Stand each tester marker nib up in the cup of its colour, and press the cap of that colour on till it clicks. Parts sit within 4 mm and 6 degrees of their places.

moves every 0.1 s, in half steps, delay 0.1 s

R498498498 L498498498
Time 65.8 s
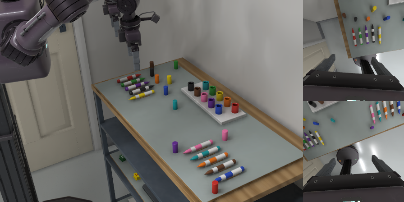C531 R474662590500600500521500402110e437583525 L447676702500600500521500402110e380585728

B502496503
B506486512
B512474524
B518462535
R504504489 L504498489 B523453542
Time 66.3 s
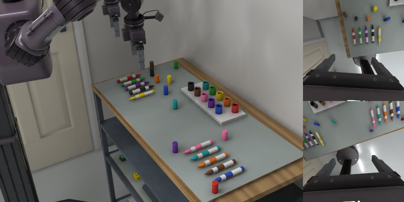C531 R481661590500600499528499404110e450583522 L447676699500600500528500404110e380584720

B525448546
B526448547
B525450546
B522455542
B517464534
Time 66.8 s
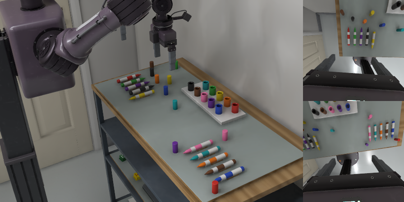C531 R503662587500600500543500410110e478583517 L452676689499600500543501410110e380585703

B512475524
B506488512
hold
hold
hold
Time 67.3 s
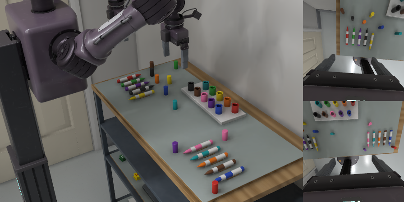C531 R509662588500600500548500412110e493583516 L453676687499600500548500412110e380585694

hold
hold
hold
hold
hold
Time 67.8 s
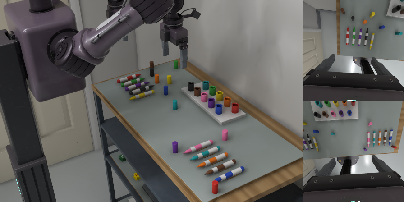C531 R510662588500600500548500412110e493583516 L453676687499600500548500412110e381585694

hold
hold
hold
L498498504500498500500
L496496509501496498500
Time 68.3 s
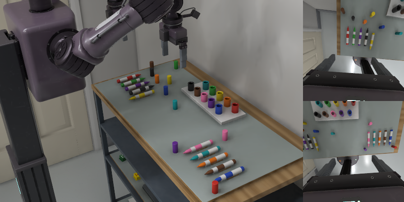C531 R509662588500600500548500412110e493583516 L452676688500600500548500412110e381585694

L491494518501492498500
L486492524499490497500e485500499
L482492531498488495500e476500499
L479492539498484495500e470504501
L475494541498482495500e469508500
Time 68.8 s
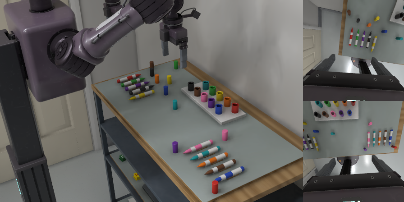C531 R509662588500600500548500412110e493583516 L449675695503600499556498417110e375586694

L472496544498482495500e463512502
L467496544497480492500e461516503
L465500545495478491500e457520501
L461506543493476492500e459524502
L461512539490476493500e458530504
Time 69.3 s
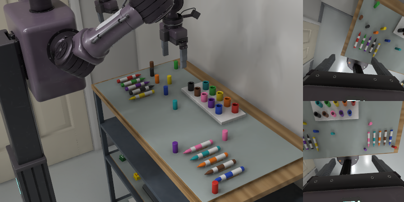C531 R509662588500600500548500412110e493583516 L441675708510599496571490430110e363590695

L464518533489478490500e462536504
L464528527487480491500e460544505
L467534517485480490500e466550506
L474540507484482492500e470554507
L483546498482484491500e476560508
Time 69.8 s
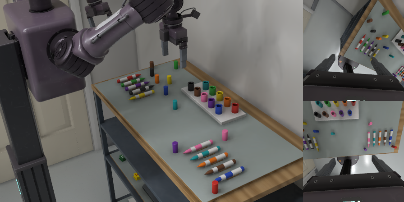C531 R509662589500600500548500412110e493583516 L432683716521597486582475449110e350602696

L491554487479488492500e484566510
L503558477479492492500e497568512
L513558464478496494500e504574515
L524556456478500494500e515576519
L535556448480506495500
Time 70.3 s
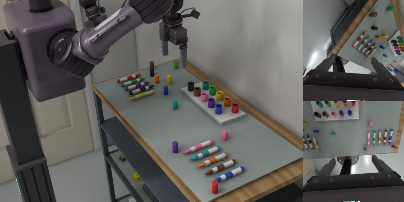C531 R509662589500600500548500412110e493583516 L434700710530589467583458463110e347623699

L540552442482510496500e538568519
L544548437485512499500e548560517
L551540436487514500500e560550518
L551534436491518500500e564542516
L547530436495522502500e571530515
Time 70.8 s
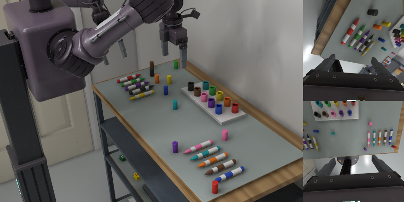C531 R509662588500600500548500412110e493583516 L446712695527583452578452461110e357636703

L544524442498522504500e577516516
L543518450503522504500e577510511
L536516458506524505500e577502507
L530512466508524506500e575486506
L527508477513522506500e575476506
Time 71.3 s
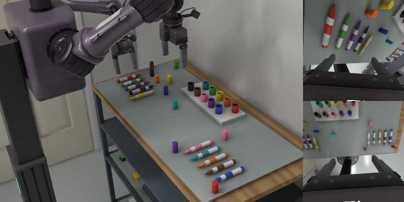C531 R509662588500600500548500412110e493583516 L457719681511585448569456443110e376640706

L521504488514522507500e572474499
L519500498516520508500e569474496
L516498508521518508500e565468494
L512494517522516506500e555462492
L509490522522514506500e551456492
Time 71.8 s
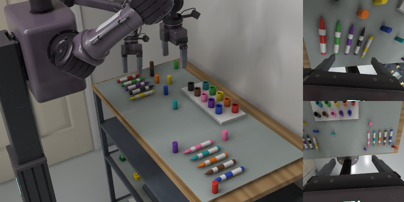C531 R509662588500600500548500412110e493584516 L464719681496592461559471425110e394632706

L506490528522514506500e547458490
L506484532520512505500e539466488
L508480533520508505500e538462485
L505484531518506504500e534468485
L504482529516506503500e526476488
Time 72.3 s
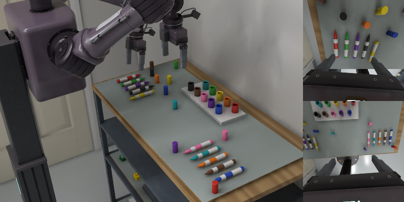C531 R509662588500600500548500412110e493583516 L466715691487598482551491415110e406619702

L501484525514506503500e524476487
L499486520510504503500e519478489
L500488513508502502500
L500492509
hold
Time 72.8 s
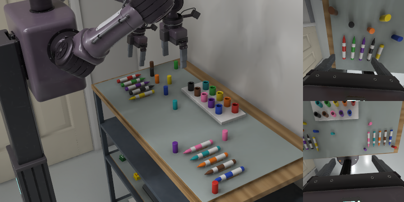C531 R509662588500600500548500412110e493583516 L467712696485598491549499413110e409615701

hold
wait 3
L495496496
hold
L497498496
hold
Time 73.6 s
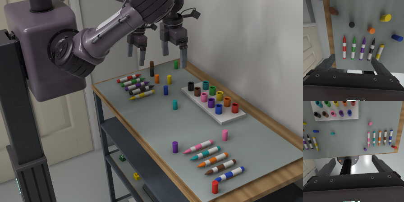C531 R509662588500600500548500412110e493583516 L467712696485598491549499413110e408615701

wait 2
R499498497500498500500
R501498498503494499500
R505496498505490498500e496496494
R510494498507486499500e490492488
R512492499512480499500e487490485
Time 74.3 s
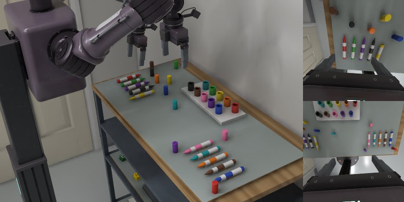C531 R510661588500600502553502415110e492582514 L467712696485598491549499413110e408615701

R514490498514476498500e484492479
R516486499515470496500e481490475
R516484499519464494500e479492470
R518480500522460491500e476492463
R518478500525458490500e470494461
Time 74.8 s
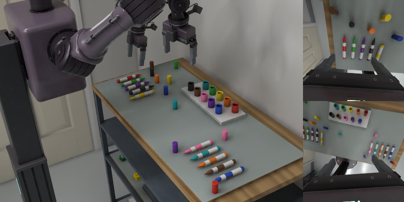C531 R515659589501599516572510432110e487580507 L467712696485598491549499413110e408615701

R518472500527454486500e469498458
R519468498529450481500e467502453
R521468494532450476500e465508449
R524468487532452471500e466516447
R532472476528460465500e467524444
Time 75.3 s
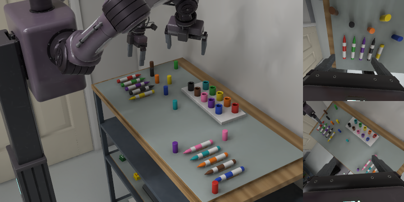C531 R521650588503589545597507479110e475582489 L467712696485598491549499413110e409615701

R542482460523470462500e470534443
R551500447517482461500e475546443
R558524433510496462500
R558550419499504466500e488568452
R549574415487508471500e496572462
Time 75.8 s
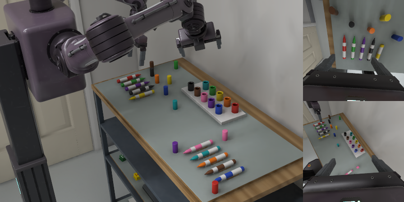C531 R534650577520577561597477497110e468593476 L467712696485598491549499413110e409615701

R533590420478506476500e502572472
R516594432472500480500e508570479
R501592447470494483500e512564488
R491586460471490486500e515556496
R484576470472486489500e516552499
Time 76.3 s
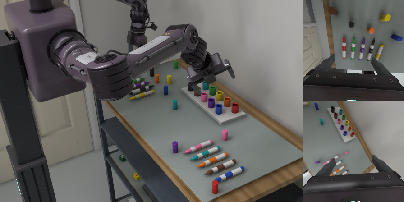C531 R542676557538581545589455506110e468614467 L467712696485598491549500413110e409615701

R479566479474484489500e515544501
R478560485478482491500e514538503
R479554488481482493500e513534502
R478550489481482493500e513532502
R478546491481480493500e513524504
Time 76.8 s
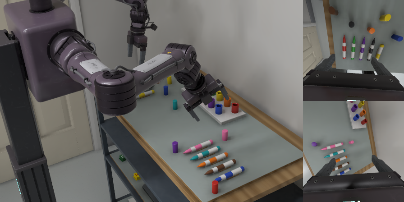C531 R537693552539586533582451530110e470622467 L467712696485598491549500413110e409615701

R479542492482480496500e514518507
R478538494484482497500e513516504
R478536496484484497500e512518503
R481528497487484496500e512516503
R482526496487484496500e511512505
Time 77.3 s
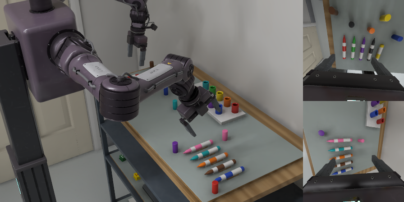C531 R533704551538589526573454550110e472625468 L467712696485598491549500413110e409615701

R482522496488486497500e511512505
R484518497490488497500
R488514497492490498500
R490512497492492498500
R492508498495494497500
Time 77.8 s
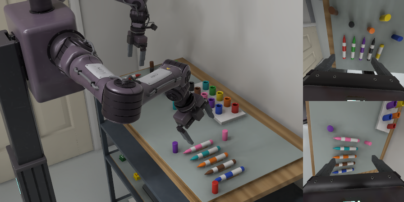C531 R529710550537590522564459565110e474628469 L467712696485598491549500413110e409615701

R493504501496496498500
R494502499
hold
hold
hold
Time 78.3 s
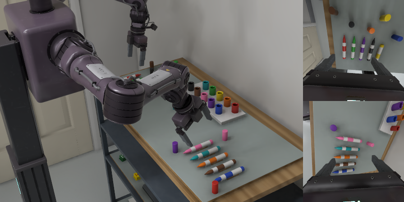C531 R528712549537591520562460567110e474628469 L467712696485598491549500413110e409615701

hold
hold
R496496498
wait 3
L498504499499500502460
L498512499498500504460
L497530501496500509460
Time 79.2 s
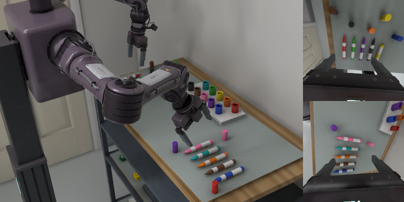C531 R528711549537591520562460567110e474628469 L467713696484598491549500413110e409615700

L497546501494500513500
L498554499493500514460
L498550499492500516460
L497534501495500511462
L498516499498500504500
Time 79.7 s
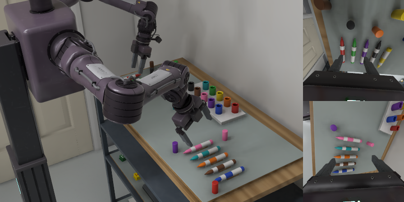C531 R528711549537591520562460567110e474628469 L467725696471594484549500413054e421623695

R496498500 L496506500
L496500500500500500500
hold
hold
hold
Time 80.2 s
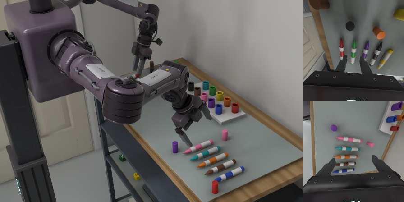C531 R528711549537591520562460567110e474628469 L467727696470594484549500413038e423625694

hold
L495500502
hold
hold
L497498501
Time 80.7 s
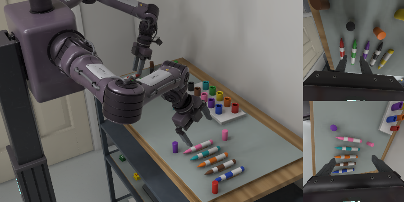C531 R528711549537591520562460567110e474628469 L467727696470594484549500413038e423625694

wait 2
L496504500
L496510500
L498522499
L498536499
L496542498
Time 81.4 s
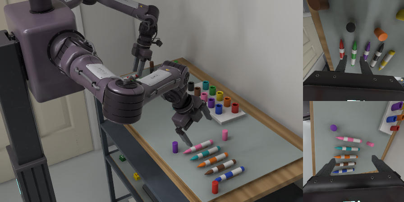C531 R528711549537591520562460567110e474628469 L467729696470594484549500413038e424627694

L496540498500500500462
L497528501
L497514501
hold
hold
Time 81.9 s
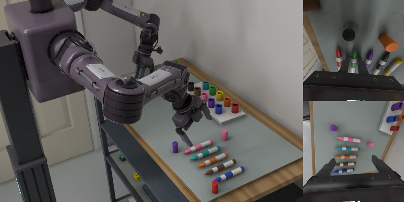C531 R528711549537591520562460567110e474628469 L467738696470594484549500413018e426632692

hold
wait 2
R497498501500498500460 L496496500
R497500501498494499460 L496488500
R497504501495488497460 L503466495500500496500e495474506
R496508500491480496500 L514446489503502490500
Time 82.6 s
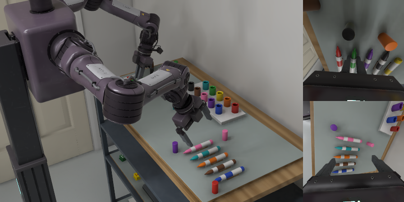C531 R528711549537591520560460569110e474628469 L467737696470594484549501413016e426632692

R496512498488470492500 L536430477504502478500
R496516498485460490500 L556422463508504466500
R497520501481452489500 L583426449512508453500
R497524501478446487460 L608436435517508439500e466474515
R498526499478444487460 L623446427521508430500e478486509
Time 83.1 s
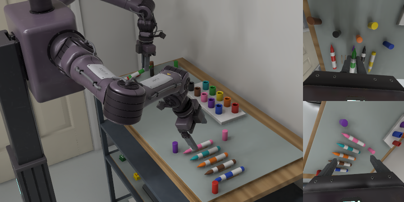C531 R528716550537591521532467589093e474629469 L480719688495600491544494410016e415620698

R498524499478446487460 L630450421523510426500e497498501
R498524499478446487468 L630452421525510426500e517508493
R497522501478446489500 L628452420528508425500e539520484
R497520501480450490500 L625452423529508427500e551524474
R497518501483456489500 L616452428529506432500e568524462
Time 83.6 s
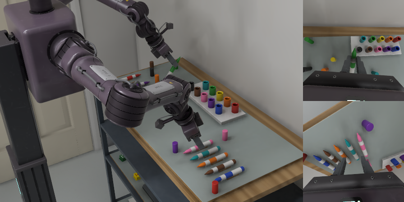C531 R528723549536591521474489596038e476631470 L520704665565575513529491405016e420621696

R498514499487468491500 L596464436526502442500e573522451
R497508501492478494500 L574482449523500453500e571522446
R497502501495488497500 L550506467518502469500e560520449
R497498501498494499500 L529526483511502481500
R496498503 L512526495505500489500
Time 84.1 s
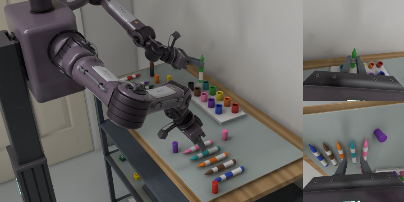C531 R528727549537591521452500588038e476632471 L542699651590538523525500403016e436626684

L501518498
hold
hold
hold
R497502501 L504500502
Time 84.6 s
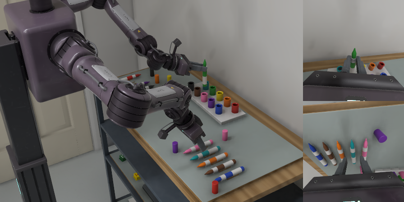C531 R528727549536591521451499587038e476632471 L543702650591534524525500403016e437627682

R497508501 L513500504
R496522498498502499500 L527500509
R495534497 L536500513
R496540498 L530506511e517508479
R497536501501500498462 L515514505e512512484
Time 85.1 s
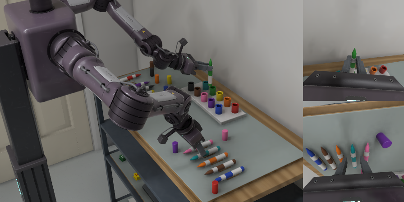C531 R528733549537591520452500588038e477634471 L550703652591535524525500403016e439630680

R496526500 L504526502501500498500e504530491
R496512500 L497538501e502542492
R497502501500500500500 L496540503e503538488
L497536501e503536488
L497522501e498530495
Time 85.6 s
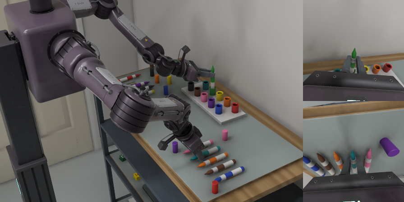C531 R528738549537591520452500588016e478637472 L552713653591534524525500403016e440638677

L496510500e496522500
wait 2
L497500501
hold
L497500501500500500522
R497492501
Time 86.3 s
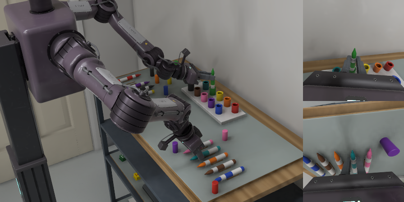C531 R528738549537591520452500588016e478637472 L552715652591534524525500403016e440641677

R498484504
R499468506502504501500
R499452515504510500500
R500448531512522499500
R502450550520536501500
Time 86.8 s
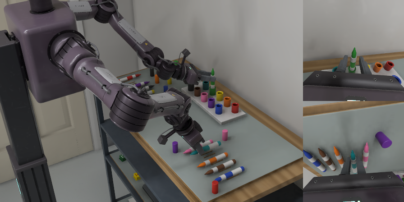C531 R528730552538590521457497590016e478635472 L552715653591534524525501403038e440641677

R504460573530552502500 L496496500
R507470590538562503500 L493496501
R508472602545570504500 L482492500499500502500
R507472608549574504500 L467490499
R508472611553572506500e542562569 L443490503496500507500
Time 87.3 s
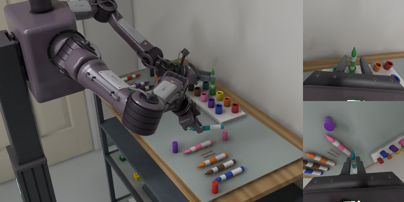C531 R530721572548584526504468595016e485644480 L550714652591535524525500403038e439640678

R506472610556570508500 L422492513493500514500
R506470610560570509500 L412498530489498523500e442478559
R506470610562568510500 L405512549483498534500e426480564
R507470608564564511500 L398518566479496543500e416484561
R507470608565562512500 L391526576477496551500e418480553
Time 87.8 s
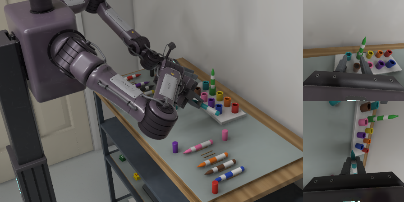C531 R533714602561573532559432543016e493663500 L530714658583552520526497403038e425634693

R507470608567558513500 L387526580478494554500e430474537
R507470608570556512500 L383526583477492556500e442472527
R508470606572554513500e523498585 L382526582479492557500e454478517
R509470605573550514500 L381524584481490557500e470482512
R510468603573546514500 L382522582481490557500e484486505
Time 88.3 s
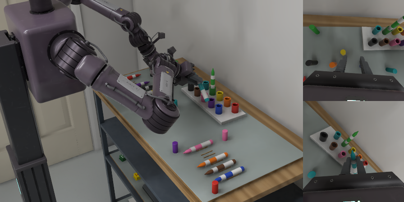C531 R536706636573557537568445452016e496671527 L496722682542590508536491407038e403626704

R510472598571542515500 L383520580481490557500e497490501
R508476584563534513500 L391516573485490553500e513494495
R506484565551526509500 L402512563488490547500e523496494
R504496542535516506500 L423506547490492538500
R502508523521508503500 L446504533493496528500
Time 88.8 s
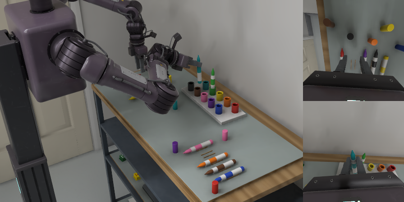C531 R538701659580545540549490414016e495671546 L469726701499600495546496411038e403625704

R501508507511504501500 L467502517498498517500
R501504498504502500500 L484500505500498509500
R499502497 L493498501
R497500496
hold
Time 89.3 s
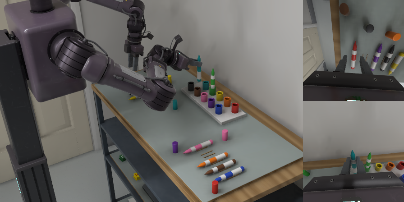C531 R538703662581542541545500411016e493672550 L461727706485598492548500413038e406625703

hold
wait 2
R500498496 L500498496
R501498494 L501496494
hold
hold
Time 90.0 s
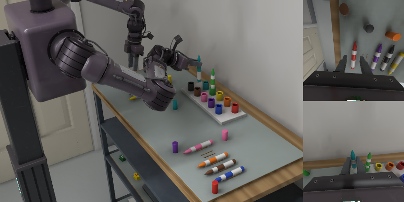C531 R538703662581542541545500411016e494672550 L461727706485599492549500413038e406625703

hold
R504498500 L497502496
R513498504 L497510496
R525498508 L497522496
R531502509 L499534497
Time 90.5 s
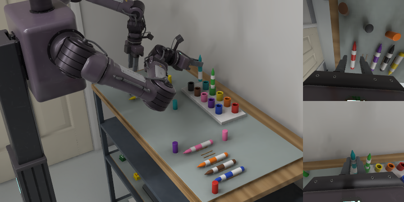C531 R541702663581542541545500411016e493672551 L461729706485599492548500413038e407626703

R526510506 L499540497
R513518502 L499538497500500500462
R503528499 L497526496
R499536497 L497512496
R497536496 L497502496
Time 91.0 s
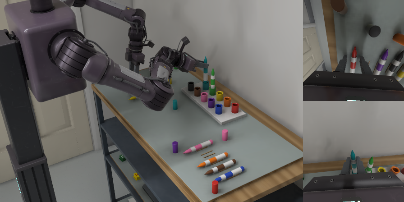C531 R546707665581543541545500411016e491674553 L461738706484598492548500412038e409631702

R497530496
R497518496 L499498497
R499508497
hold
hold
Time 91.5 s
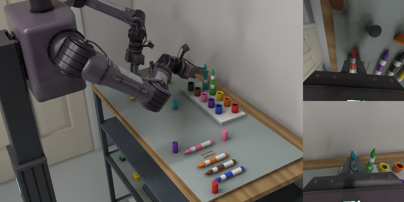C531 R545714664581542541545500411017e490675554 L461739706485598492548500413016e409631702

hold
hold
L498500499
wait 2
R499500497500500500521 L498494499
L498486499
L503468495501500498500e500480500
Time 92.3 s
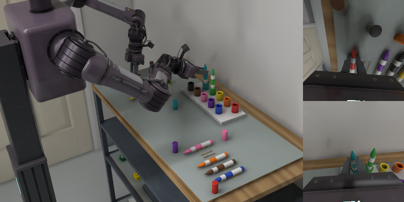C531 R545714664581542541545500411017e490675554 L461738706485598492548500413016e409631702

L509452487501500494500
L521448475501502489500
L534454463499504484500
L551464447500506478500
R496496494 L563474435502508470500
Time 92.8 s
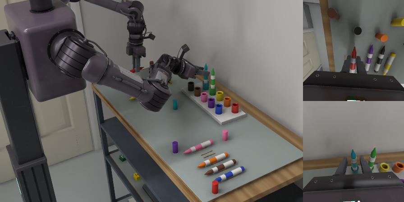C531 R545714665581542541545500411038e489675554 L468727700495600492546496412016e404625703

R486492487 L573480429503510466500e496498503
R474488476e511496481 L576480426504510464500e505500498
R463486457498500504500 L577478424504510464500e511508496
R460488436496500507500 L578478423504508464500e516510495
R468496411495500511500 L576476422505508462500e521512494
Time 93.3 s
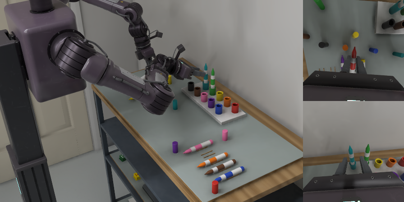C531 R539712658580544541546500411038e492675549 L488721681526596495535486407016e404625704

R480502390493500514500 L575474423507510463500e526512493
R490510370491500518500 L575476425507510463500e530514488
R494514359489500519500 L575478423507508463500e538514485
R497514360489498519500 L570478430508506466500
R498512368490498520500 L565478436509506469500
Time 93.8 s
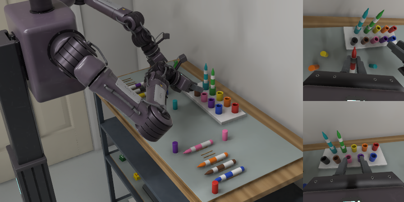C531 R535714625572559537546500411038e489678518 L510715660557582497522482404016e411628701

R498514372490500520500 L561478439509506469500
R497512374489500517500e413526437 L560478441509506469500e544516475
R498514372489500517500e415522456 L560480441509504469500e549514468
R499514366489500519500e422522473 L564476438511504470500e552518463
R495516360488500521500e441512480 L564476433511504468500e555518456
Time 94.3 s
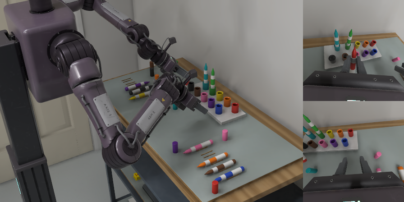C531 R535717590559574532548500412038e465685495 L528709643578562500512485402016e422633694

R495518352487500522500e464494473 L568476431512504466500e562516446
R495516352489500523500e481476462 L568474429513504464500e565516436
R495516361489502522500e499446439 L568472429512502466500e565514427
R494516377490502520500e511416423 L564474433511502468500e562514419
R495516406490500515500e508432444 L552480443511502472500e550514422
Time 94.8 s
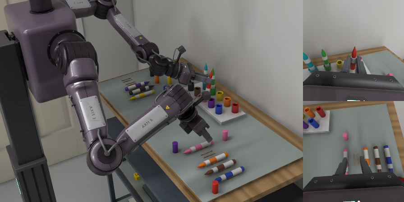C531 R534722552543587524548500412038e455680482 L548703623594534504506494400016e439637679

R495516437493500510500e496468476 L542488456510500476500e539518430
R496516467497500505500 L527500473506500483500
R495514487 L513508486503500490500
L504508495
R498500499 L499504497501500498500
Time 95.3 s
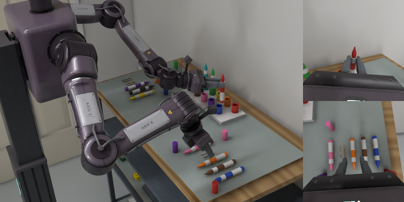C531 R533726539537590521548500412038e453671474 L557702614598518505505500400016e448642662

R498500499 L496504498
hold
L497498501
hold
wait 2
R496496503 L496498503
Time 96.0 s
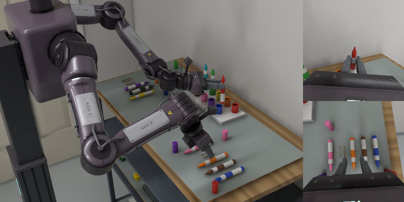C531 R533727539537590521548500412038e452671474 L558703614598518505505500400016e449642661

R494496504 L494496504
R494498504 L494496504
hold
hold
hold
R497502501 L502498501
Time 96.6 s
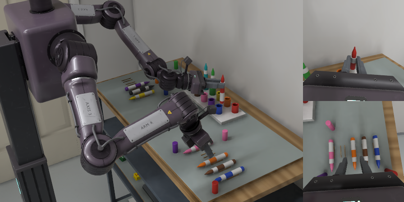C531 R533726539537590521548500412038e452671474 L557703614598518505505500400016e448642662

R497508501 L513498502
R498522499 L530498503
R498534499 L544498506
R498540499 L548498506e511516463
R496538500498500499462 L540502504
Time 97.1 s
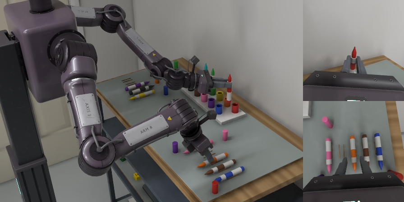C531 R533732539537590521548500412038e451672475 L565703615598518505505500400016e449645659

R496526500 L523508503
R497510501500500500500 L507520504
R497502501 L499530502e493542479
L497538501e487552476
L496538500e488548474
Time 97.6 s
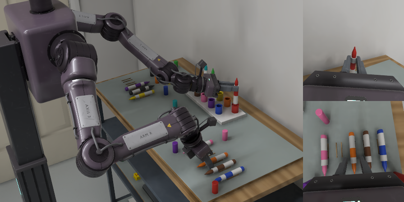C531 R533738539537591520548500412038e450674476 L571710616598518505505500400016e449654651

L496530500e493534474
L495516502
L496506500
hold
hold
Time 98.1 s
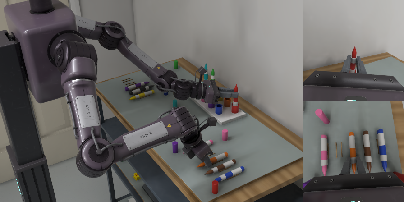C531 R533738539537591520548500412016e450674476 L571715616598518505505500400016e448658648

R497498501
hold
L497500501500500500522
R497492501
R497484501 L496498503
R500468504498496499500
R499452511495492496500 L496496503
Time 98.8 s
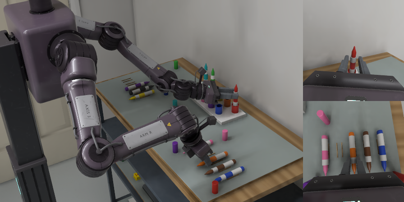C531 R533736539537591520548500412016e450674475 L571715615598518505505500400036e448659647

R502448523494482490500
R506452534487470485500
R511462550481458480500 L496496500
R516470563477448473500 L493496501
R518474571473444469500 L481492502
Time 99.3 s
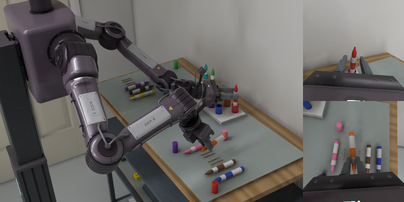C531 R535724547543588521566485426016e458670475 L571715616598518505505500400038e448658648

R517474575468442466500 L463488502504502502500
R516474577466440465500 L441486507515502505500
R516474577464442464500 L421488515528504511500e494452566
R518474578461444465500 L410496525547508518500e492434567
R518474578459444466500 L405506536563512526500e487428563
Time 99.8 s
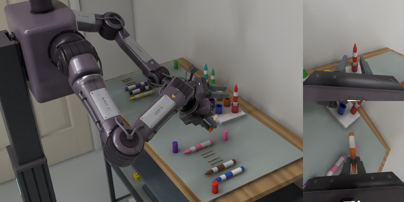C531 R541718568557579522582446481017e470669481 L559713617597522506503512401038e447651661

R518472576457446465500 L398514544577520533500e483422558
R517472575457448465500 L393518550587528541500e480420550
R517474575455450465500 L389520554590534544500
R517474575451452465500 L383522556589540546500e468448547
R516474577449454464500 L382522558586546547500e458470553
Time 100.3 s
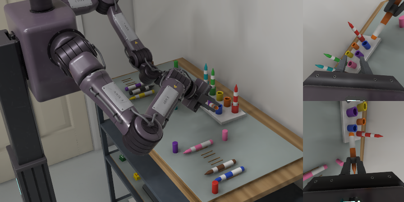C531 R548711591571566523549429551017e486668495 L527717630586550511464574443038e440627679

R515474579448454465500 L385520557583552550500e453480550
R517472575446458465500 L385520557577558551500e450490551
R517474575444460464500 L383520556573562551500e446494547
R515474574443462466500 L383520556567568551500e446490542
R513474569446466469500 L384518554561570552500e448494537
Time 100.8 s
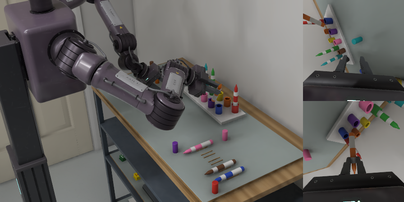C531 R553704610581554523504455589017e499658509 L499722644566573516425562522038e428623691

R511480559453472473500 L390518551551568550500e450498533
R508488546462480477500 L403516544542562545500e453506528
R505502531474486485500 L423512534532550536500e457516524
R502510519484492492500 L446508525521536526500e471508515
R499510506493496496500 L467504513512522517500e488500505
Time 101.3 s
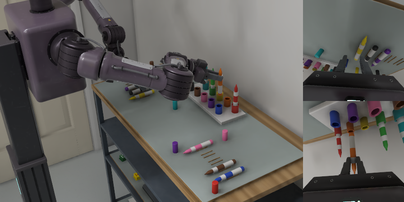C531 R556701626587543523475498597017e507648528 L471726657541589520446506584038e412623700

R500506500 L487500505505510507500
hold
hold
R496498498
hold
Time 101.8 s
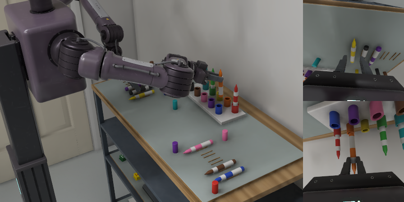C531 R556703627587542523474500597017e507648529 L468727659537590521452500588038e411623700

hold
hold
R500498496 L499500497
R500500496 L500500496
hold
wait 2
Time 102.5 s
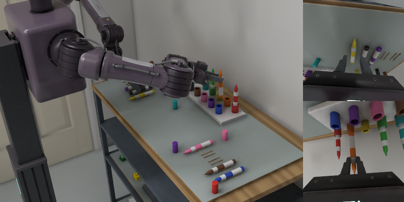C531 R557703626587543523474500597017e507648529 L468727658537590521452500588038e412623700

R504498500 L496502498
R513498500 L497508496
R526498502498500504500 L499522497
R534502503 L499534497
R526510502500500504500 L499540497e504532497
R513518502 L499538497500500500462e496540503
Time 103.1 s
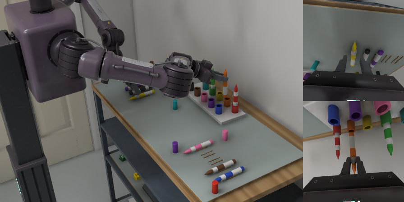C531 R562703627587544523474500597017e507648530 L468732658537591521452500588038e413626700

R502530501 L496526498e495530502
R498536499 L496512498
R499536497
R498530499 L498500499
R499518497
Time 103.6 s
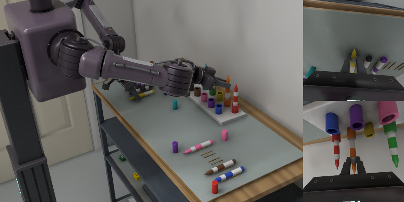C531 R564712627586545523474500597017e507649533 L468738658537591521452500588017e413632700

R497508496
hold
R498500499
hold
hold
R498500499500500500521 L498494499
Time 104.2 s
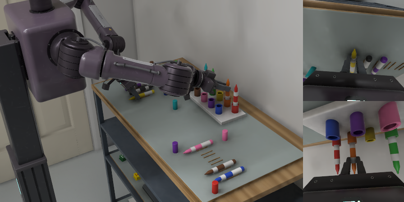C531 R564715627586545523474500597017e507650534 L468738658537591521452500588016e412632700

L499486497500498500500
L504466497499494497500
L512450495496488494500
L527446491488474488500
L541448485481458480500
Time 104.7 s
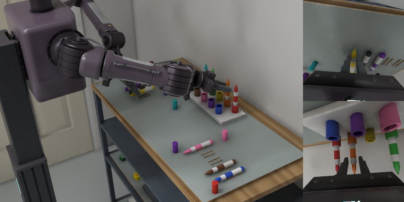C531 R564715627586545523474500597038e507650534 L470730657539590521445504584016e412629701

R496496498 L557456479473442469500
R493496496 L572466475466430461500e527518486
R482492491 L583468472457422456500
R469490482499500502500 L588466470450420453500
R451490467497498505500 L588466470443422452500
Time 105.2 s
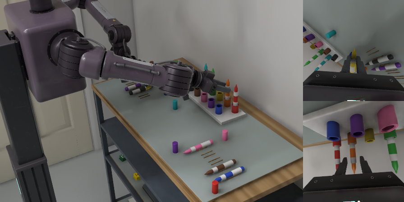C531 R561714626586546523474500597038e507650531 L490720651554581522417548529016e418636697

R436492449495496511500 L587464469440424450500
R433504423491494518500 L587464469437426451500e519544480
R438516400490492524500 L587464469433430451500e516540481
R440526381487490531500e457518388 L589464468429436450500e511540481
R437530369485488535500e452504389 L586464471426440450500e513534478
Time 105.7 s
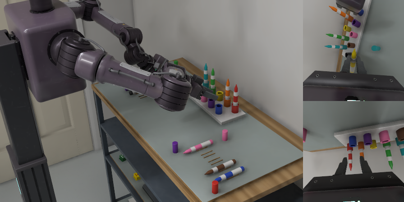C531 R547715610578558524469502595038e503651513 L512711644571567523451570448016e421646693

R436532364484488537500e454474395 L583464472425444452500e523528476
R435532365484488537500 L582464473425450452500
R437530373487488536500 L580472482434460458500
R443526385489488532500 L577482489445470466500
R455520411489490526500 L571490497463482475500
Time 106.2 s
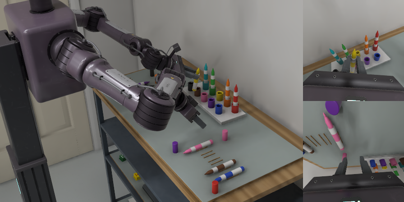C531 R530723574552583522457502590038e489644484 L536703637584549524514523404016e427655685

R467514439493492519500 L561498503478490485500
R479508465497496512500 L541502507488496492500e523502476
R488504483 L520502505
L505498504
R496498498
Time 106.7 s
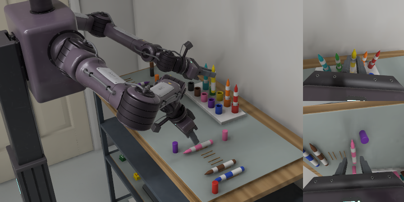C531 R522726559537590521452500588038e481636475 L551703637587543523526500403016e432658678

hold
hold
hold
hold
R496498503
L496498503
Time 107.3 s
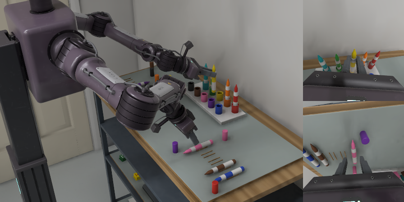C531 R522726558537591521452500588038e481636474 L551703637587543523525500403016e432658678

R498498504
hold
hold
hold
R496502500 L503498504
R496508500 L510498507
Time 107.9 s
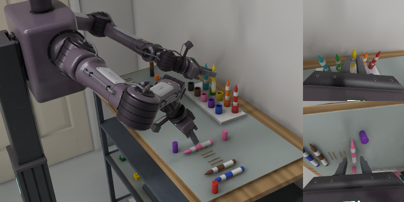C531 R522726559537591521452500588038e481636475 L551703637587543523525500403016e432658678

R497522501 L523498511
R497536501 L531500513
R498542499 L523510511
R497538501500500500463 L508520506
R497524501 L499530502501500498500
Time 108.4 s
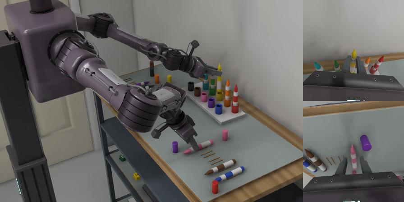C531 R522734559537591520452500588038e482639476 L557704640587543523525500403016e435658675

R496512500 L497538501
L496538500
L496532500e507506486
L498518499
L497506501
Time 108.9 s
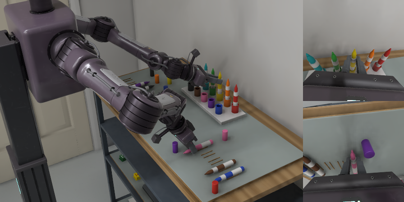C531 R522738559537591520452500588017e483641477 L557714640588542523525500403016e436661672

hold
hold
R497492501 L497498501500500500522
R497484501
R497468505502504501500
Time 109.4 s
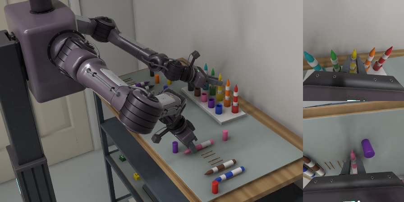C531 R522737559537591520452500588016e483640476 L558715640588542523525501403016e436661671

R499452511504510500500
R502448523512524499500
R504452538521538502500
R507462555532554502500
R508472566539566502500 L493496501
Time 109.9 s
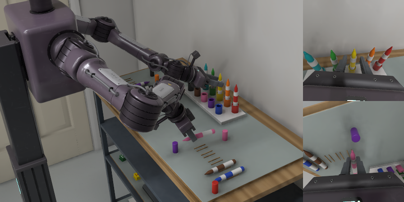C531 R523726564540589522469490594016e483639477 L558715640588542523525501403038e436661671

R508476575547574503500e533530541 L480494499
R510476579555576507500e530532544 L466490497498500504500
R511474581558576509500 L443490499495500511500
R508474580560574509500 L423494507489498517500
R508472580563572509500 L411504523483498530500e439524543
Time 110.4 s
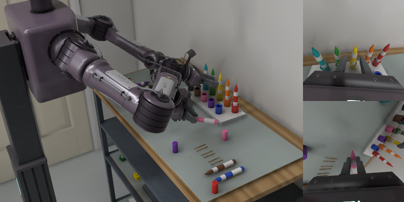C531 R527719587555578530540444572016e492651490 L548713640585548522526499403038e428662679

R509474578564568511500 L405514538480498541500e438534530
R508476571561560512500 L407520548479496548500e450538511
R508478562556550509500 L413524551478496549500e473532496
R508478560556548509500 L410526552476496553500e497508496
R508476566563550513500 L397530556474494561500e517476506
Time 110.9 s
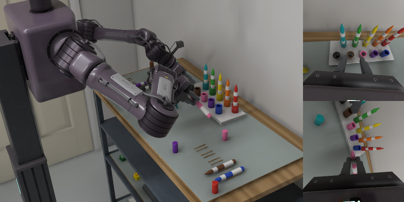C531 R530713605566567535569428507016e493660498 L526717650562577513529492405038e417669684

R508476571567550513500 L389526559475492564500e526448519
R507478563561544512500 L397522552478492558500e527418531
R504478555555536511500 L408516546483492552500e528396534
R505478554555534511500 L411514545483492552500e531394522
R506478556559536511500 L405514549484492555500e539396506
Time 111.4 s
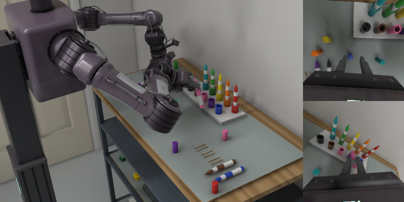C531 R532707622575554539565454440016e496665511 L500724664515599497539491409038e421653691

R507478555559534511500 L408510551485492553500e543410490
R505484545548526510500 L427506544490492544500e545440476
R503488530534516508500 L449502531493494532500e537462469
R499492515521508503500e499504520 L471498515497496516500e527480477
R498494504511504501500 L485496504499500506500
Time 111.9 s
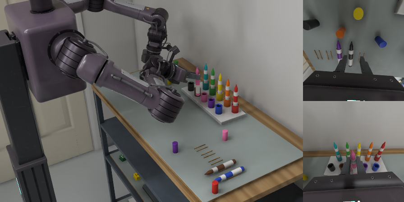C531 R534703636580544541547496412016e499668526 L479727676473595484548499412038e430632689

hold
hold
hold
hold
hold
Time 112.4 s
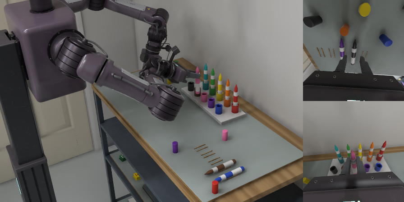C531 R534703637581542541545500411016e499667527 L477727676471594484548500412038e430631689

L497500496
R495496496
L497498496
L497498496
hold
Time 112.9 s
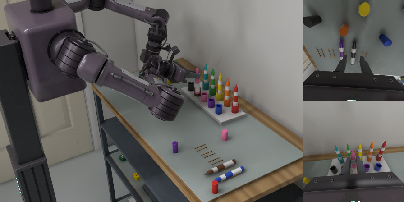C531 R534703636581542541545500411016e499667527 L478727676471594484548500412038e430631688

R498500499
R500500500
R505498503 L498504499
R513498504 L498512499e514500489
R524500510 L498524499499498502500e520500481
R530502512 L497534501e519508480
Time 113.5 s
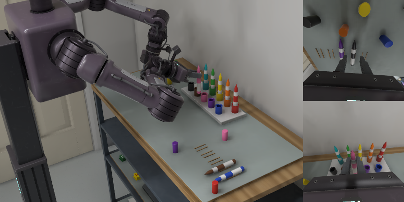C531 R537703637581542541545500411016e498668527 L478729676470594484548500412038e432631687

R522510509 L497540501e516514481
R510520503 L496536498501500498462e516516486
R502530501 L496522498e512514490
R496538498 L496510498e511510492
R496538498 L498504499
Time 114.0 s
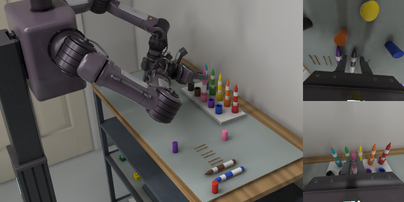C531 R542709639581542541545500411016e496670529 L477738676470594483549500413038e434634685

R499528497
R498516499
R496506498
R496500498
hold
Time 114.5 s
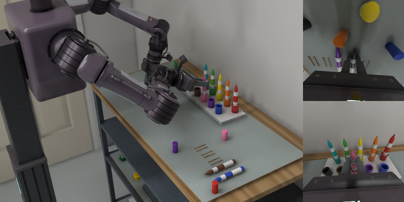C531 R542714639581542541545500411016e496672530 L478739676470594483549500413016e434634685

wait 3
L496498500
hold
hold
R498500499499500502522 L496492500
L496484500
L500468496502500496500
L505452494504500493500e488466512
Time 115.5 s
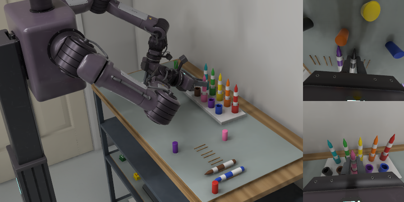C531 R542714639581542541545500411016e496672530 L477736677471594484549500413016e433632686

R496498498 L512446490507500486500e480456519
L519450485512502475500
L530458479519502462500
R495496497 L539466475523502453500
R483494489 L545468471526502448500
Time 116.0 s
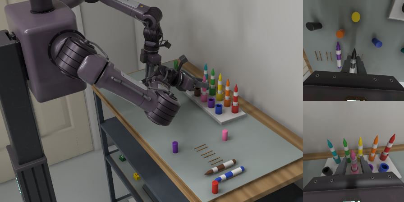C531 R541714639580543541546500411038e496672530 L483725674490599494548499412016e424623693

R473490478 L548464470527500444500
R466488456499500502500 L549462468528500443500e485492508
R463490435497500505500 L549460468528502443500e500492500
R474498412495500511500 L549458468530502443500e506510496
R488508389490500515500 L547458467531502442500e506544501
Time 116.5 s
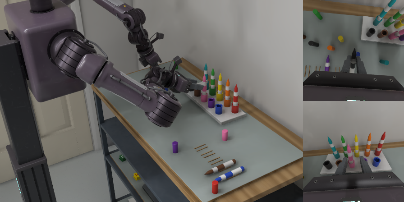C531 R533712628579546541546500411038e496669517 L497714665546586521546498411016e418621697

R501516371489500517500 L546456469530502443500e504560502
R507520359490498520500e446464364 L545456473529500445500e509546495
R508522352489498522500e447438376 L542462478526498452500
R509522351487498522500e457416397 L542472487521498461500
R509526351487498522500e465400416 L548484501516500472500
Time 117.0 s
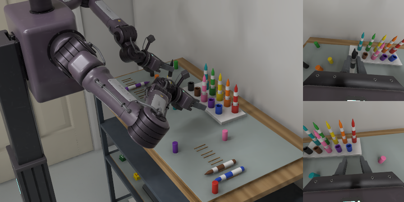C531 R534716595570561537546500411038e485660487 L509704658577550538545499411016e421629695

R509524351489500523500 L550494511511502481500
R508522352489500523500 L538498514
R507520354489498523500 L520500510502500496500
R506516365488498521500 L504500506
R504516379489500517500 L496500503
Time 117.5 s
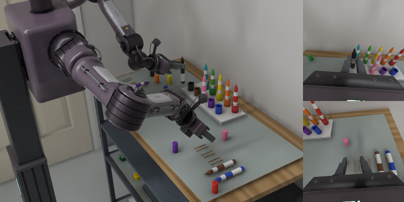C531 R537723553554579530548500412038e474630469 L521702659584534542545500410016e432622687

R504512406493500514500
R504508433495500511500
R501504462
R499500484497500501500
R497498496
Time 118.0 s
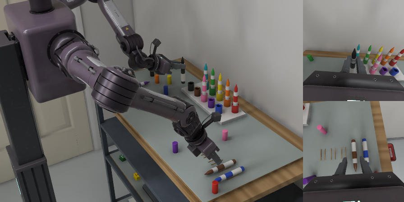C531 R538726529544586525548500412038e470618467 L521702660584534542545500410016e432622687

hold
hold
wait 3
R498498504 L497500501
hold
hold
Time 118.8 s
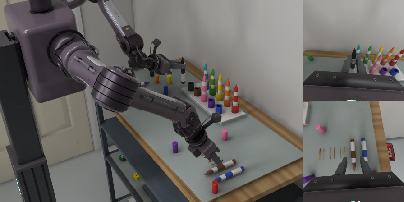C531 R539726529544587524548500413038e470618467 L521703660584534542545500410016e432622686

L497498501
hold
L499498502
R496502500 L502498505
R496508500 L509498509e499506502
R496522500 L523498516e499510502
R497534501 L533500523e500512500
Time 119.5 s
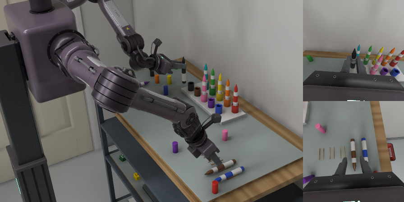C531 R538727529544587524548500413038e470618467 L522703661584534542545500410016e432622687

R497540501 L531502522
R496538500500500500462 L522508515
R496526498 L508520506
R496512498 L499532502
L496538500
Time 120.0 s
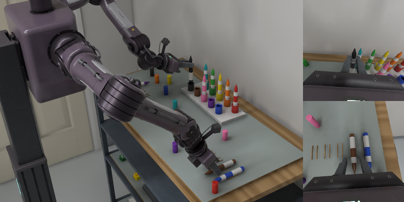C531 R539737529544587524548500413034e472625468 L530705665584534542545500411016e433625686

L496538503e508530493
L497530501
L495518502
L497506501
L497500501
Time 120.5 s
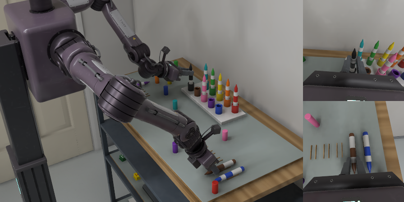C531 R538738529544587524548500412016e473626468 L529714665584534542544500410016e436630683

R497498501
hold
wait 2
R497494501 L497498501500500500522
R496484503
R497466510499496497500
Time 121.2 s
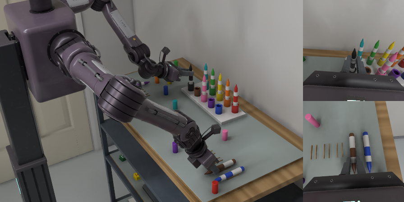C531 R538736529544587524548500413016e472625468 L530715665584534542544500410016e436630683

R497450519494490495500
R496446540487478489500
R492450565480464481500
R492460594469448472500 L496498500
R492468616461436465500 L494496499
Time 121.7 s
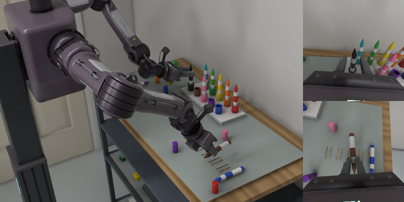C531 R537725541548584524566483426016e472623468 L529714665584534542545500410038e436630683

R489472631454430462500 L485494495
R488470639449426459500 L469492491499500502500
R487470641445426457500e553614577 L448492492495500511500
R487470641442430458500e561600599 L432496498488500521500
R486468642441432457500e561582617 L422508513481500535500e418522562
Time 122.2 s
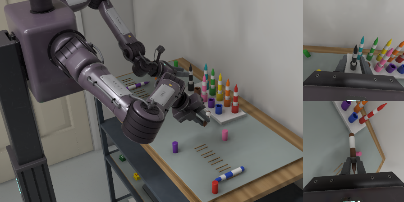C531 R535716582563574524574434509016e486655486 L519713663581543540545500410038e428629691

R485468644438434458500e559560629 L419520529474500548500e408530560
R485470640435438459500e555538643 L414530544469498558500e421520544
R487472636434440461500e549516649 L407536553465498567500e447500525
R488472634432442462500e539500657 L402538554462496573500e471488515
R488470634430444461500e524484664 L398534554462496577500e491486505
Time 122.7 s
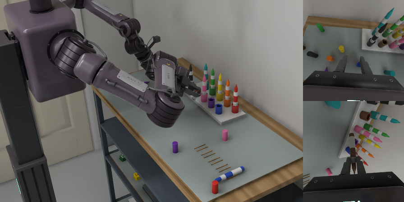C531 R532709617575563523527441576016e498665516 L498720673549584523545499411038e411633701

R486470629434450463500 L402528550464496574500e511488496
R486472615440458468500 L410522543467496566500e529496487
R485478589452468476500 L429514532474498552500e539492484
R491484560464476482500 L450508520481498538500e541488480
R494488530478486489500 L471502510489498522500e531488486
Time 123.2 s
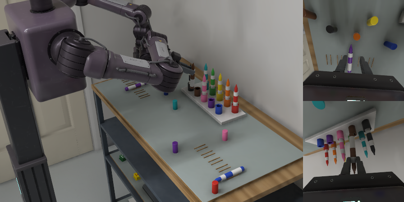C531 R530703648583552522479492598016e500658556 L475727686493600495548499412038e412629700

R497492512491494496500 L486500502495500511500e522494491
Le515498492
hold
hold
hold
hold
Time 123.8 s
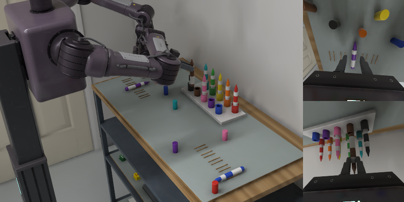C531 R530702651584550522475500597016e499655562 L472727687485598491549500413038e416627699

R499498493 L498498495
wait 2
R497498496
L499498497
R497498496
R504498497 L500502496
R513498497 L500506496
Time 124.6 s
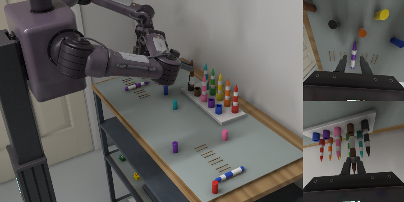C531 R530702651584550522475500597016e499655561 L472727686485598491549500413038e416628699

R521500499 L499518497
R523504498 L499532497
R517516497 L499540497
R505528498 L499540497500498500462
R499536497 L499528497
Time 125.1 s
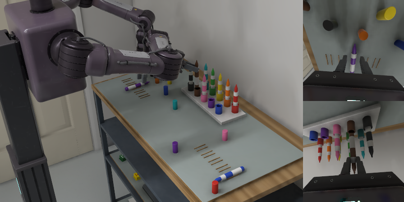C531 R535705651584550522475500597016e501650562 L472736686485598491549500413038e418632697

R497538496 L497514496
R497532496 L497504496
R497520496
R499510497
R499504497
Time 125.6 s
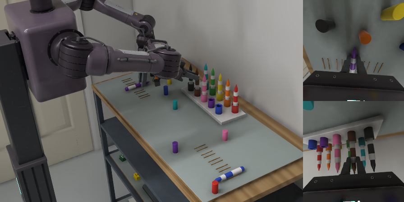C531 R535714651584550522475500597016e500651563 L472739686485598491549500413017e418634697

hold
R497498496
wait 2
R499498497500500500522
L499496497
L499490497
L499482497
L499474497
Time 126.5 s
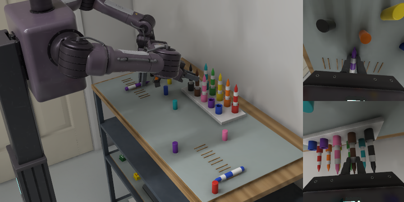C531 R535714652584550522475500597017e500651563 L472738686485598491549500413016e418633697

L499468497
R497496496 L499462497
R494496495 L497458496e502478501
R485494490 L502458492501502498500e504466500
R473490482 L506460487503502495500e500464500
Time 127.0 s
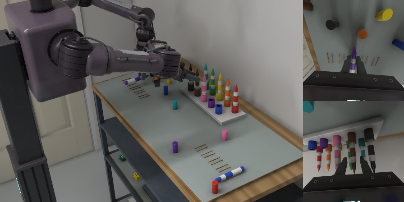C531 R534714651584550522475500597038e500651563 L472729686485599491549500413016e416629698

R464488464499500502500 L520462478504502487500e495472502
R460488445497498505500 L530466466506504478500
R474494421496496509500 L546470451509506469500
R495506397495496511500 L556476441510506461500
R513512375493496514500 L566476434512506457500
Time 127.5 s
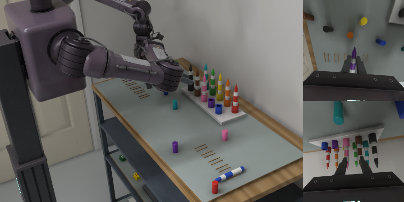C531 R526712637580555523472501596038e502658546 L481719678506600498545495411016e412622700

R520516360492494516500 L569476432514506453500
R523518353491494518500 L570476430515506452500
R522518350492494521500 L568476429515506452500
R521518352492492521500 L567474431517508452500
R520518354493492519500 L567472431518506453500e543514476
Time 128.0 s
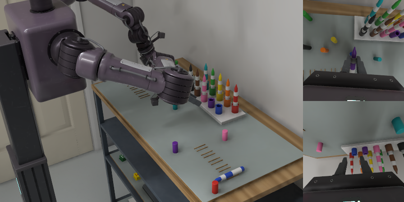C531 R532716602570568522467503594038e506645514 L499714661544589508537490408016e414625699

R520518354493492519500 L566474430518506453500e550514471
R521516352493492519500 L565474432518506453500e554514467
R520518354493492519500 L564474433518504453500e559510453
R521514357491492518500 L564470433520504454500e570500443
R520516356491492518500 L560472436522504455500e578484423
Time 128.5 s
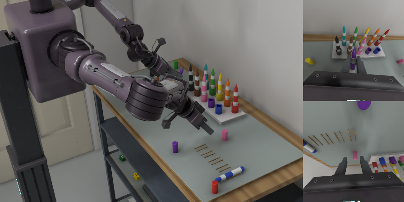C531 R538721562555580523459502591038e484633477 L518706641578559518528492404017e428628691

R518516359494492517500 L556472441519502456500e583478409
R517514375495494515500 L548478448516502463500e572484408
R514510395496494513500 L538486459514502471500
R507506428497496510500 L524498474510500480500
R502504454496498507500 L512508486506500487500
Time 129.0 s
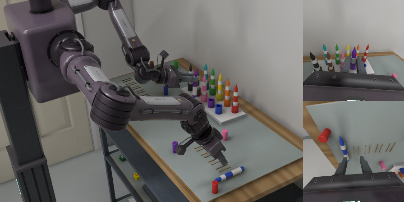C531 R543726526540589521453500588038e466629465 L533701626594524524525499403017e447625668

R503500477 L503508495
R500498491 L498506499501500498500
hold
hold
hold
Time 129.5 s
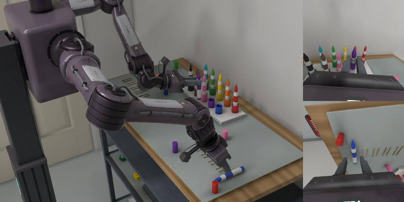C531 R544727519537591520452500588038e465628464 L535702623595518525525500403017e450626662

hold
hold
R496498505 L496498505
R495498506
L496498503
hold
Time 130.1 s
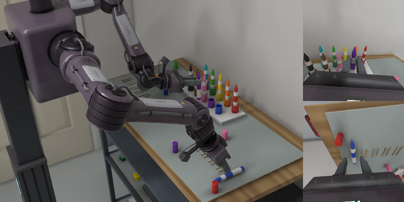C531 R544727520537591520452500588038e465628464 L535702624595518525525500403017e450626663

R498498499
hold
R497500501 L502498501
R497506501 L509498504
R497520501 L524498510
R496532498 L540498513
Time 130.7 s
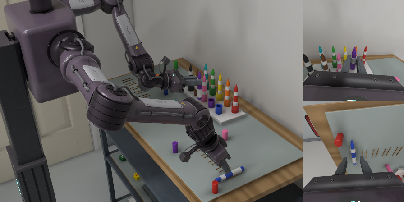C531 R544728520537591520452500588038e466628465 L537702624595518525525500403017e450627662

R498538499 L548498515
R497538501500500500462 L544500515
R497528501 L528508511
R497514501 L511516505
L499528502e508516479
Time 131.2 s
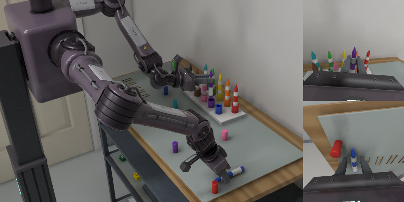C531 R544738519537591520452500588038e470630467 L548704628595518525525500403017e451630660

R496498500 L497538501e506528478
L496536498e502538487
L497534501e497534492
L496524503e498526495
L497510501e500516496
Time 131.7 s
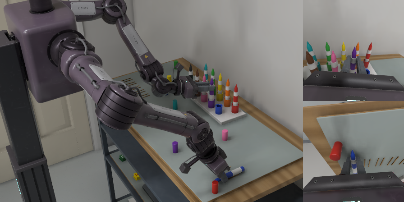C531 R544738519537591520452500588016e471630467 L548714628595518525525500403017e451637657

Le498508499
hold
hold
hold
R497492501 L496498503500500500521
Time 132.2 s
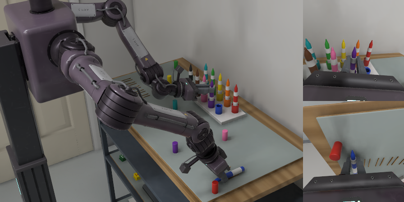C531 R544738519537591520452500588016e471630467 L548715628595518525525500403017e451638657

R497484501
R499466506503504499500
R497450514508510502500 L496498500
R498446530516520503500
R500450549526532506500
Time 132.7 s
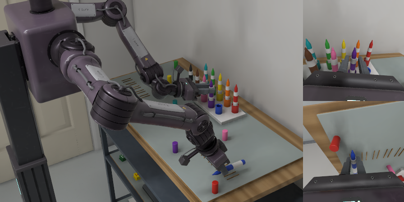C531 R544729523538590523460493591016e467628465 L548715628595518525525500403038e451638657

R503462571539546512500
R504470587548556515500 L496498500
R505472598555562520500 L483494498
R505470603559566525500 L466488501499500502500
R503468604561566530500 L449488513497498505500
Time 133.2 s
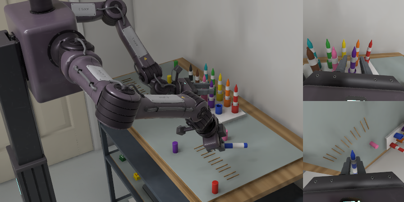C531 R546720547541581542515448584016e472629468 L545714628595519525525500403038e451636659

R503470604561562534500 L437492529496498513500
R504470605562560537500 L434502557491496522500e462474577
R503470604562558542500 L438512585487494531500e441484598
R503470604562554546500e547508536 L439520610485492539500e422492609
R504468605561550548500 L436526627484492546500e406494601
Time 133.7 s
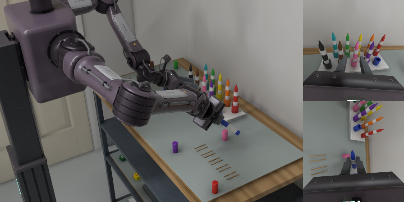C531 R548712576542566562572434521016e482632475 L528716646586544526530498405038e437630682

R505466603562548551500 L435528633482490549500e409492585
R501472598561544552500 L435528633482490549500e422486560
R502470590558538551500 L437524623484490546500e445480540
R501474579552530548500 L442522610486490542500e462484524
R500480563539522539500 L454516584490492533500e480492513
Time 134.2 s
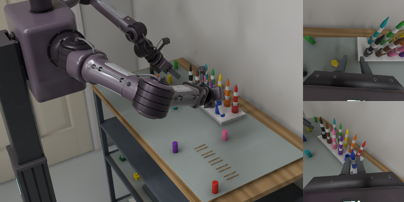C531 R549705600542549576591475466016e491635484 L512723677559577523538498408038e419626697

R499486544526514528500 L466510559493494523500e493496505
R499488524517508515500 L481504535498496513500
R497494510508504506500 L490502515499498506500
hold
L498498499
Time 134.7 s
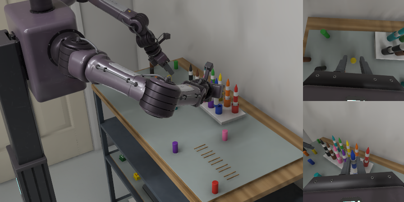C531 R550702609542542581589500454016e495639489 L506725689545587521542500409038e415625699

R498498499500500500500
hold
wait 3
L499498497
hold
hold
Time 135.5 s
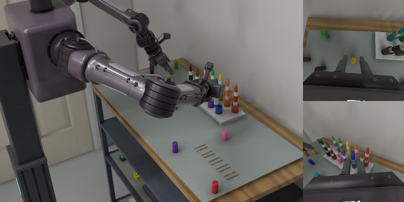C531 R550702609542542581589500454016e495639490 L506725689545587521542500409038e415625699

hold
R501498507 L496502500
R505498513 L496508500
R511500523 L495522502
R516502530 L495534502
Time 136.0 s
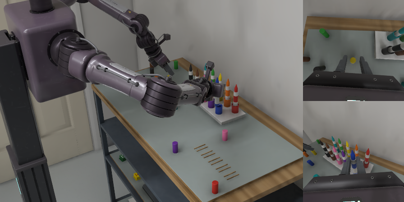C531 R552702612542542581589500454016e497639492 L506727689545587521542500409038e415626699

R511510523 L496538500
R504520511 L498536499501500498462
R499532502 L498524499e512514493
R496540498 L496510498500500500500e511502496
R496538498 L498502499
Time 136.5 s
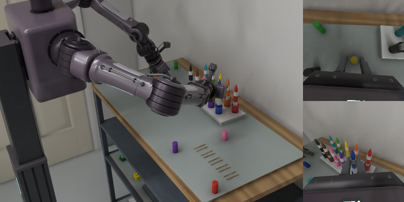C531 R554709615541542581589500454016e499642496 L506736689546586521542500409029e417630698

R498530499
R497518501
R497508501
hold
hold
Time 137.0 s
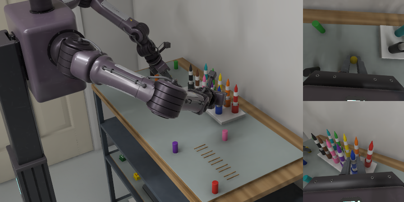C531 R553714615542542581589500454016e499646499 L506736689546586521542500409019e418630698

R498498499500500500522 L494498499
L489492495
L483478485500502500500
L479460470500504500500
L483440449500506500500
L494424430500510500500e507460495
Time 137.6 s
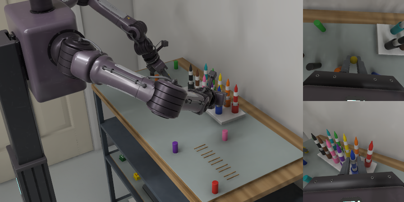C531 R554715615541542581589500454027e499646499 L503731685546587521541500409019e415628699

L519416416499516502500e529454481
R496498494 L544414406499520502500e549462468
R491494478497502501500 L569420405501522503500e568470453
R486492460493504505500 L590428408502524501500e576474441
R487500431484510514500 L610436412500524500500e583482427
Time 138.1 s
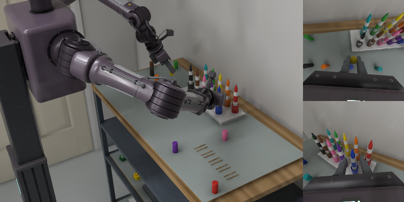C531 R553714613542543580589500454038e499645497 L512709663547587513526501403019e423617693

R489514403473518523500 L623448418499522497500e584492414
R500528391462528532500 L628460429499518497500e584506401
R508540393455536538500 L625472445499514497500e577516393
R513538406457536533500 L605486467499510497500
R513532424463532526500 L576496486501506498500
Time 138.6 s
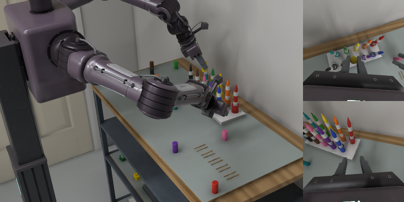C531 R553721585542575551574505433038e494636488 L549696640549587503506500400019e448617663

R507520450474522516500 L541500498501504498500
R500506478488510507500 L514500503
R497500492494504504500
L495498502
hold
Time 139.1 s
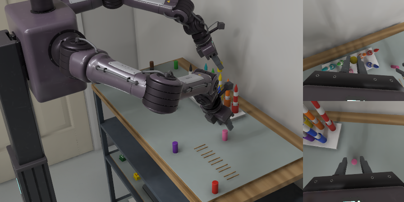C531 R555725575538587532563500423038e496635491 L558696639550587502504500400019e451619657

hold
hold
hold
L494498504
hold
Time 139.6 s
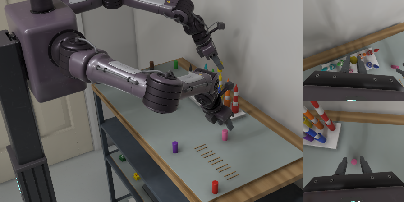C531 R555725575538587532563500423038e496635491 L558697639550587502504500400019e452619657

hold
L493498501
hold
hold
R496502500 L497498501
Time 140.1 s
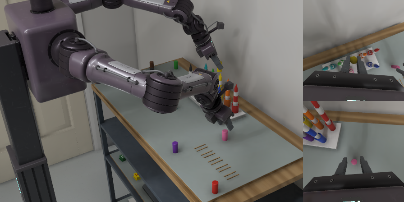C531 R555725576538587532563500423038e496635491 L557697640550587502504500400019e451619657

R496508500 L499498502
R496520498e506504510 L500504504
R496532498e509504513 L501510507
R498536499 L498524504
R498534499501500498462 L497536501
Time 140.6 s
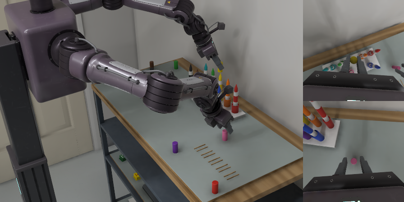C531 R554731575538587532564500423038e497637492 L559699640550587502504500400019e452622656

R496524500 L496544500499498497500
R496510500 L494548499
R497502501 L495538502
L495526502
L495528502
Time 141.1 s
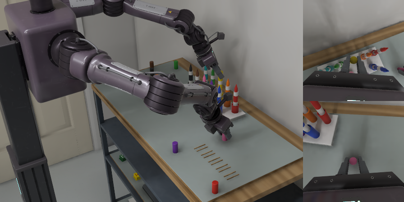C531 R554735575539586532563500423020e498638493 L559708640551586502505500400019e452627655

hold
hold
hold
hold
R501494503 L495514502500500504519
R501486503 L495502502
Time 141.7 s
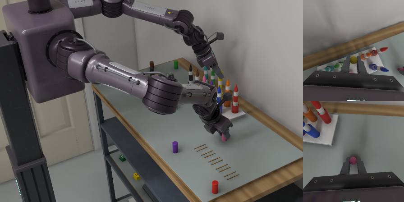C531 R554735575539586532563500423019e498638494 L559708640552586502505500400019e453628655

R497466505 L495500502
R493448510 L493498501
R485440522
R480440532
R476450548 L487488500e501490498
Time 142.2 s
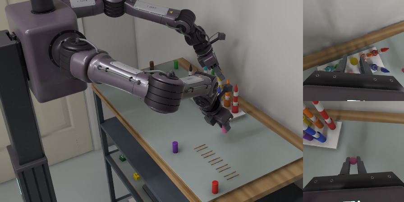C531 R554726578539586532564500423019e497636492 L559708641550587503505500400038e453627655

R475458564 L483480503
R471462573e529492554 L472466511
R469460576e530486562 L459458520
R467460577498502499500 L441460538500496500500
R467458577 L429470554500494500500
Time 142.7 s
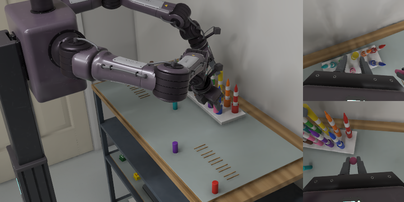C531 R546713597539586532563500423019e505632506 L552700643550586503505500400038e447618667

R467458577 L420482572500492500500e443478579
R469458576 L413492586500492500500e434482579
R470460574 L407496595499490502500e424488578
R470460574 L406496596499490502500e417492573
R472462571 L403498597500490500500e412496566
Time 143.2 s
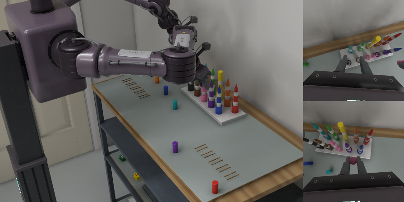C531 R539703616539586531563500422019e509630521 L531697663550587507513500401038e431613686

R478466567 L403502597500490500500e407502559
R493478564 L404514595500490500500e406510550
R511488559 L407530595500490500500e408520542
R522496546503500499500 L409552594500490500500e415526532
R524502532 L414570589499490502500
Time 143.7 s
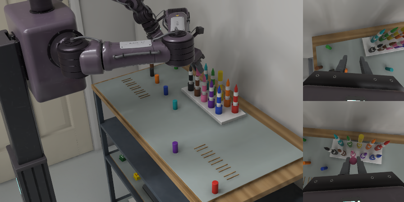C531 R537696636539587531563500422019e510627542 L503701693549586511523500403038e398616704

R515502514 L426578573500492500500
R508500502 L440580558502494501500e457546510
L459566538502494501500e479544506
L475550523e493528501
L488530507e504514500
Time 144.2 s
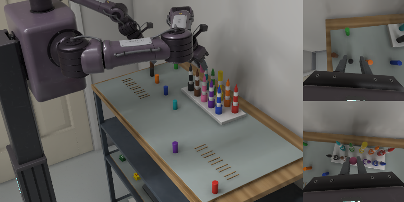C531 R540696640540586532563500422019e509627543 L486722710548587515529500404038e386626707

L496512500e507506499
L499504497e512502499
hold
hold
hold
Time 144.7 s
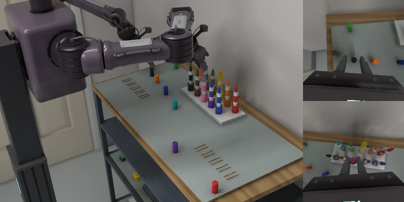C531 R540696640540586532563500422019e509627543 L485725711548587515530500404038e387627707

hold
hold
R498498495 L501496494
R499498493 L502496492
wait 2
L499498497
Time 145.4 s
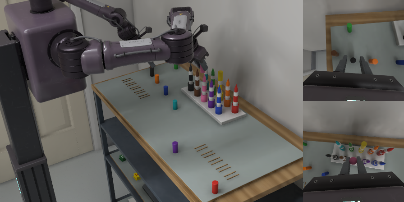C531 R540696639540586532563500422019e510627543 L486725710548587515530500404038e387627707

hold
R499498497 L499500497
R504498497 L499504497
R505502498 L499512497
R507506499 L499526497
R505516498 L499534497
R501530498 L498538499
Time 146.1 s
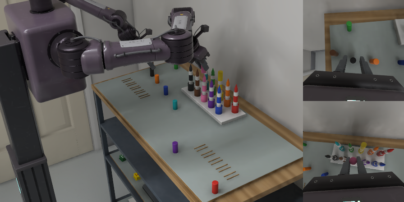C531 R541697640540586532563500422019e509628543 L486729710548587515530500404038e388628707

R499540497e498512508 L498532499501500498462
R500546496e498514508 L499518497
R499542497e497522510 L498506495500500500500e513500497
R497534496
R498526495
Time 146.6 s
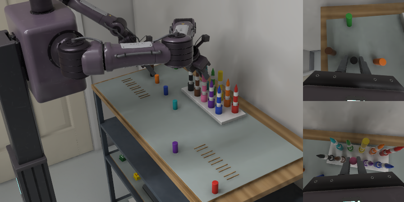C531 R542708640540586532563500422019e509632544 L486736710548586515530500404020e391631706

R498528495
R500528496498500504500
L504502502
hold
hold
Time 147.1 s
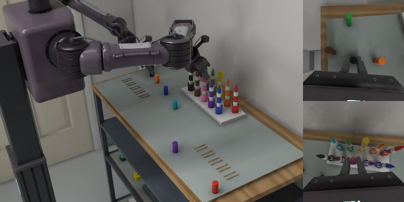C531 R542708640540586532562500422019e509632545 L485736710548586515530500404019e392631706

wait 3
L504502502
hold
hold
R497514496498500504519 L504496500
R497502496 L504488500
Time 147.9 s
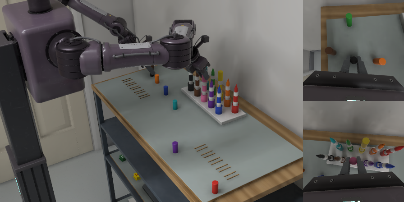C531 R542708640540586532562500422019e509633545 L485736710548586515530500404019e392631706

R500498496 L505466494
R498498495500500500500 L508446484
L519436469
R494496495 L533436456500502500500
R489496490 L552440439e554478491
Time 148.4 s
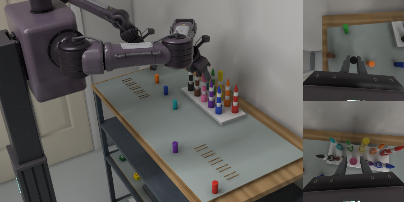C531 R542708640540586531562500422038e509632544 L491723705548586515529500404019e391627706

R481496484500498500500 L567448424500502500500e575476483
R463500475499492502500 L575448415e587480476
R442508469499484502500 L577446411500502500500e591482469
R425524472499472502500 L578444409500504500500e590482462
R416540481497458501500 L575446410e589484455
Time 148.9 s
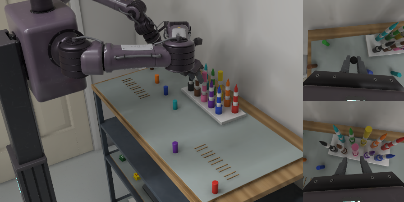C531 R529710634534587536572500430038e510633536 L512708683548586513527500404019e413620700

R419552493499450502500 L570450416500502500500e583482449
R428556502502450501500 L563456426e571488450
R440550504503456499500 L550466444501502498500e557492457
R454536504503466499500 L533476460
R468524502500478500500 L517484479
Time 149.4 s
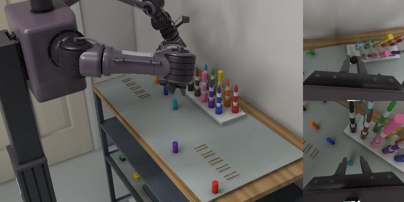C531 R513723634518587546593500464038e509637531 L527698666549586513525500403019e428617689

R484510501500490500500 L506490492
R493502501
hold
hold
hold
hold
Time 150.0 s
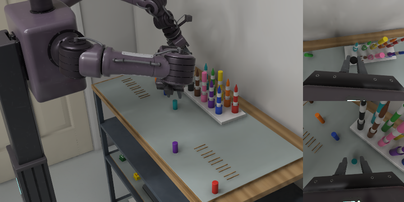C531 R510725634515587548596500470038e509639530 L529696664549586513525500403019e431616687

hold
R497498501 L494498499
hold
R497500501
L496498498
hold
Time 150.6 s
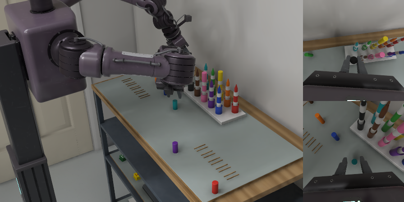C531 R510725634515587548596500470038e509639531 L528696664549586513525500403019e430616687

hold
R498502499 L499498502
R498508499 L501500503
R499520497 L503504504
R500532496 L503510504
R500538496e498512508 L501524503499500502500
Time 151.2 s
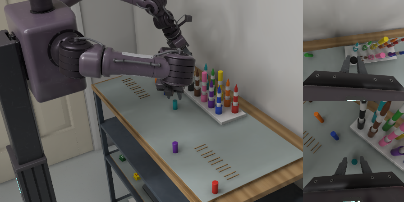C531 R510728634514587548596500470038e509641531 L529697664549586513525500403019e431616687

R499536497501500498462 L499536502
R500522500 L498546499
R498512499 L496548498
L496540498
L496526498e508510493
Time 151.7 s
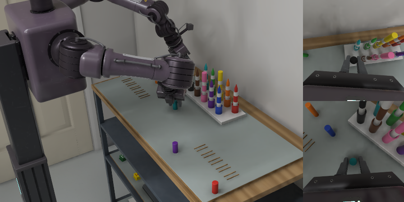C531 R510736634515586548596500470024e508644532 L530707665548587513525500403019e432622687

L494526499
hold
hold
hold
hold
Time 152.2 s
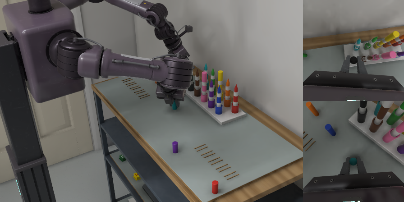C531 R510736634515586548596500470019e508644532 L530708665550586513525500403019e433622686

R502500501
R504500502
hold
hold
hold
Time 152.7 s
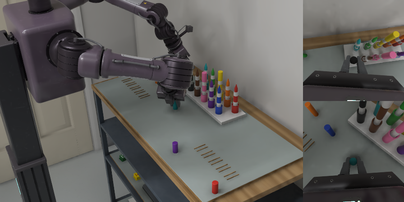C531 R510736634515586548596500470019e508644532 L530708665549586513525500403019e433622686

R500498500 L496512500499500502519
R500494500 L496500500
R500484500 L496498500
R498474499
R495460497
R495448497 L495490497
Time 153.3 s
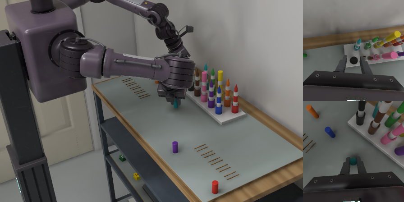C531 R511733634515586548596500470019e509643531 L530709665549586513525500403038e432622687

R500440500 L496486498
R503434504499502502500e505466504 L497478501
R509430509499506502500e505464507 L499462502
R516428512500508500500e503466513 L497450505
R522426518498512499500 L493454519
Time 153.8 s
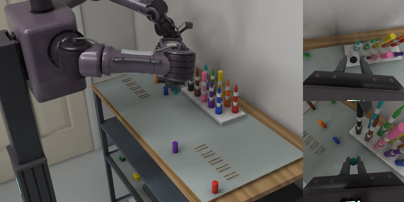C531 R512716635516587548595500468019e510635530 L530703665549586513525500403038e431619687

R527428522498516499500 L490470535
R531438527500518500500 L483502561
R535452528500518500500 L477532587e469516527
R539464530500520500500 L474552608e466522528
R541474534500520500500 L472560620e466534528
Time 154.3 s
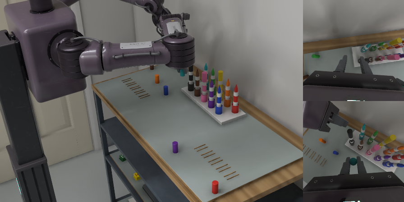C531 R520699641522587544589500455019e510627537 L526700678549586513525500403038e425618692

R550484544501518498500 L470566625e471540523
R558490555501518498500 L468566625e480534514
R563498562501516498500e480498582 L470560615500498500500
R562502564501512498500 L475550601
R553504555501508498500 L482538578
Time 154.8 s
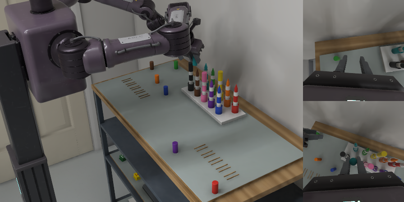C531 R535695655530587540580500440019e507625554 L519718712548587513526500403038e416626698

R539508539 L484528555
R523504520 L491512527
R509500504 L494504508
hold
hold
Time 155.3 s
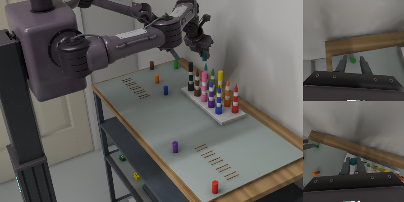C531 R545696666532587539578500437019e502626567 L516725727548587513526500403038e416631699

R497500496
hold
hold
hold
R496498494
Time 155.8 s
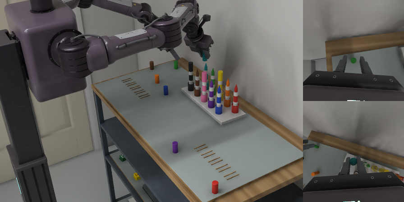C531 R545696666532587539578500437019e502626567 L516725727548587513526500403038e416631698

R495498491 L499496493
R495498491
hold
hold
hold
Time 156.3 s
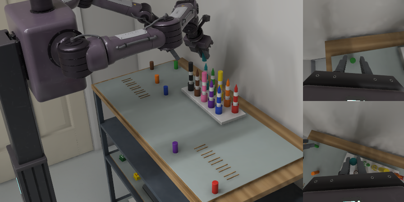C531 R545696665532587539578500437019e502626566 L516725726548587513526500403038e416631698

R499498497 L497500496
R504498497502502501500 L497506496
R505502498 L497520496
R505510498 L497532496
R502524496 L496538498
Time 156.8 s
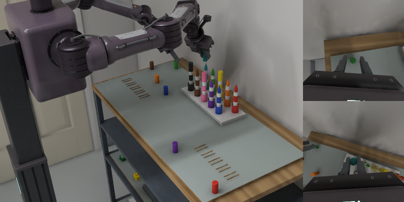C531 R546698665532587539577500436019e502627567 L516730726548587513526500403038e417634698

R500536496 L499536497500500500462
R500546496 L497524496
R497548496 L497510496
R495538496
R497526496 L497498496
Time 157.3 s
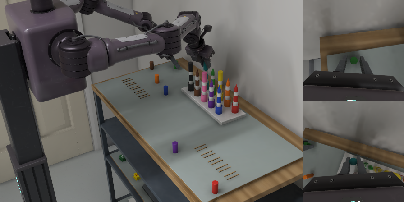C531 R546708666532586539577500436019e502632568 L516736726548587513526500403031e418638696

R498524495
R498526495 L501502498
hold
hold
hold
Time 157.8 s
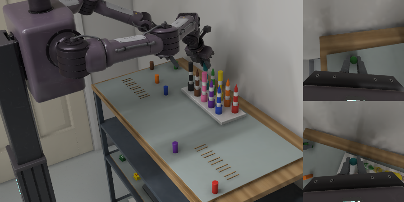C531 R546708666533586540577500436019e501633568 L515736726548587513526500403019e419638696

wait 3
L502502501
L504502502
hold
hold
R497512496497500501519 L502500501
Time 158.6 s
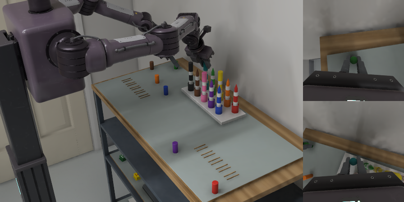C531 R546708666533586540577500436019e501633568 L515736726548587513526500403019e420638696

R497498496e497494505 L503492499
R499496497e496490507 L503472495
L503446486
R495494493502500501500 L507418472
L512406457e503452504
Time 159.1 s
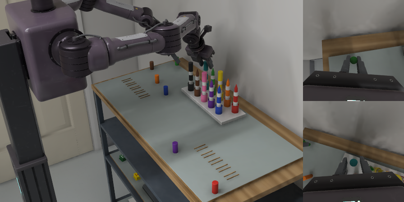C531 R546708666532586538577500436038e501632569 L517728725548587513526500404019e418634697

R495488491 L522406442e512450495
R493482488 L530416430e520460487
R486470473500496500500 L536432422e532472480
R477460455497492501500 L538452418e539482475
R466454428497486501500 L537462416e544486470
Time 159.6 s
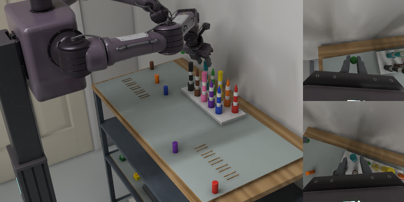C531 R544703662531587539578500438038e504629564 L525706708548587513526500404019e419622697

R454458404496478503500 L535468415500502500500e545492468
R447476381496472503500 L535470415e546494465
R445496371495466502500 L537474416e549494459
R446520369495462502500 L537474416e552492454
R450538371496462503500 L536472417
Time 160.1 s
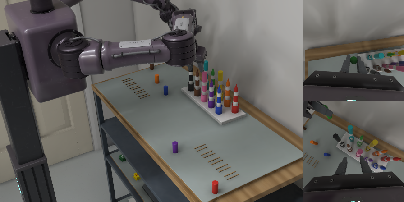C531 R531697633520588542591498459038e510624533 L536698685548587512525500403019e429618689

R452550372498460504500 L535474419
R453552374498460504500 L537474420
R452550376499462502500 L534474421
R454550377501462503500 L532476426
R454550377502460501500 L526486437e539498439
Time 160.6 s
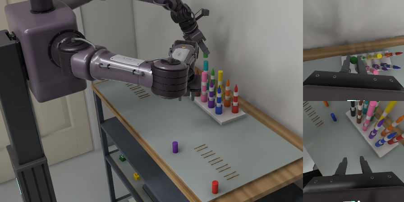C531 R519710597502589546600500495038e501629498 L547691662548587513525500403019e441616675

R453550379504462500500 L520500450
R456544389504466500500 L511516468
R461540403504468502500 L504532482
R471530428502474501500 L501528494
R481522448503482499500 L499518502
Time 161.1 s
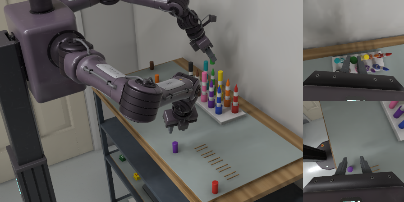C531 R507723565485587547595500530038e481631474 L552695651548587513525500403019e448619665

R486512469 L496508503
R492504485500496500500
hold
hold
hold
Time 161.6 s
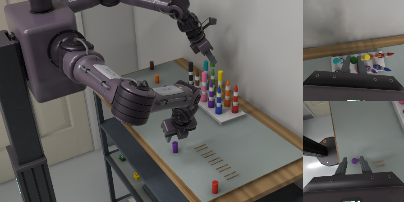C531 R505725561483586547594500534038e479631472 L552696652548587513525500403019e448619665

hold
hold
R496498505 L493496501
R496498507 L490496502
hold
hold
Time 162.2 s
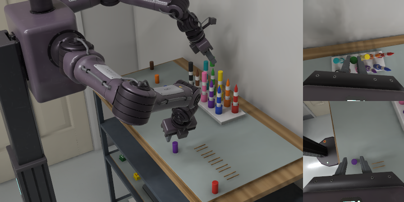C531 R505725561483587547594500534038e479631473 L551696652548587513525500403019e448619665

hold
hold
R498502499 L499498502
R498508499 L500498504
R499520497 L499502506
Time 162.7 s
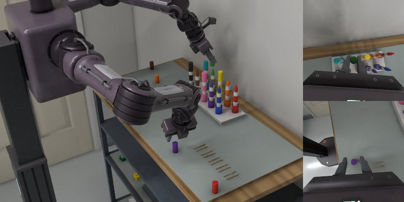C531 R506726561483586547594500534038e480631473 L552696652548587513525500403019e448619665

R499532497 L499510506
R498536499 L500524504
R496536498500500500462 L499538502
R498524499 L497546501
R497510501 L496548500
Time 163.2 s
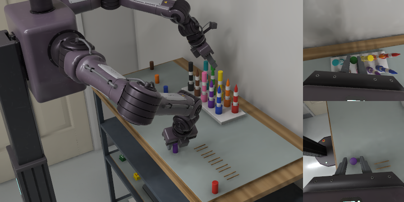C531 R506735561482586547594500534038e482633475 L552703653548587513525500403019e449623664

R497502501 L496538500
L494526499
R497500501 L493524501
L496526500
L497526501
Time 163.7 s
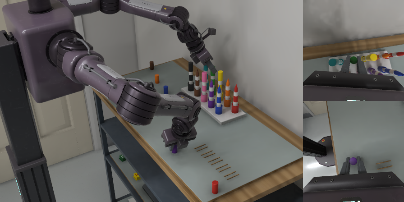C531 R505735561483586547594500534019e483633476 L552708653550586513526500403019e449627664

hold
hold
R501494503 L495512502499502502519
R501486503e498502499 L495500502e503492495
R502468505500502500500e495488493 L496496500
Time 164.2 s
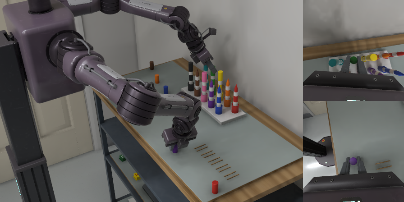C531 R506735561483586547594500534019e483633476 L552708653549586513525500403019e449627664

R500450509498504499500
R507442521496510498500 L493496501500500500500
R515448534496518500500 L493494501
R528458552496526500500 L496486500
R537466565493534501500 L497478501
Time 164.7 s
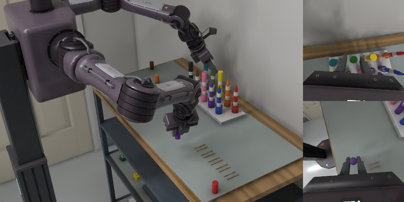C531 R509722567488588546597501524019e482631475 L552707653548587512525500403038e449625664

R543468572494538499500e552496548 L496462503
R542468574494540499500e553494555 L493448505
R542466574496540498500e551492559 L481448515500498500500
R541466576496540498500 L467462531
R543466577499542497500 L450488551500498500500
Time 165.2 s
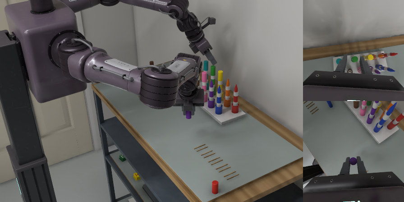C531 R522714587505590543599501487019e494629487 L550696655548587513526500403038e447619667

R543466577499542497500 L435512573500496500500
R543466577501542498500 L420530590500494500500e440504577
R543466575502540496500 L410538601500494500500e428506578
R543466572504540495500 L404540604500494500500e419508574
R543464572504540495500 L401540605500494500500e414514567
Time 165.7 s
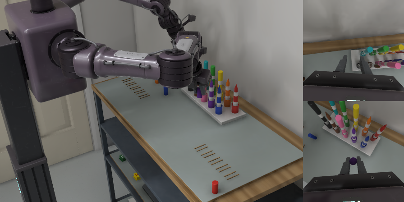C531 R535705608523590538586499450019e506627507 L530702678548587515530500405038e431618687

R540468569504538495500 L403538606500494500500e409516558
R535470564506536496500 L403540606500494500500e412518548
R529474550506528496500 L404542604500494500500e414518538
R521482535504520497500 L407540604500494500500e419520529
R513488520504512497500 L412536597500496500500e428514520
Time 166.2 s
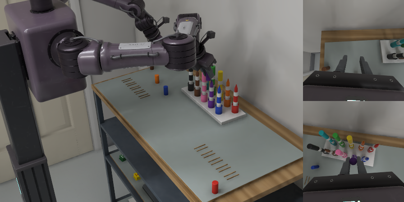C531 R545697626538587532565500424019e510625530 L501715711547587518536500407038e400623705

R506492510503506499500 L419532587500496500500
L438530568500496500500
L454530549500496500500
L473526527
L488518512
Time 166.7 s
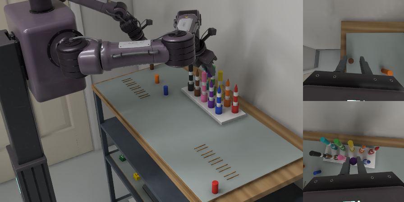C531 R546696628539587532563500422019e510625532 L486724729546587519539500408038e387627707

L495510502
hold
hold
R499498497501502498500
L499498497
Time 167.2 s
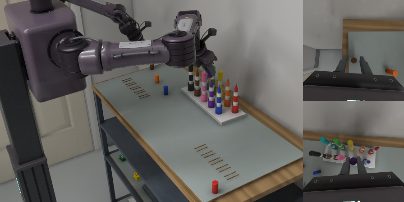C531 R547696628539587532563500422019e510625532 L485725729546587519539500408038e387627707

R499500497500500500500
hold
hold
R498498495 L500498496
R500498491 L502496492
hold
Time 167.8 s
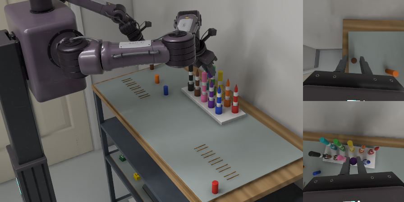C531 R547696628539586531562500422019e510625532 L485725729546587519539500408038e387627707

hold
hold
hold
L499502497
R503500499 L499508497
R504504500 L497520496
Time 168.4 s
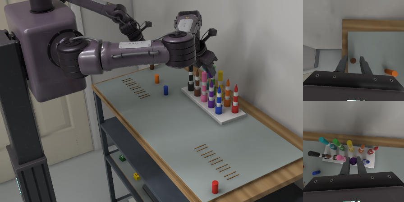C531 R547696627539586531562500422019e510625532 L486726729546587519539500408038e388628707

R504510500 L497532496
R503524499 L499538497e526510497
R501536498 L499536497502500501462e527514495
R500546496 L499522497e517512497
R497548496 L497512496
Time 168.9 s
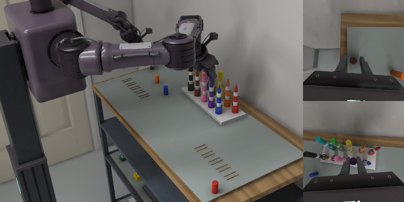C531 R548703628539586531562500422019e510629533 L486735728546587520539500408038e392631706

R495542496
R499526497
R498528495
hold
R501530494
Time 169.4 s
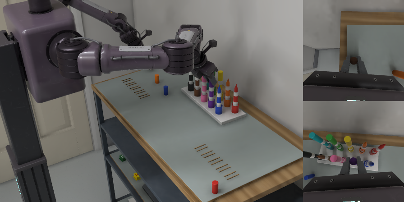C531 R548708628541585533562500422019e510631533 L485736728546586520539501408019e392631706

R499528493
hold
hold
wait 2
L502498501
hold
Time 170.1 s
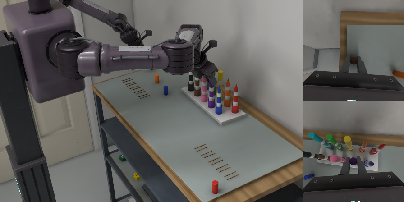C531 R548708628541586532562500422019e510631533 L485736728546587520539501408019e393632706

L503500499
L503500499
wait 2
R498514495498500504519e502496505 L501494498
R498500495 L501484498
R499498497 L503466495
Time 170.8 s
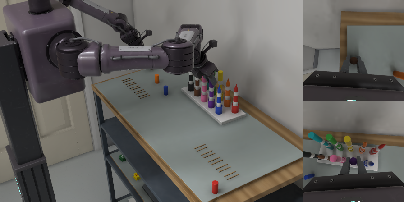C531 R548708628540586532562500422019e510631533 L485736729546587520539501408019e393632706

R497498496 L504450487
L507444472e497478501
L514448458500498500500e510478498
R492496489 L526458443e526484497
R483496480 L532466431e532488494
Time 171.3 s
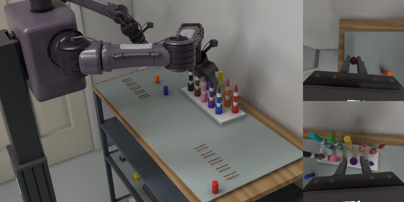C531 R548707628539586531562500422038e510629533 L488724724546587520539500408019e390626707

R470494461500502500500 L536468422500498500500e542486492
R462494437500506500500 L538470418
R463498413499514502500 L539468417
R470508394498520504500 L537470416
R482514378498526504500 L539468417500498500500e562486479
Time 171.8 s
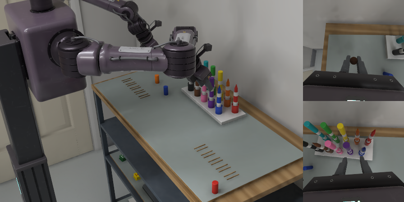C531 R539707611541587528556500417038e508629516 L499714701546587521541500409019e402623704

R493522365498530504500 L538470418e568488475
R497526356497532505500 L538470418e565488472
R497526352498534504500 L538468418500498500500e565488467
R496526353499536502500 L538466418e565488463
R496526353499536502500 L538470418e565490458
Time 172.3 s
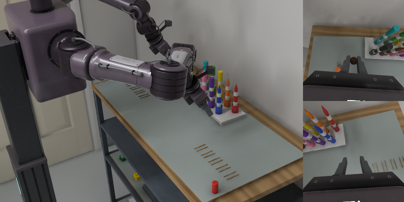C531 R538714573544589514529501404038e496631489 L511706678545587521542500409019e419619696

R496524353498534499500 L536470422500498500500e565492454
R494524352498534499500 L536470422e562492450
R495522355499534497500 L534470426e556492450
R495524360499534497500 L536472431500498500500e553494446
R495522369498532495500 L541480449e548500448
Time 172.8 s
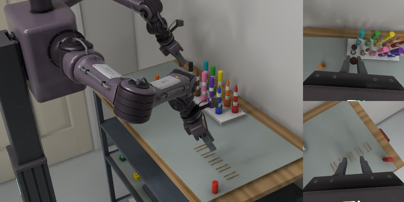C531 R537721532547588498496500400038e472630468 L522698656545587522543501410019e435616683

R496518382498528495500 L546488469e539500452
R497512411499522497500 L547498490
R497508438499516497500 L543502503
R497504465499508497500 L527504509
R496500485501504498500 L510502507
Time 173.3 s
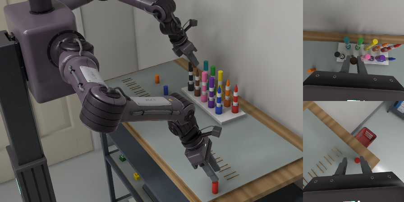C531 R537725507548587488475500403038e461628463 L534696650544587522544501410019e442617674

R495498496
hold
hold
L497500501
hold
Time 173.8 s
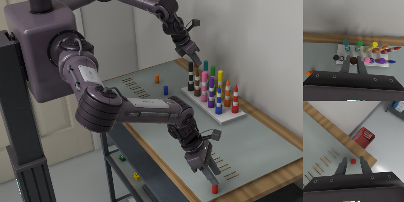C531 R537725505548587487473501404038e459627462 L535697651545587522544501410019e443617673

hold
R496498503 L495498502
R496496505 L492498503
L492498503
R496498503
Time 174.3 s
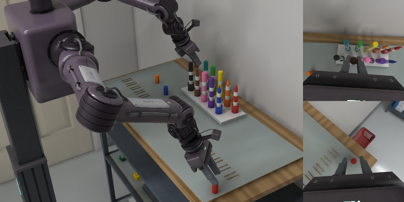C531 R537725505548587487473501404038e460627462 L535697651545587522544501410019e443617674

hold
hold
R497502501 L499500502
R497506501 L500500504
R498518499 L501504507
R498532499498500499500 L503510508
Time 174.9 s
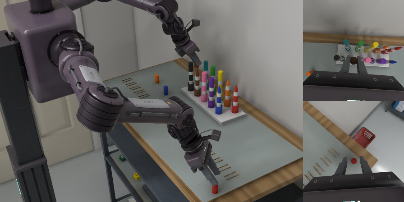C531 R537726505548587487473501404038e460628462 L535697652545587522544501410019e443618674

R499536502 L500524504
R497534501500500500462 L498536504
R497524501 L497546501499498497500
R496512503 L496548500e508526493
R496502500 L496540500500500500500e508518488
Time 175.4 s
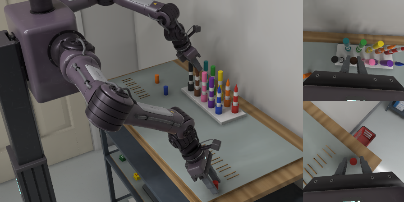C531 R537735505548587487473500404038e465628465 L536705653545587522544500410019e443622673

L496526503
L495528502
L496530503
hold
hold
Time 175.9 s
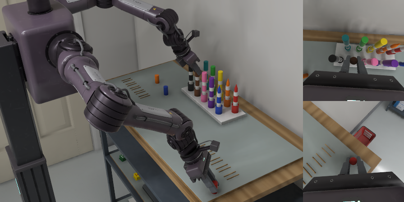C531 R536736505549586487473500404019e466629465 L536708653546586523545500411019e444624672

hold
hold
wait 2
R503500504
hold
R504498502
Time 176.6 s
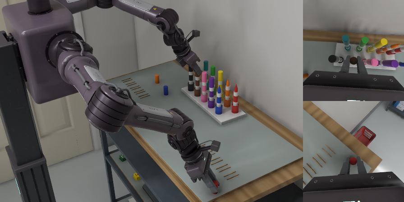C531 R537736505548587487473500404019e466629465 L536708653546586523545500411019e444624672

hold
R501500503
L496526503499500502519
R499494502 L496514503
R501484503 L496502503
R502466510500498500500 L495500502
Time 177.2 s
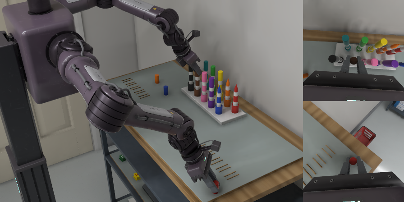C531 R537735505548587487473500404019e466629465 L536708653545586523545500411019e444624673

R501450516500496500500
R503444535500494500500
R510446556499490502500 L494492499
R523456585499484502500 L488494497
R532466607499480502500 L479496492
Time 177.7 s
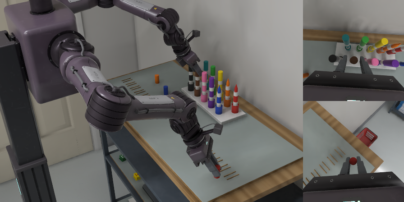C531 R539723513548587490479500402019e466629465 L536708653545586523545500411038e444624673

R535468620499478502500 L462498490500502500500
R534468626501476503500e592500567 L444498488500504500500e482488527
R532466629501476503500 L434506494500504500500
R533464628500476500500 L432516507499506502500
R533466628500476500500 L438530521499510502500
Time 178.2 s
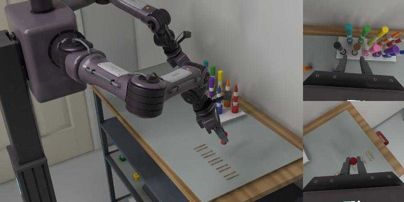C531 R550714546547588500500500400019e488630480 L525708650546586522543500410038e439621680

R537466629501476498500 L444538533500512500500
R537466629501476498500 L446544538500512500500
R535466629501476498500e546488596 L446542538500512500500e455512538
R533464628501476498500e538484599 L450538533500512500500e456506534
R533464623502476496500e531488600 L455532529498510499500e459506529
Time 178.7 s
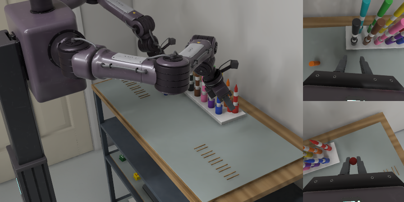C531 R561704586546588512525500403019e507627511 L508720660547587516532501405038e424625694

R529472614502478496500e522494596 L464526523500508500500e472510520
R527472600502480496500e514496589 L475516514e480510513
R522474578501484498500 L489504508500502500500
R514484554501488498500 L493504501
R507490530
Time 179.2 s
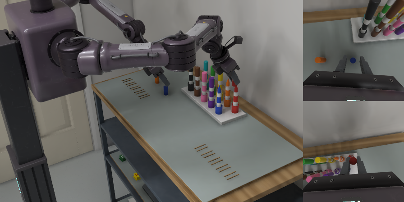C531 R569697613545587521543500410019e510625531 L501725664548587513526500404038e418626697

R501494512501498498500
hold
hold
R499498497
hold
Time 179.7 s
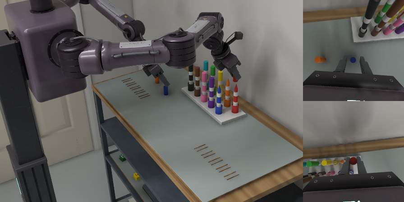C531 R570696616545586522545500410019e510625532 L501725664548587514527500404038e418626697

hold
hold
R495498497
R494498495 L499498497
hold
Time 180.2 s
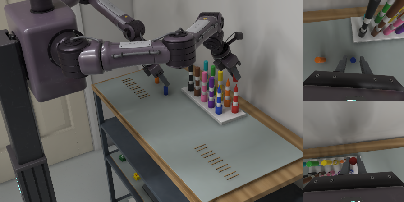C531 R570696616545586522545500410019e510625532 L501725664548587513527500404038e418626697

hold
hold
R498500499 L497502501
R501500498 L497508501
R502504496 L497520501
R502510496 L497532501
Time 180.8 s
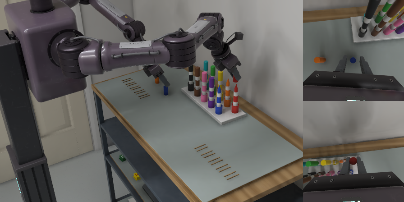C531 R570697616545586522544500410019e510625532 L502727664548587513527500404038e419628697

R502524496 L497538501
R498536499 L498536499499500497462e510518494
R498546499 L498526499
R498548499 L498512499
R496540498e501514512
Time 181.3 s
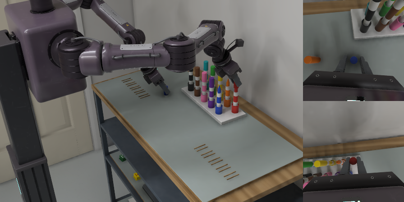C531 R571705615545587522544500410019e510629533 L502735664549586513527500404038e420631696

R496528498
R495530496
hold
hold
hold
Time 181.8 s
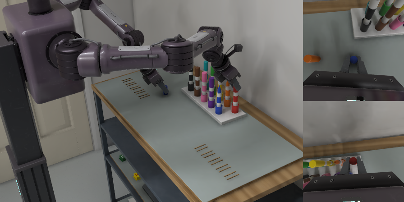C531 R571708616547585523544500410019e510631533 L501736664549586513527500404019e420632696

hold
hold
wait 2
L504500500
L506500501
hold
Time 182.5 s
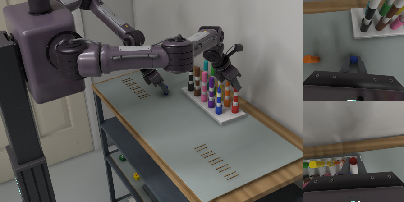C531 R571708616546586523544500410019e510630534 L501736664549586513527500404019e420633696

hold
hold
R498514495498500504519 L500494500
R498502495 L501486498
R497500496 L504468495
L505448489502502501500
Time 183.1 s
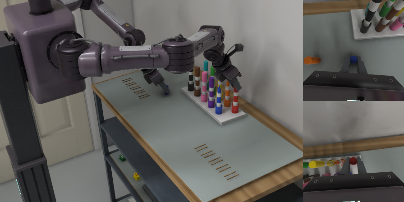C531 R571708616545586522544500410019e510630534 L502735665549586513527500404019e420632696

L510442480502506501500
R495494497 L519444469500508500500e521472488
R493486496 L533452456499510502500e535472475
R489478495 L543458448499514502500
R485468490 L549462442500514500500
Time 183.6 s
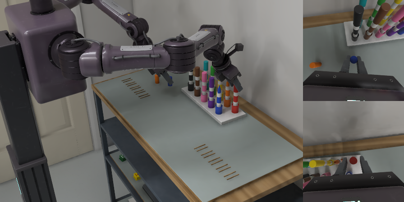C531 R570707615545587522544500410038e510630533 L508721658549587510521500402019e423625694

R481458484 L551460438500516500500
R486464473 L550460435500516500500e548486457
R497476461 L550458435500516500500e544484455
R509490442 L551458436501516498500e543488452
R520504423 L553460437501516498500e540488451
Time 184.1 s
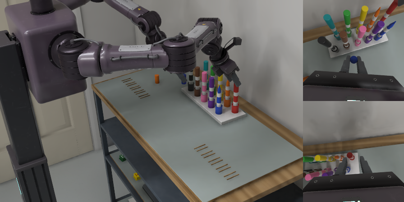C531 R568699609545587522544500410038e510626525 L522710641549587503506500400019e435621684

R527510404 L551460436501516498500e539490448
R531510391 L551460438498516499500e537494447
R532510384 L549462442498516499500e533494447
R531510388 L548464448499514497500e533492443
R529508396 L551476456501510498500
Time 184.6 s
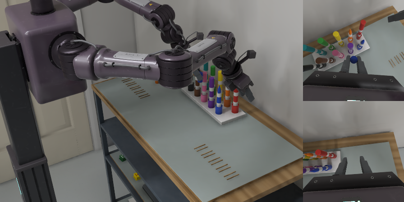C531 R576701582545587522544500410038e505627505 L538699623550587495490500400019e445617670

R525508408 L555486465501508498500
R519506429 L552496476
R513502451 L544502488499502497500
R506500474 L524502496
R499498488 L506500501
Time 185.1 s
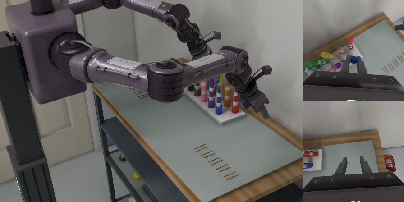C531 R584704558545587522544500410038e498629492 L553697614550586492484500401019e453620653

L497498501500500500500
hold
hold
hold
hold
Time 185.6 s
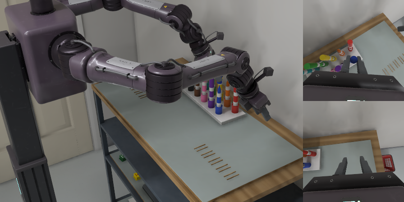C531 R583704557545587522544500410038e498629492 L554697614550586492484500401019e453620652

hold
R496498503 L494498504
L489498504
R496498503
hold
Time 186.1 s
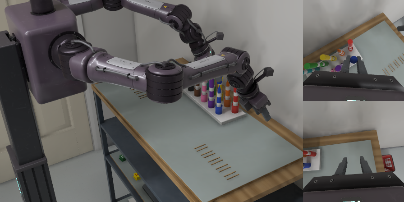C531 R584704558545587522544500410038e498629492 L553697614550586492484500401019e452620653

hold
L497498501
L498498504
L500502504
L500510504
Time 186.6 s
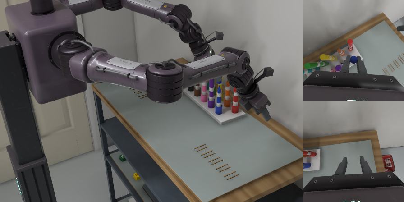C531 R584704558545587522544500410038e498629492 L554697614550586492484500401019e453620653

L498524504
L497538501
L496546500
L496548503
R496496500 L496540503
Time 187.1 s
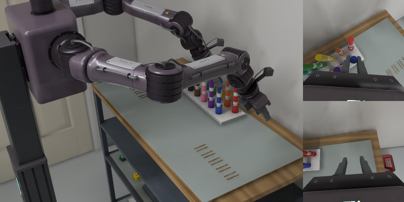C531 R584704558545587522544500410038e498629492 L554706615550586492484500401019e454627652

L495528502
L495526502
L496528503
hold
hold
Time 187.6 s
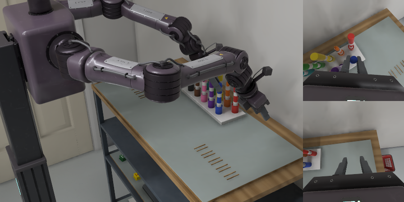C531 R583703558545586522544500410038e498629493 L554708615551585492484500401019e454628651

hold
hold
L495514502501500503519e503500490
L495502502
L496498500
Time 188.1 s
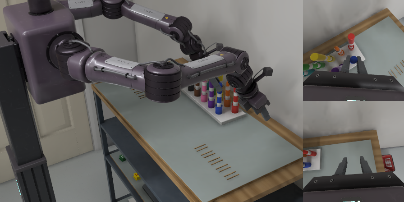C531 R583704558545587522544500410038e498629493 L554708615551586492484500401019e454627651

hold
hold
L493494501
L490486502
L485478504
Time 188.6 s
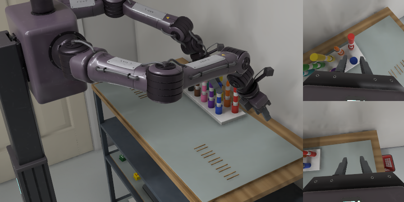C531 R583704558545587522544500410038e498629492 L554708615550586492484500401038e453626652

L477466506
L468454511
L457454524500498500500
L448464537501496498500e474472554
L440488559499494497500e465482567
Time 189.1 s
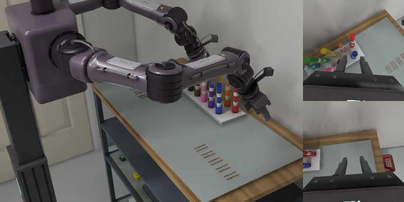C531 R584704558545587522544500410038e498629492 L548699618550586492484500401038e450620661

Re505496507 L433510581499490497500e452496579
L426524600500488496500e439506588
L419528611500486496500e426512591
L414532616500486496500e416510586
L413534618501486494500e412512575
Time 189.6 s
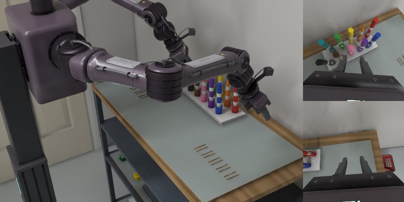C531 R584704558545587522544500410038e498628492 L527702644554584498496501400038e428618689

L413532618501486494500e402514568
L411534617500486496500e395520560
R497498501 L415532614498486495500e391522549
L419532610499488493500e397520537
L431534595501490494500
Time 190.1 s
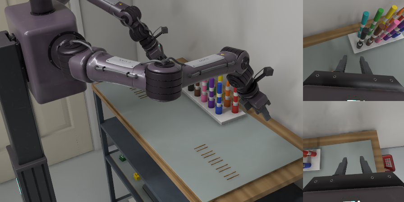C531 R583704558545587522544500410038e498628492 L503712676559581505509500400038e398623705

L445538576500490496500
L462546550
L479546530501496498500e485532504
L488534514e495528502
L496518505
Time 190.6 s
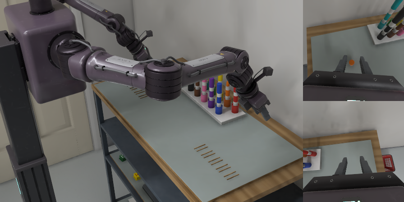C531 R583704558545587522544500410038e498628493 L492724692561579510515500401038e387630707

L497506501
hold
hold
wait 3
L499498497
L501498498
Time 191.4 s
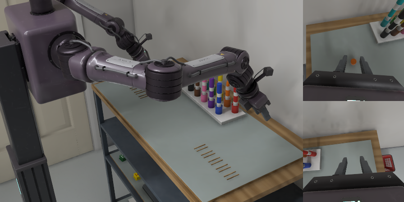C531 R583704558545587522544500410038e498628492 L492725692561579510515500401038e387630707

hold
L498500499
hold
hold
L498502499
L498508499
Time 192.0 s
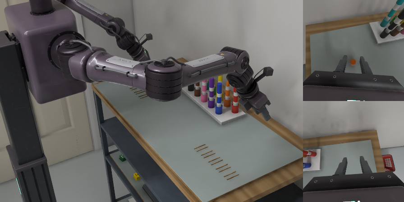C531 R583704558545587522544500410038e498628492 L492725692561579510515500401038e388631707

L496520500
L496532500
L496538498
L497536501500500500462
L498526499
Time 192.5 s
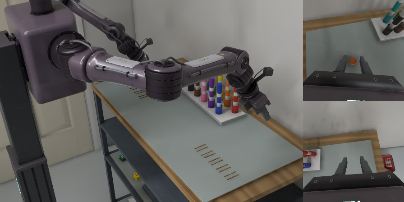C531 R583704558545587522544500410038e498628492 L492733692561579510515500401038e391635706

L498512499
L496504500
L496500500
hold
hold
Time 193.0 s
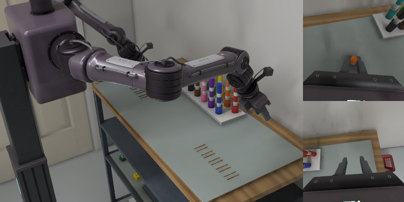C531 R583704558545587522544500410038e498628492 L492736692561579510515500401019e391635706

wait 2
L498494499
L498486499
L502466496e504482500
L508444488
L522424473500502500500
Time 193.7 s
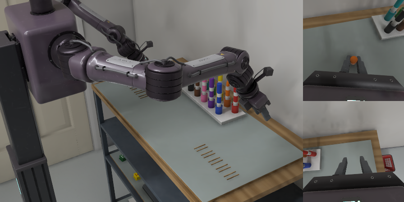C531 R583704558545587522544500410038e498628492 L493732692561579509515500401019e391633706

L537414456
L558416437500502500500e561470490
L571424423500504500500e588466481
L580436414500506500500
L585442408
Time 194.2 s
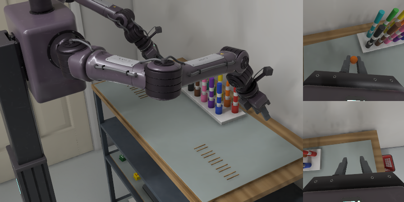C531 R583704558545587522544500410038e498628493 L508709676561579508512500401019e406624703

L586444406500504500500e606478447
L583444407500506500500e602474438
L583444407e594480430
L585448408500504500500e592488421
L588460412500506500500e585492413
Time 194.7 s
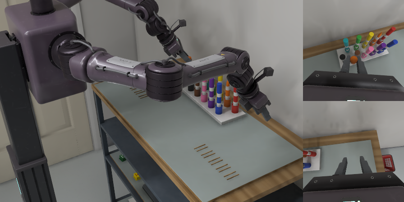C531 R584704558545587522544500410038e498628492 L533694650561579505508500400019e433618685

L592472416
L591492429501504498500
L584514443501504498500
L567526464
L547530481
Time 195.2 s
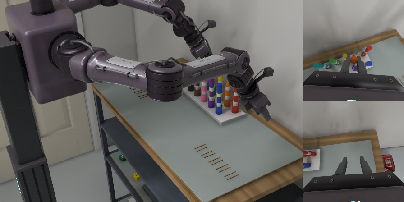C531 R584704558545587522544500410038e498628492 L558692629561579503505500400019e451623659

L525522494
L508510502
L498502504
hold
hold
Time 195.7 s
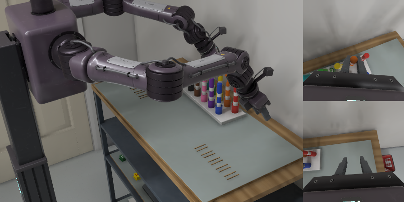C531 R583704558545587522544500410038e498628492 L564696628562579503505500400019e453626654

hold
hold
hold
L494498504
L492498503
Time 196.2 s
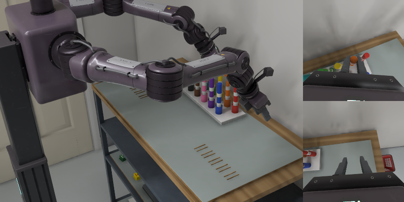C531 R584704558545587522544500410038e498628492 L564696628562579503504500400019e453626654

hold
L495498502
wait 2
L497498501
L502498501
L504502502
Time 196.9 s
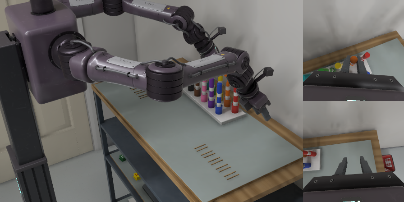C531 R583704558545587522544500410038e498628492 L564696628562579503505500400019e453626655

L504510502
L500524500
L496536500
L495546502e505524480
L495548502
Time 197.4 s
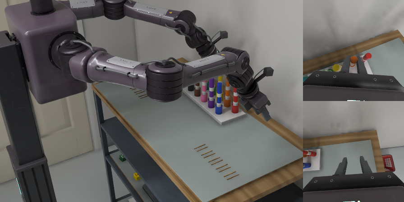C531 R584704558545587522544500410038e498628492 L565702628561579503504500400019e453630652

L496540500
L496528500
L493528501
L495530502
hold
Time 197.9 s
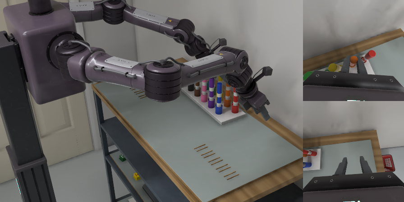C531 R583703557545586522544500410038e498628493 L566708628564577503505500400019e454633650

hold
hold
hold
L495514502500500504519
L495502502
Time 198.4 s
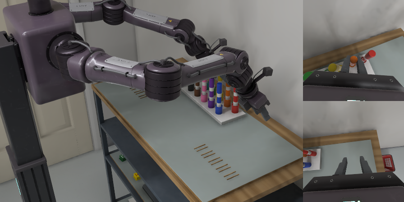C531 R583704558545587522544500410038e498628493 L565708628562578503505500400019e454633649

L495498502499500502500
hold
hold
L493496501
L488488501
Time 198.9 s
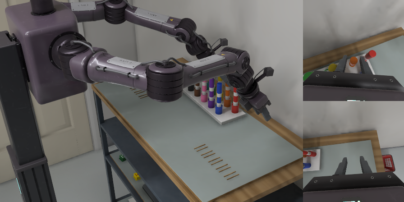C531 R584704558545587522544500410038e498628492 L566708628561579503505500400038e454633651

L483478503
L466464506
L446450514
L422446526e466458579
L404450537e450454589
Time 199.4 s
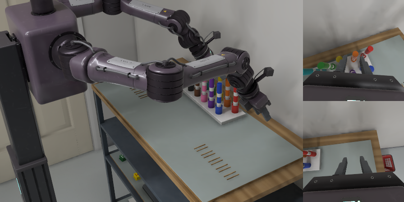C531 R584704558545587522544500410038e498628492 L555698631562579503505500400038e448624666

L389464550e435466595
L381478560e425480594
L379488565e414486589
L379492565e404492582
L386494560e401494570
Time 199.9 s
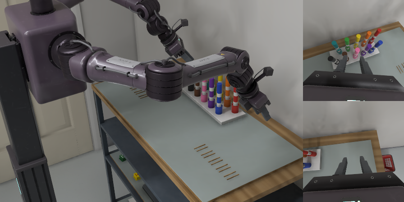C531 R583704558545587522544500410038e498628492 L526692645562578503505500400038e430618688

L398494554500500500532e409496553
L421496543
L445498531
L467500517
L485500508
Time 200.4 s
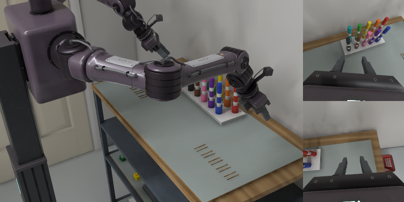C531 R583704558545587522544500410038e498628492 L504691657562578503505500400065e405617702

L494500504
hold
hold
hold
hold
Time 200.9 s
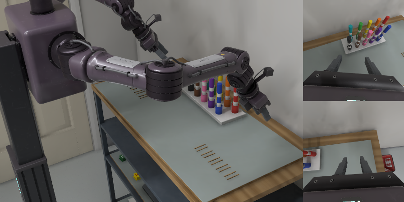C531 R583704558545587522544500410038e498628492 L504691657562579503505500400070e405617702

hold
L497498501
hold
hold
hold
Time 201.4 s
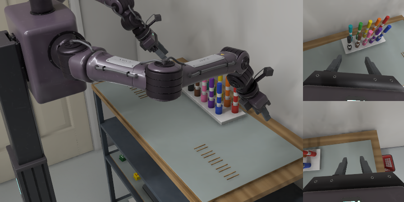C531 R583704558545587522544500410038e498628492 L504691657562579503505500400070e405617702

done
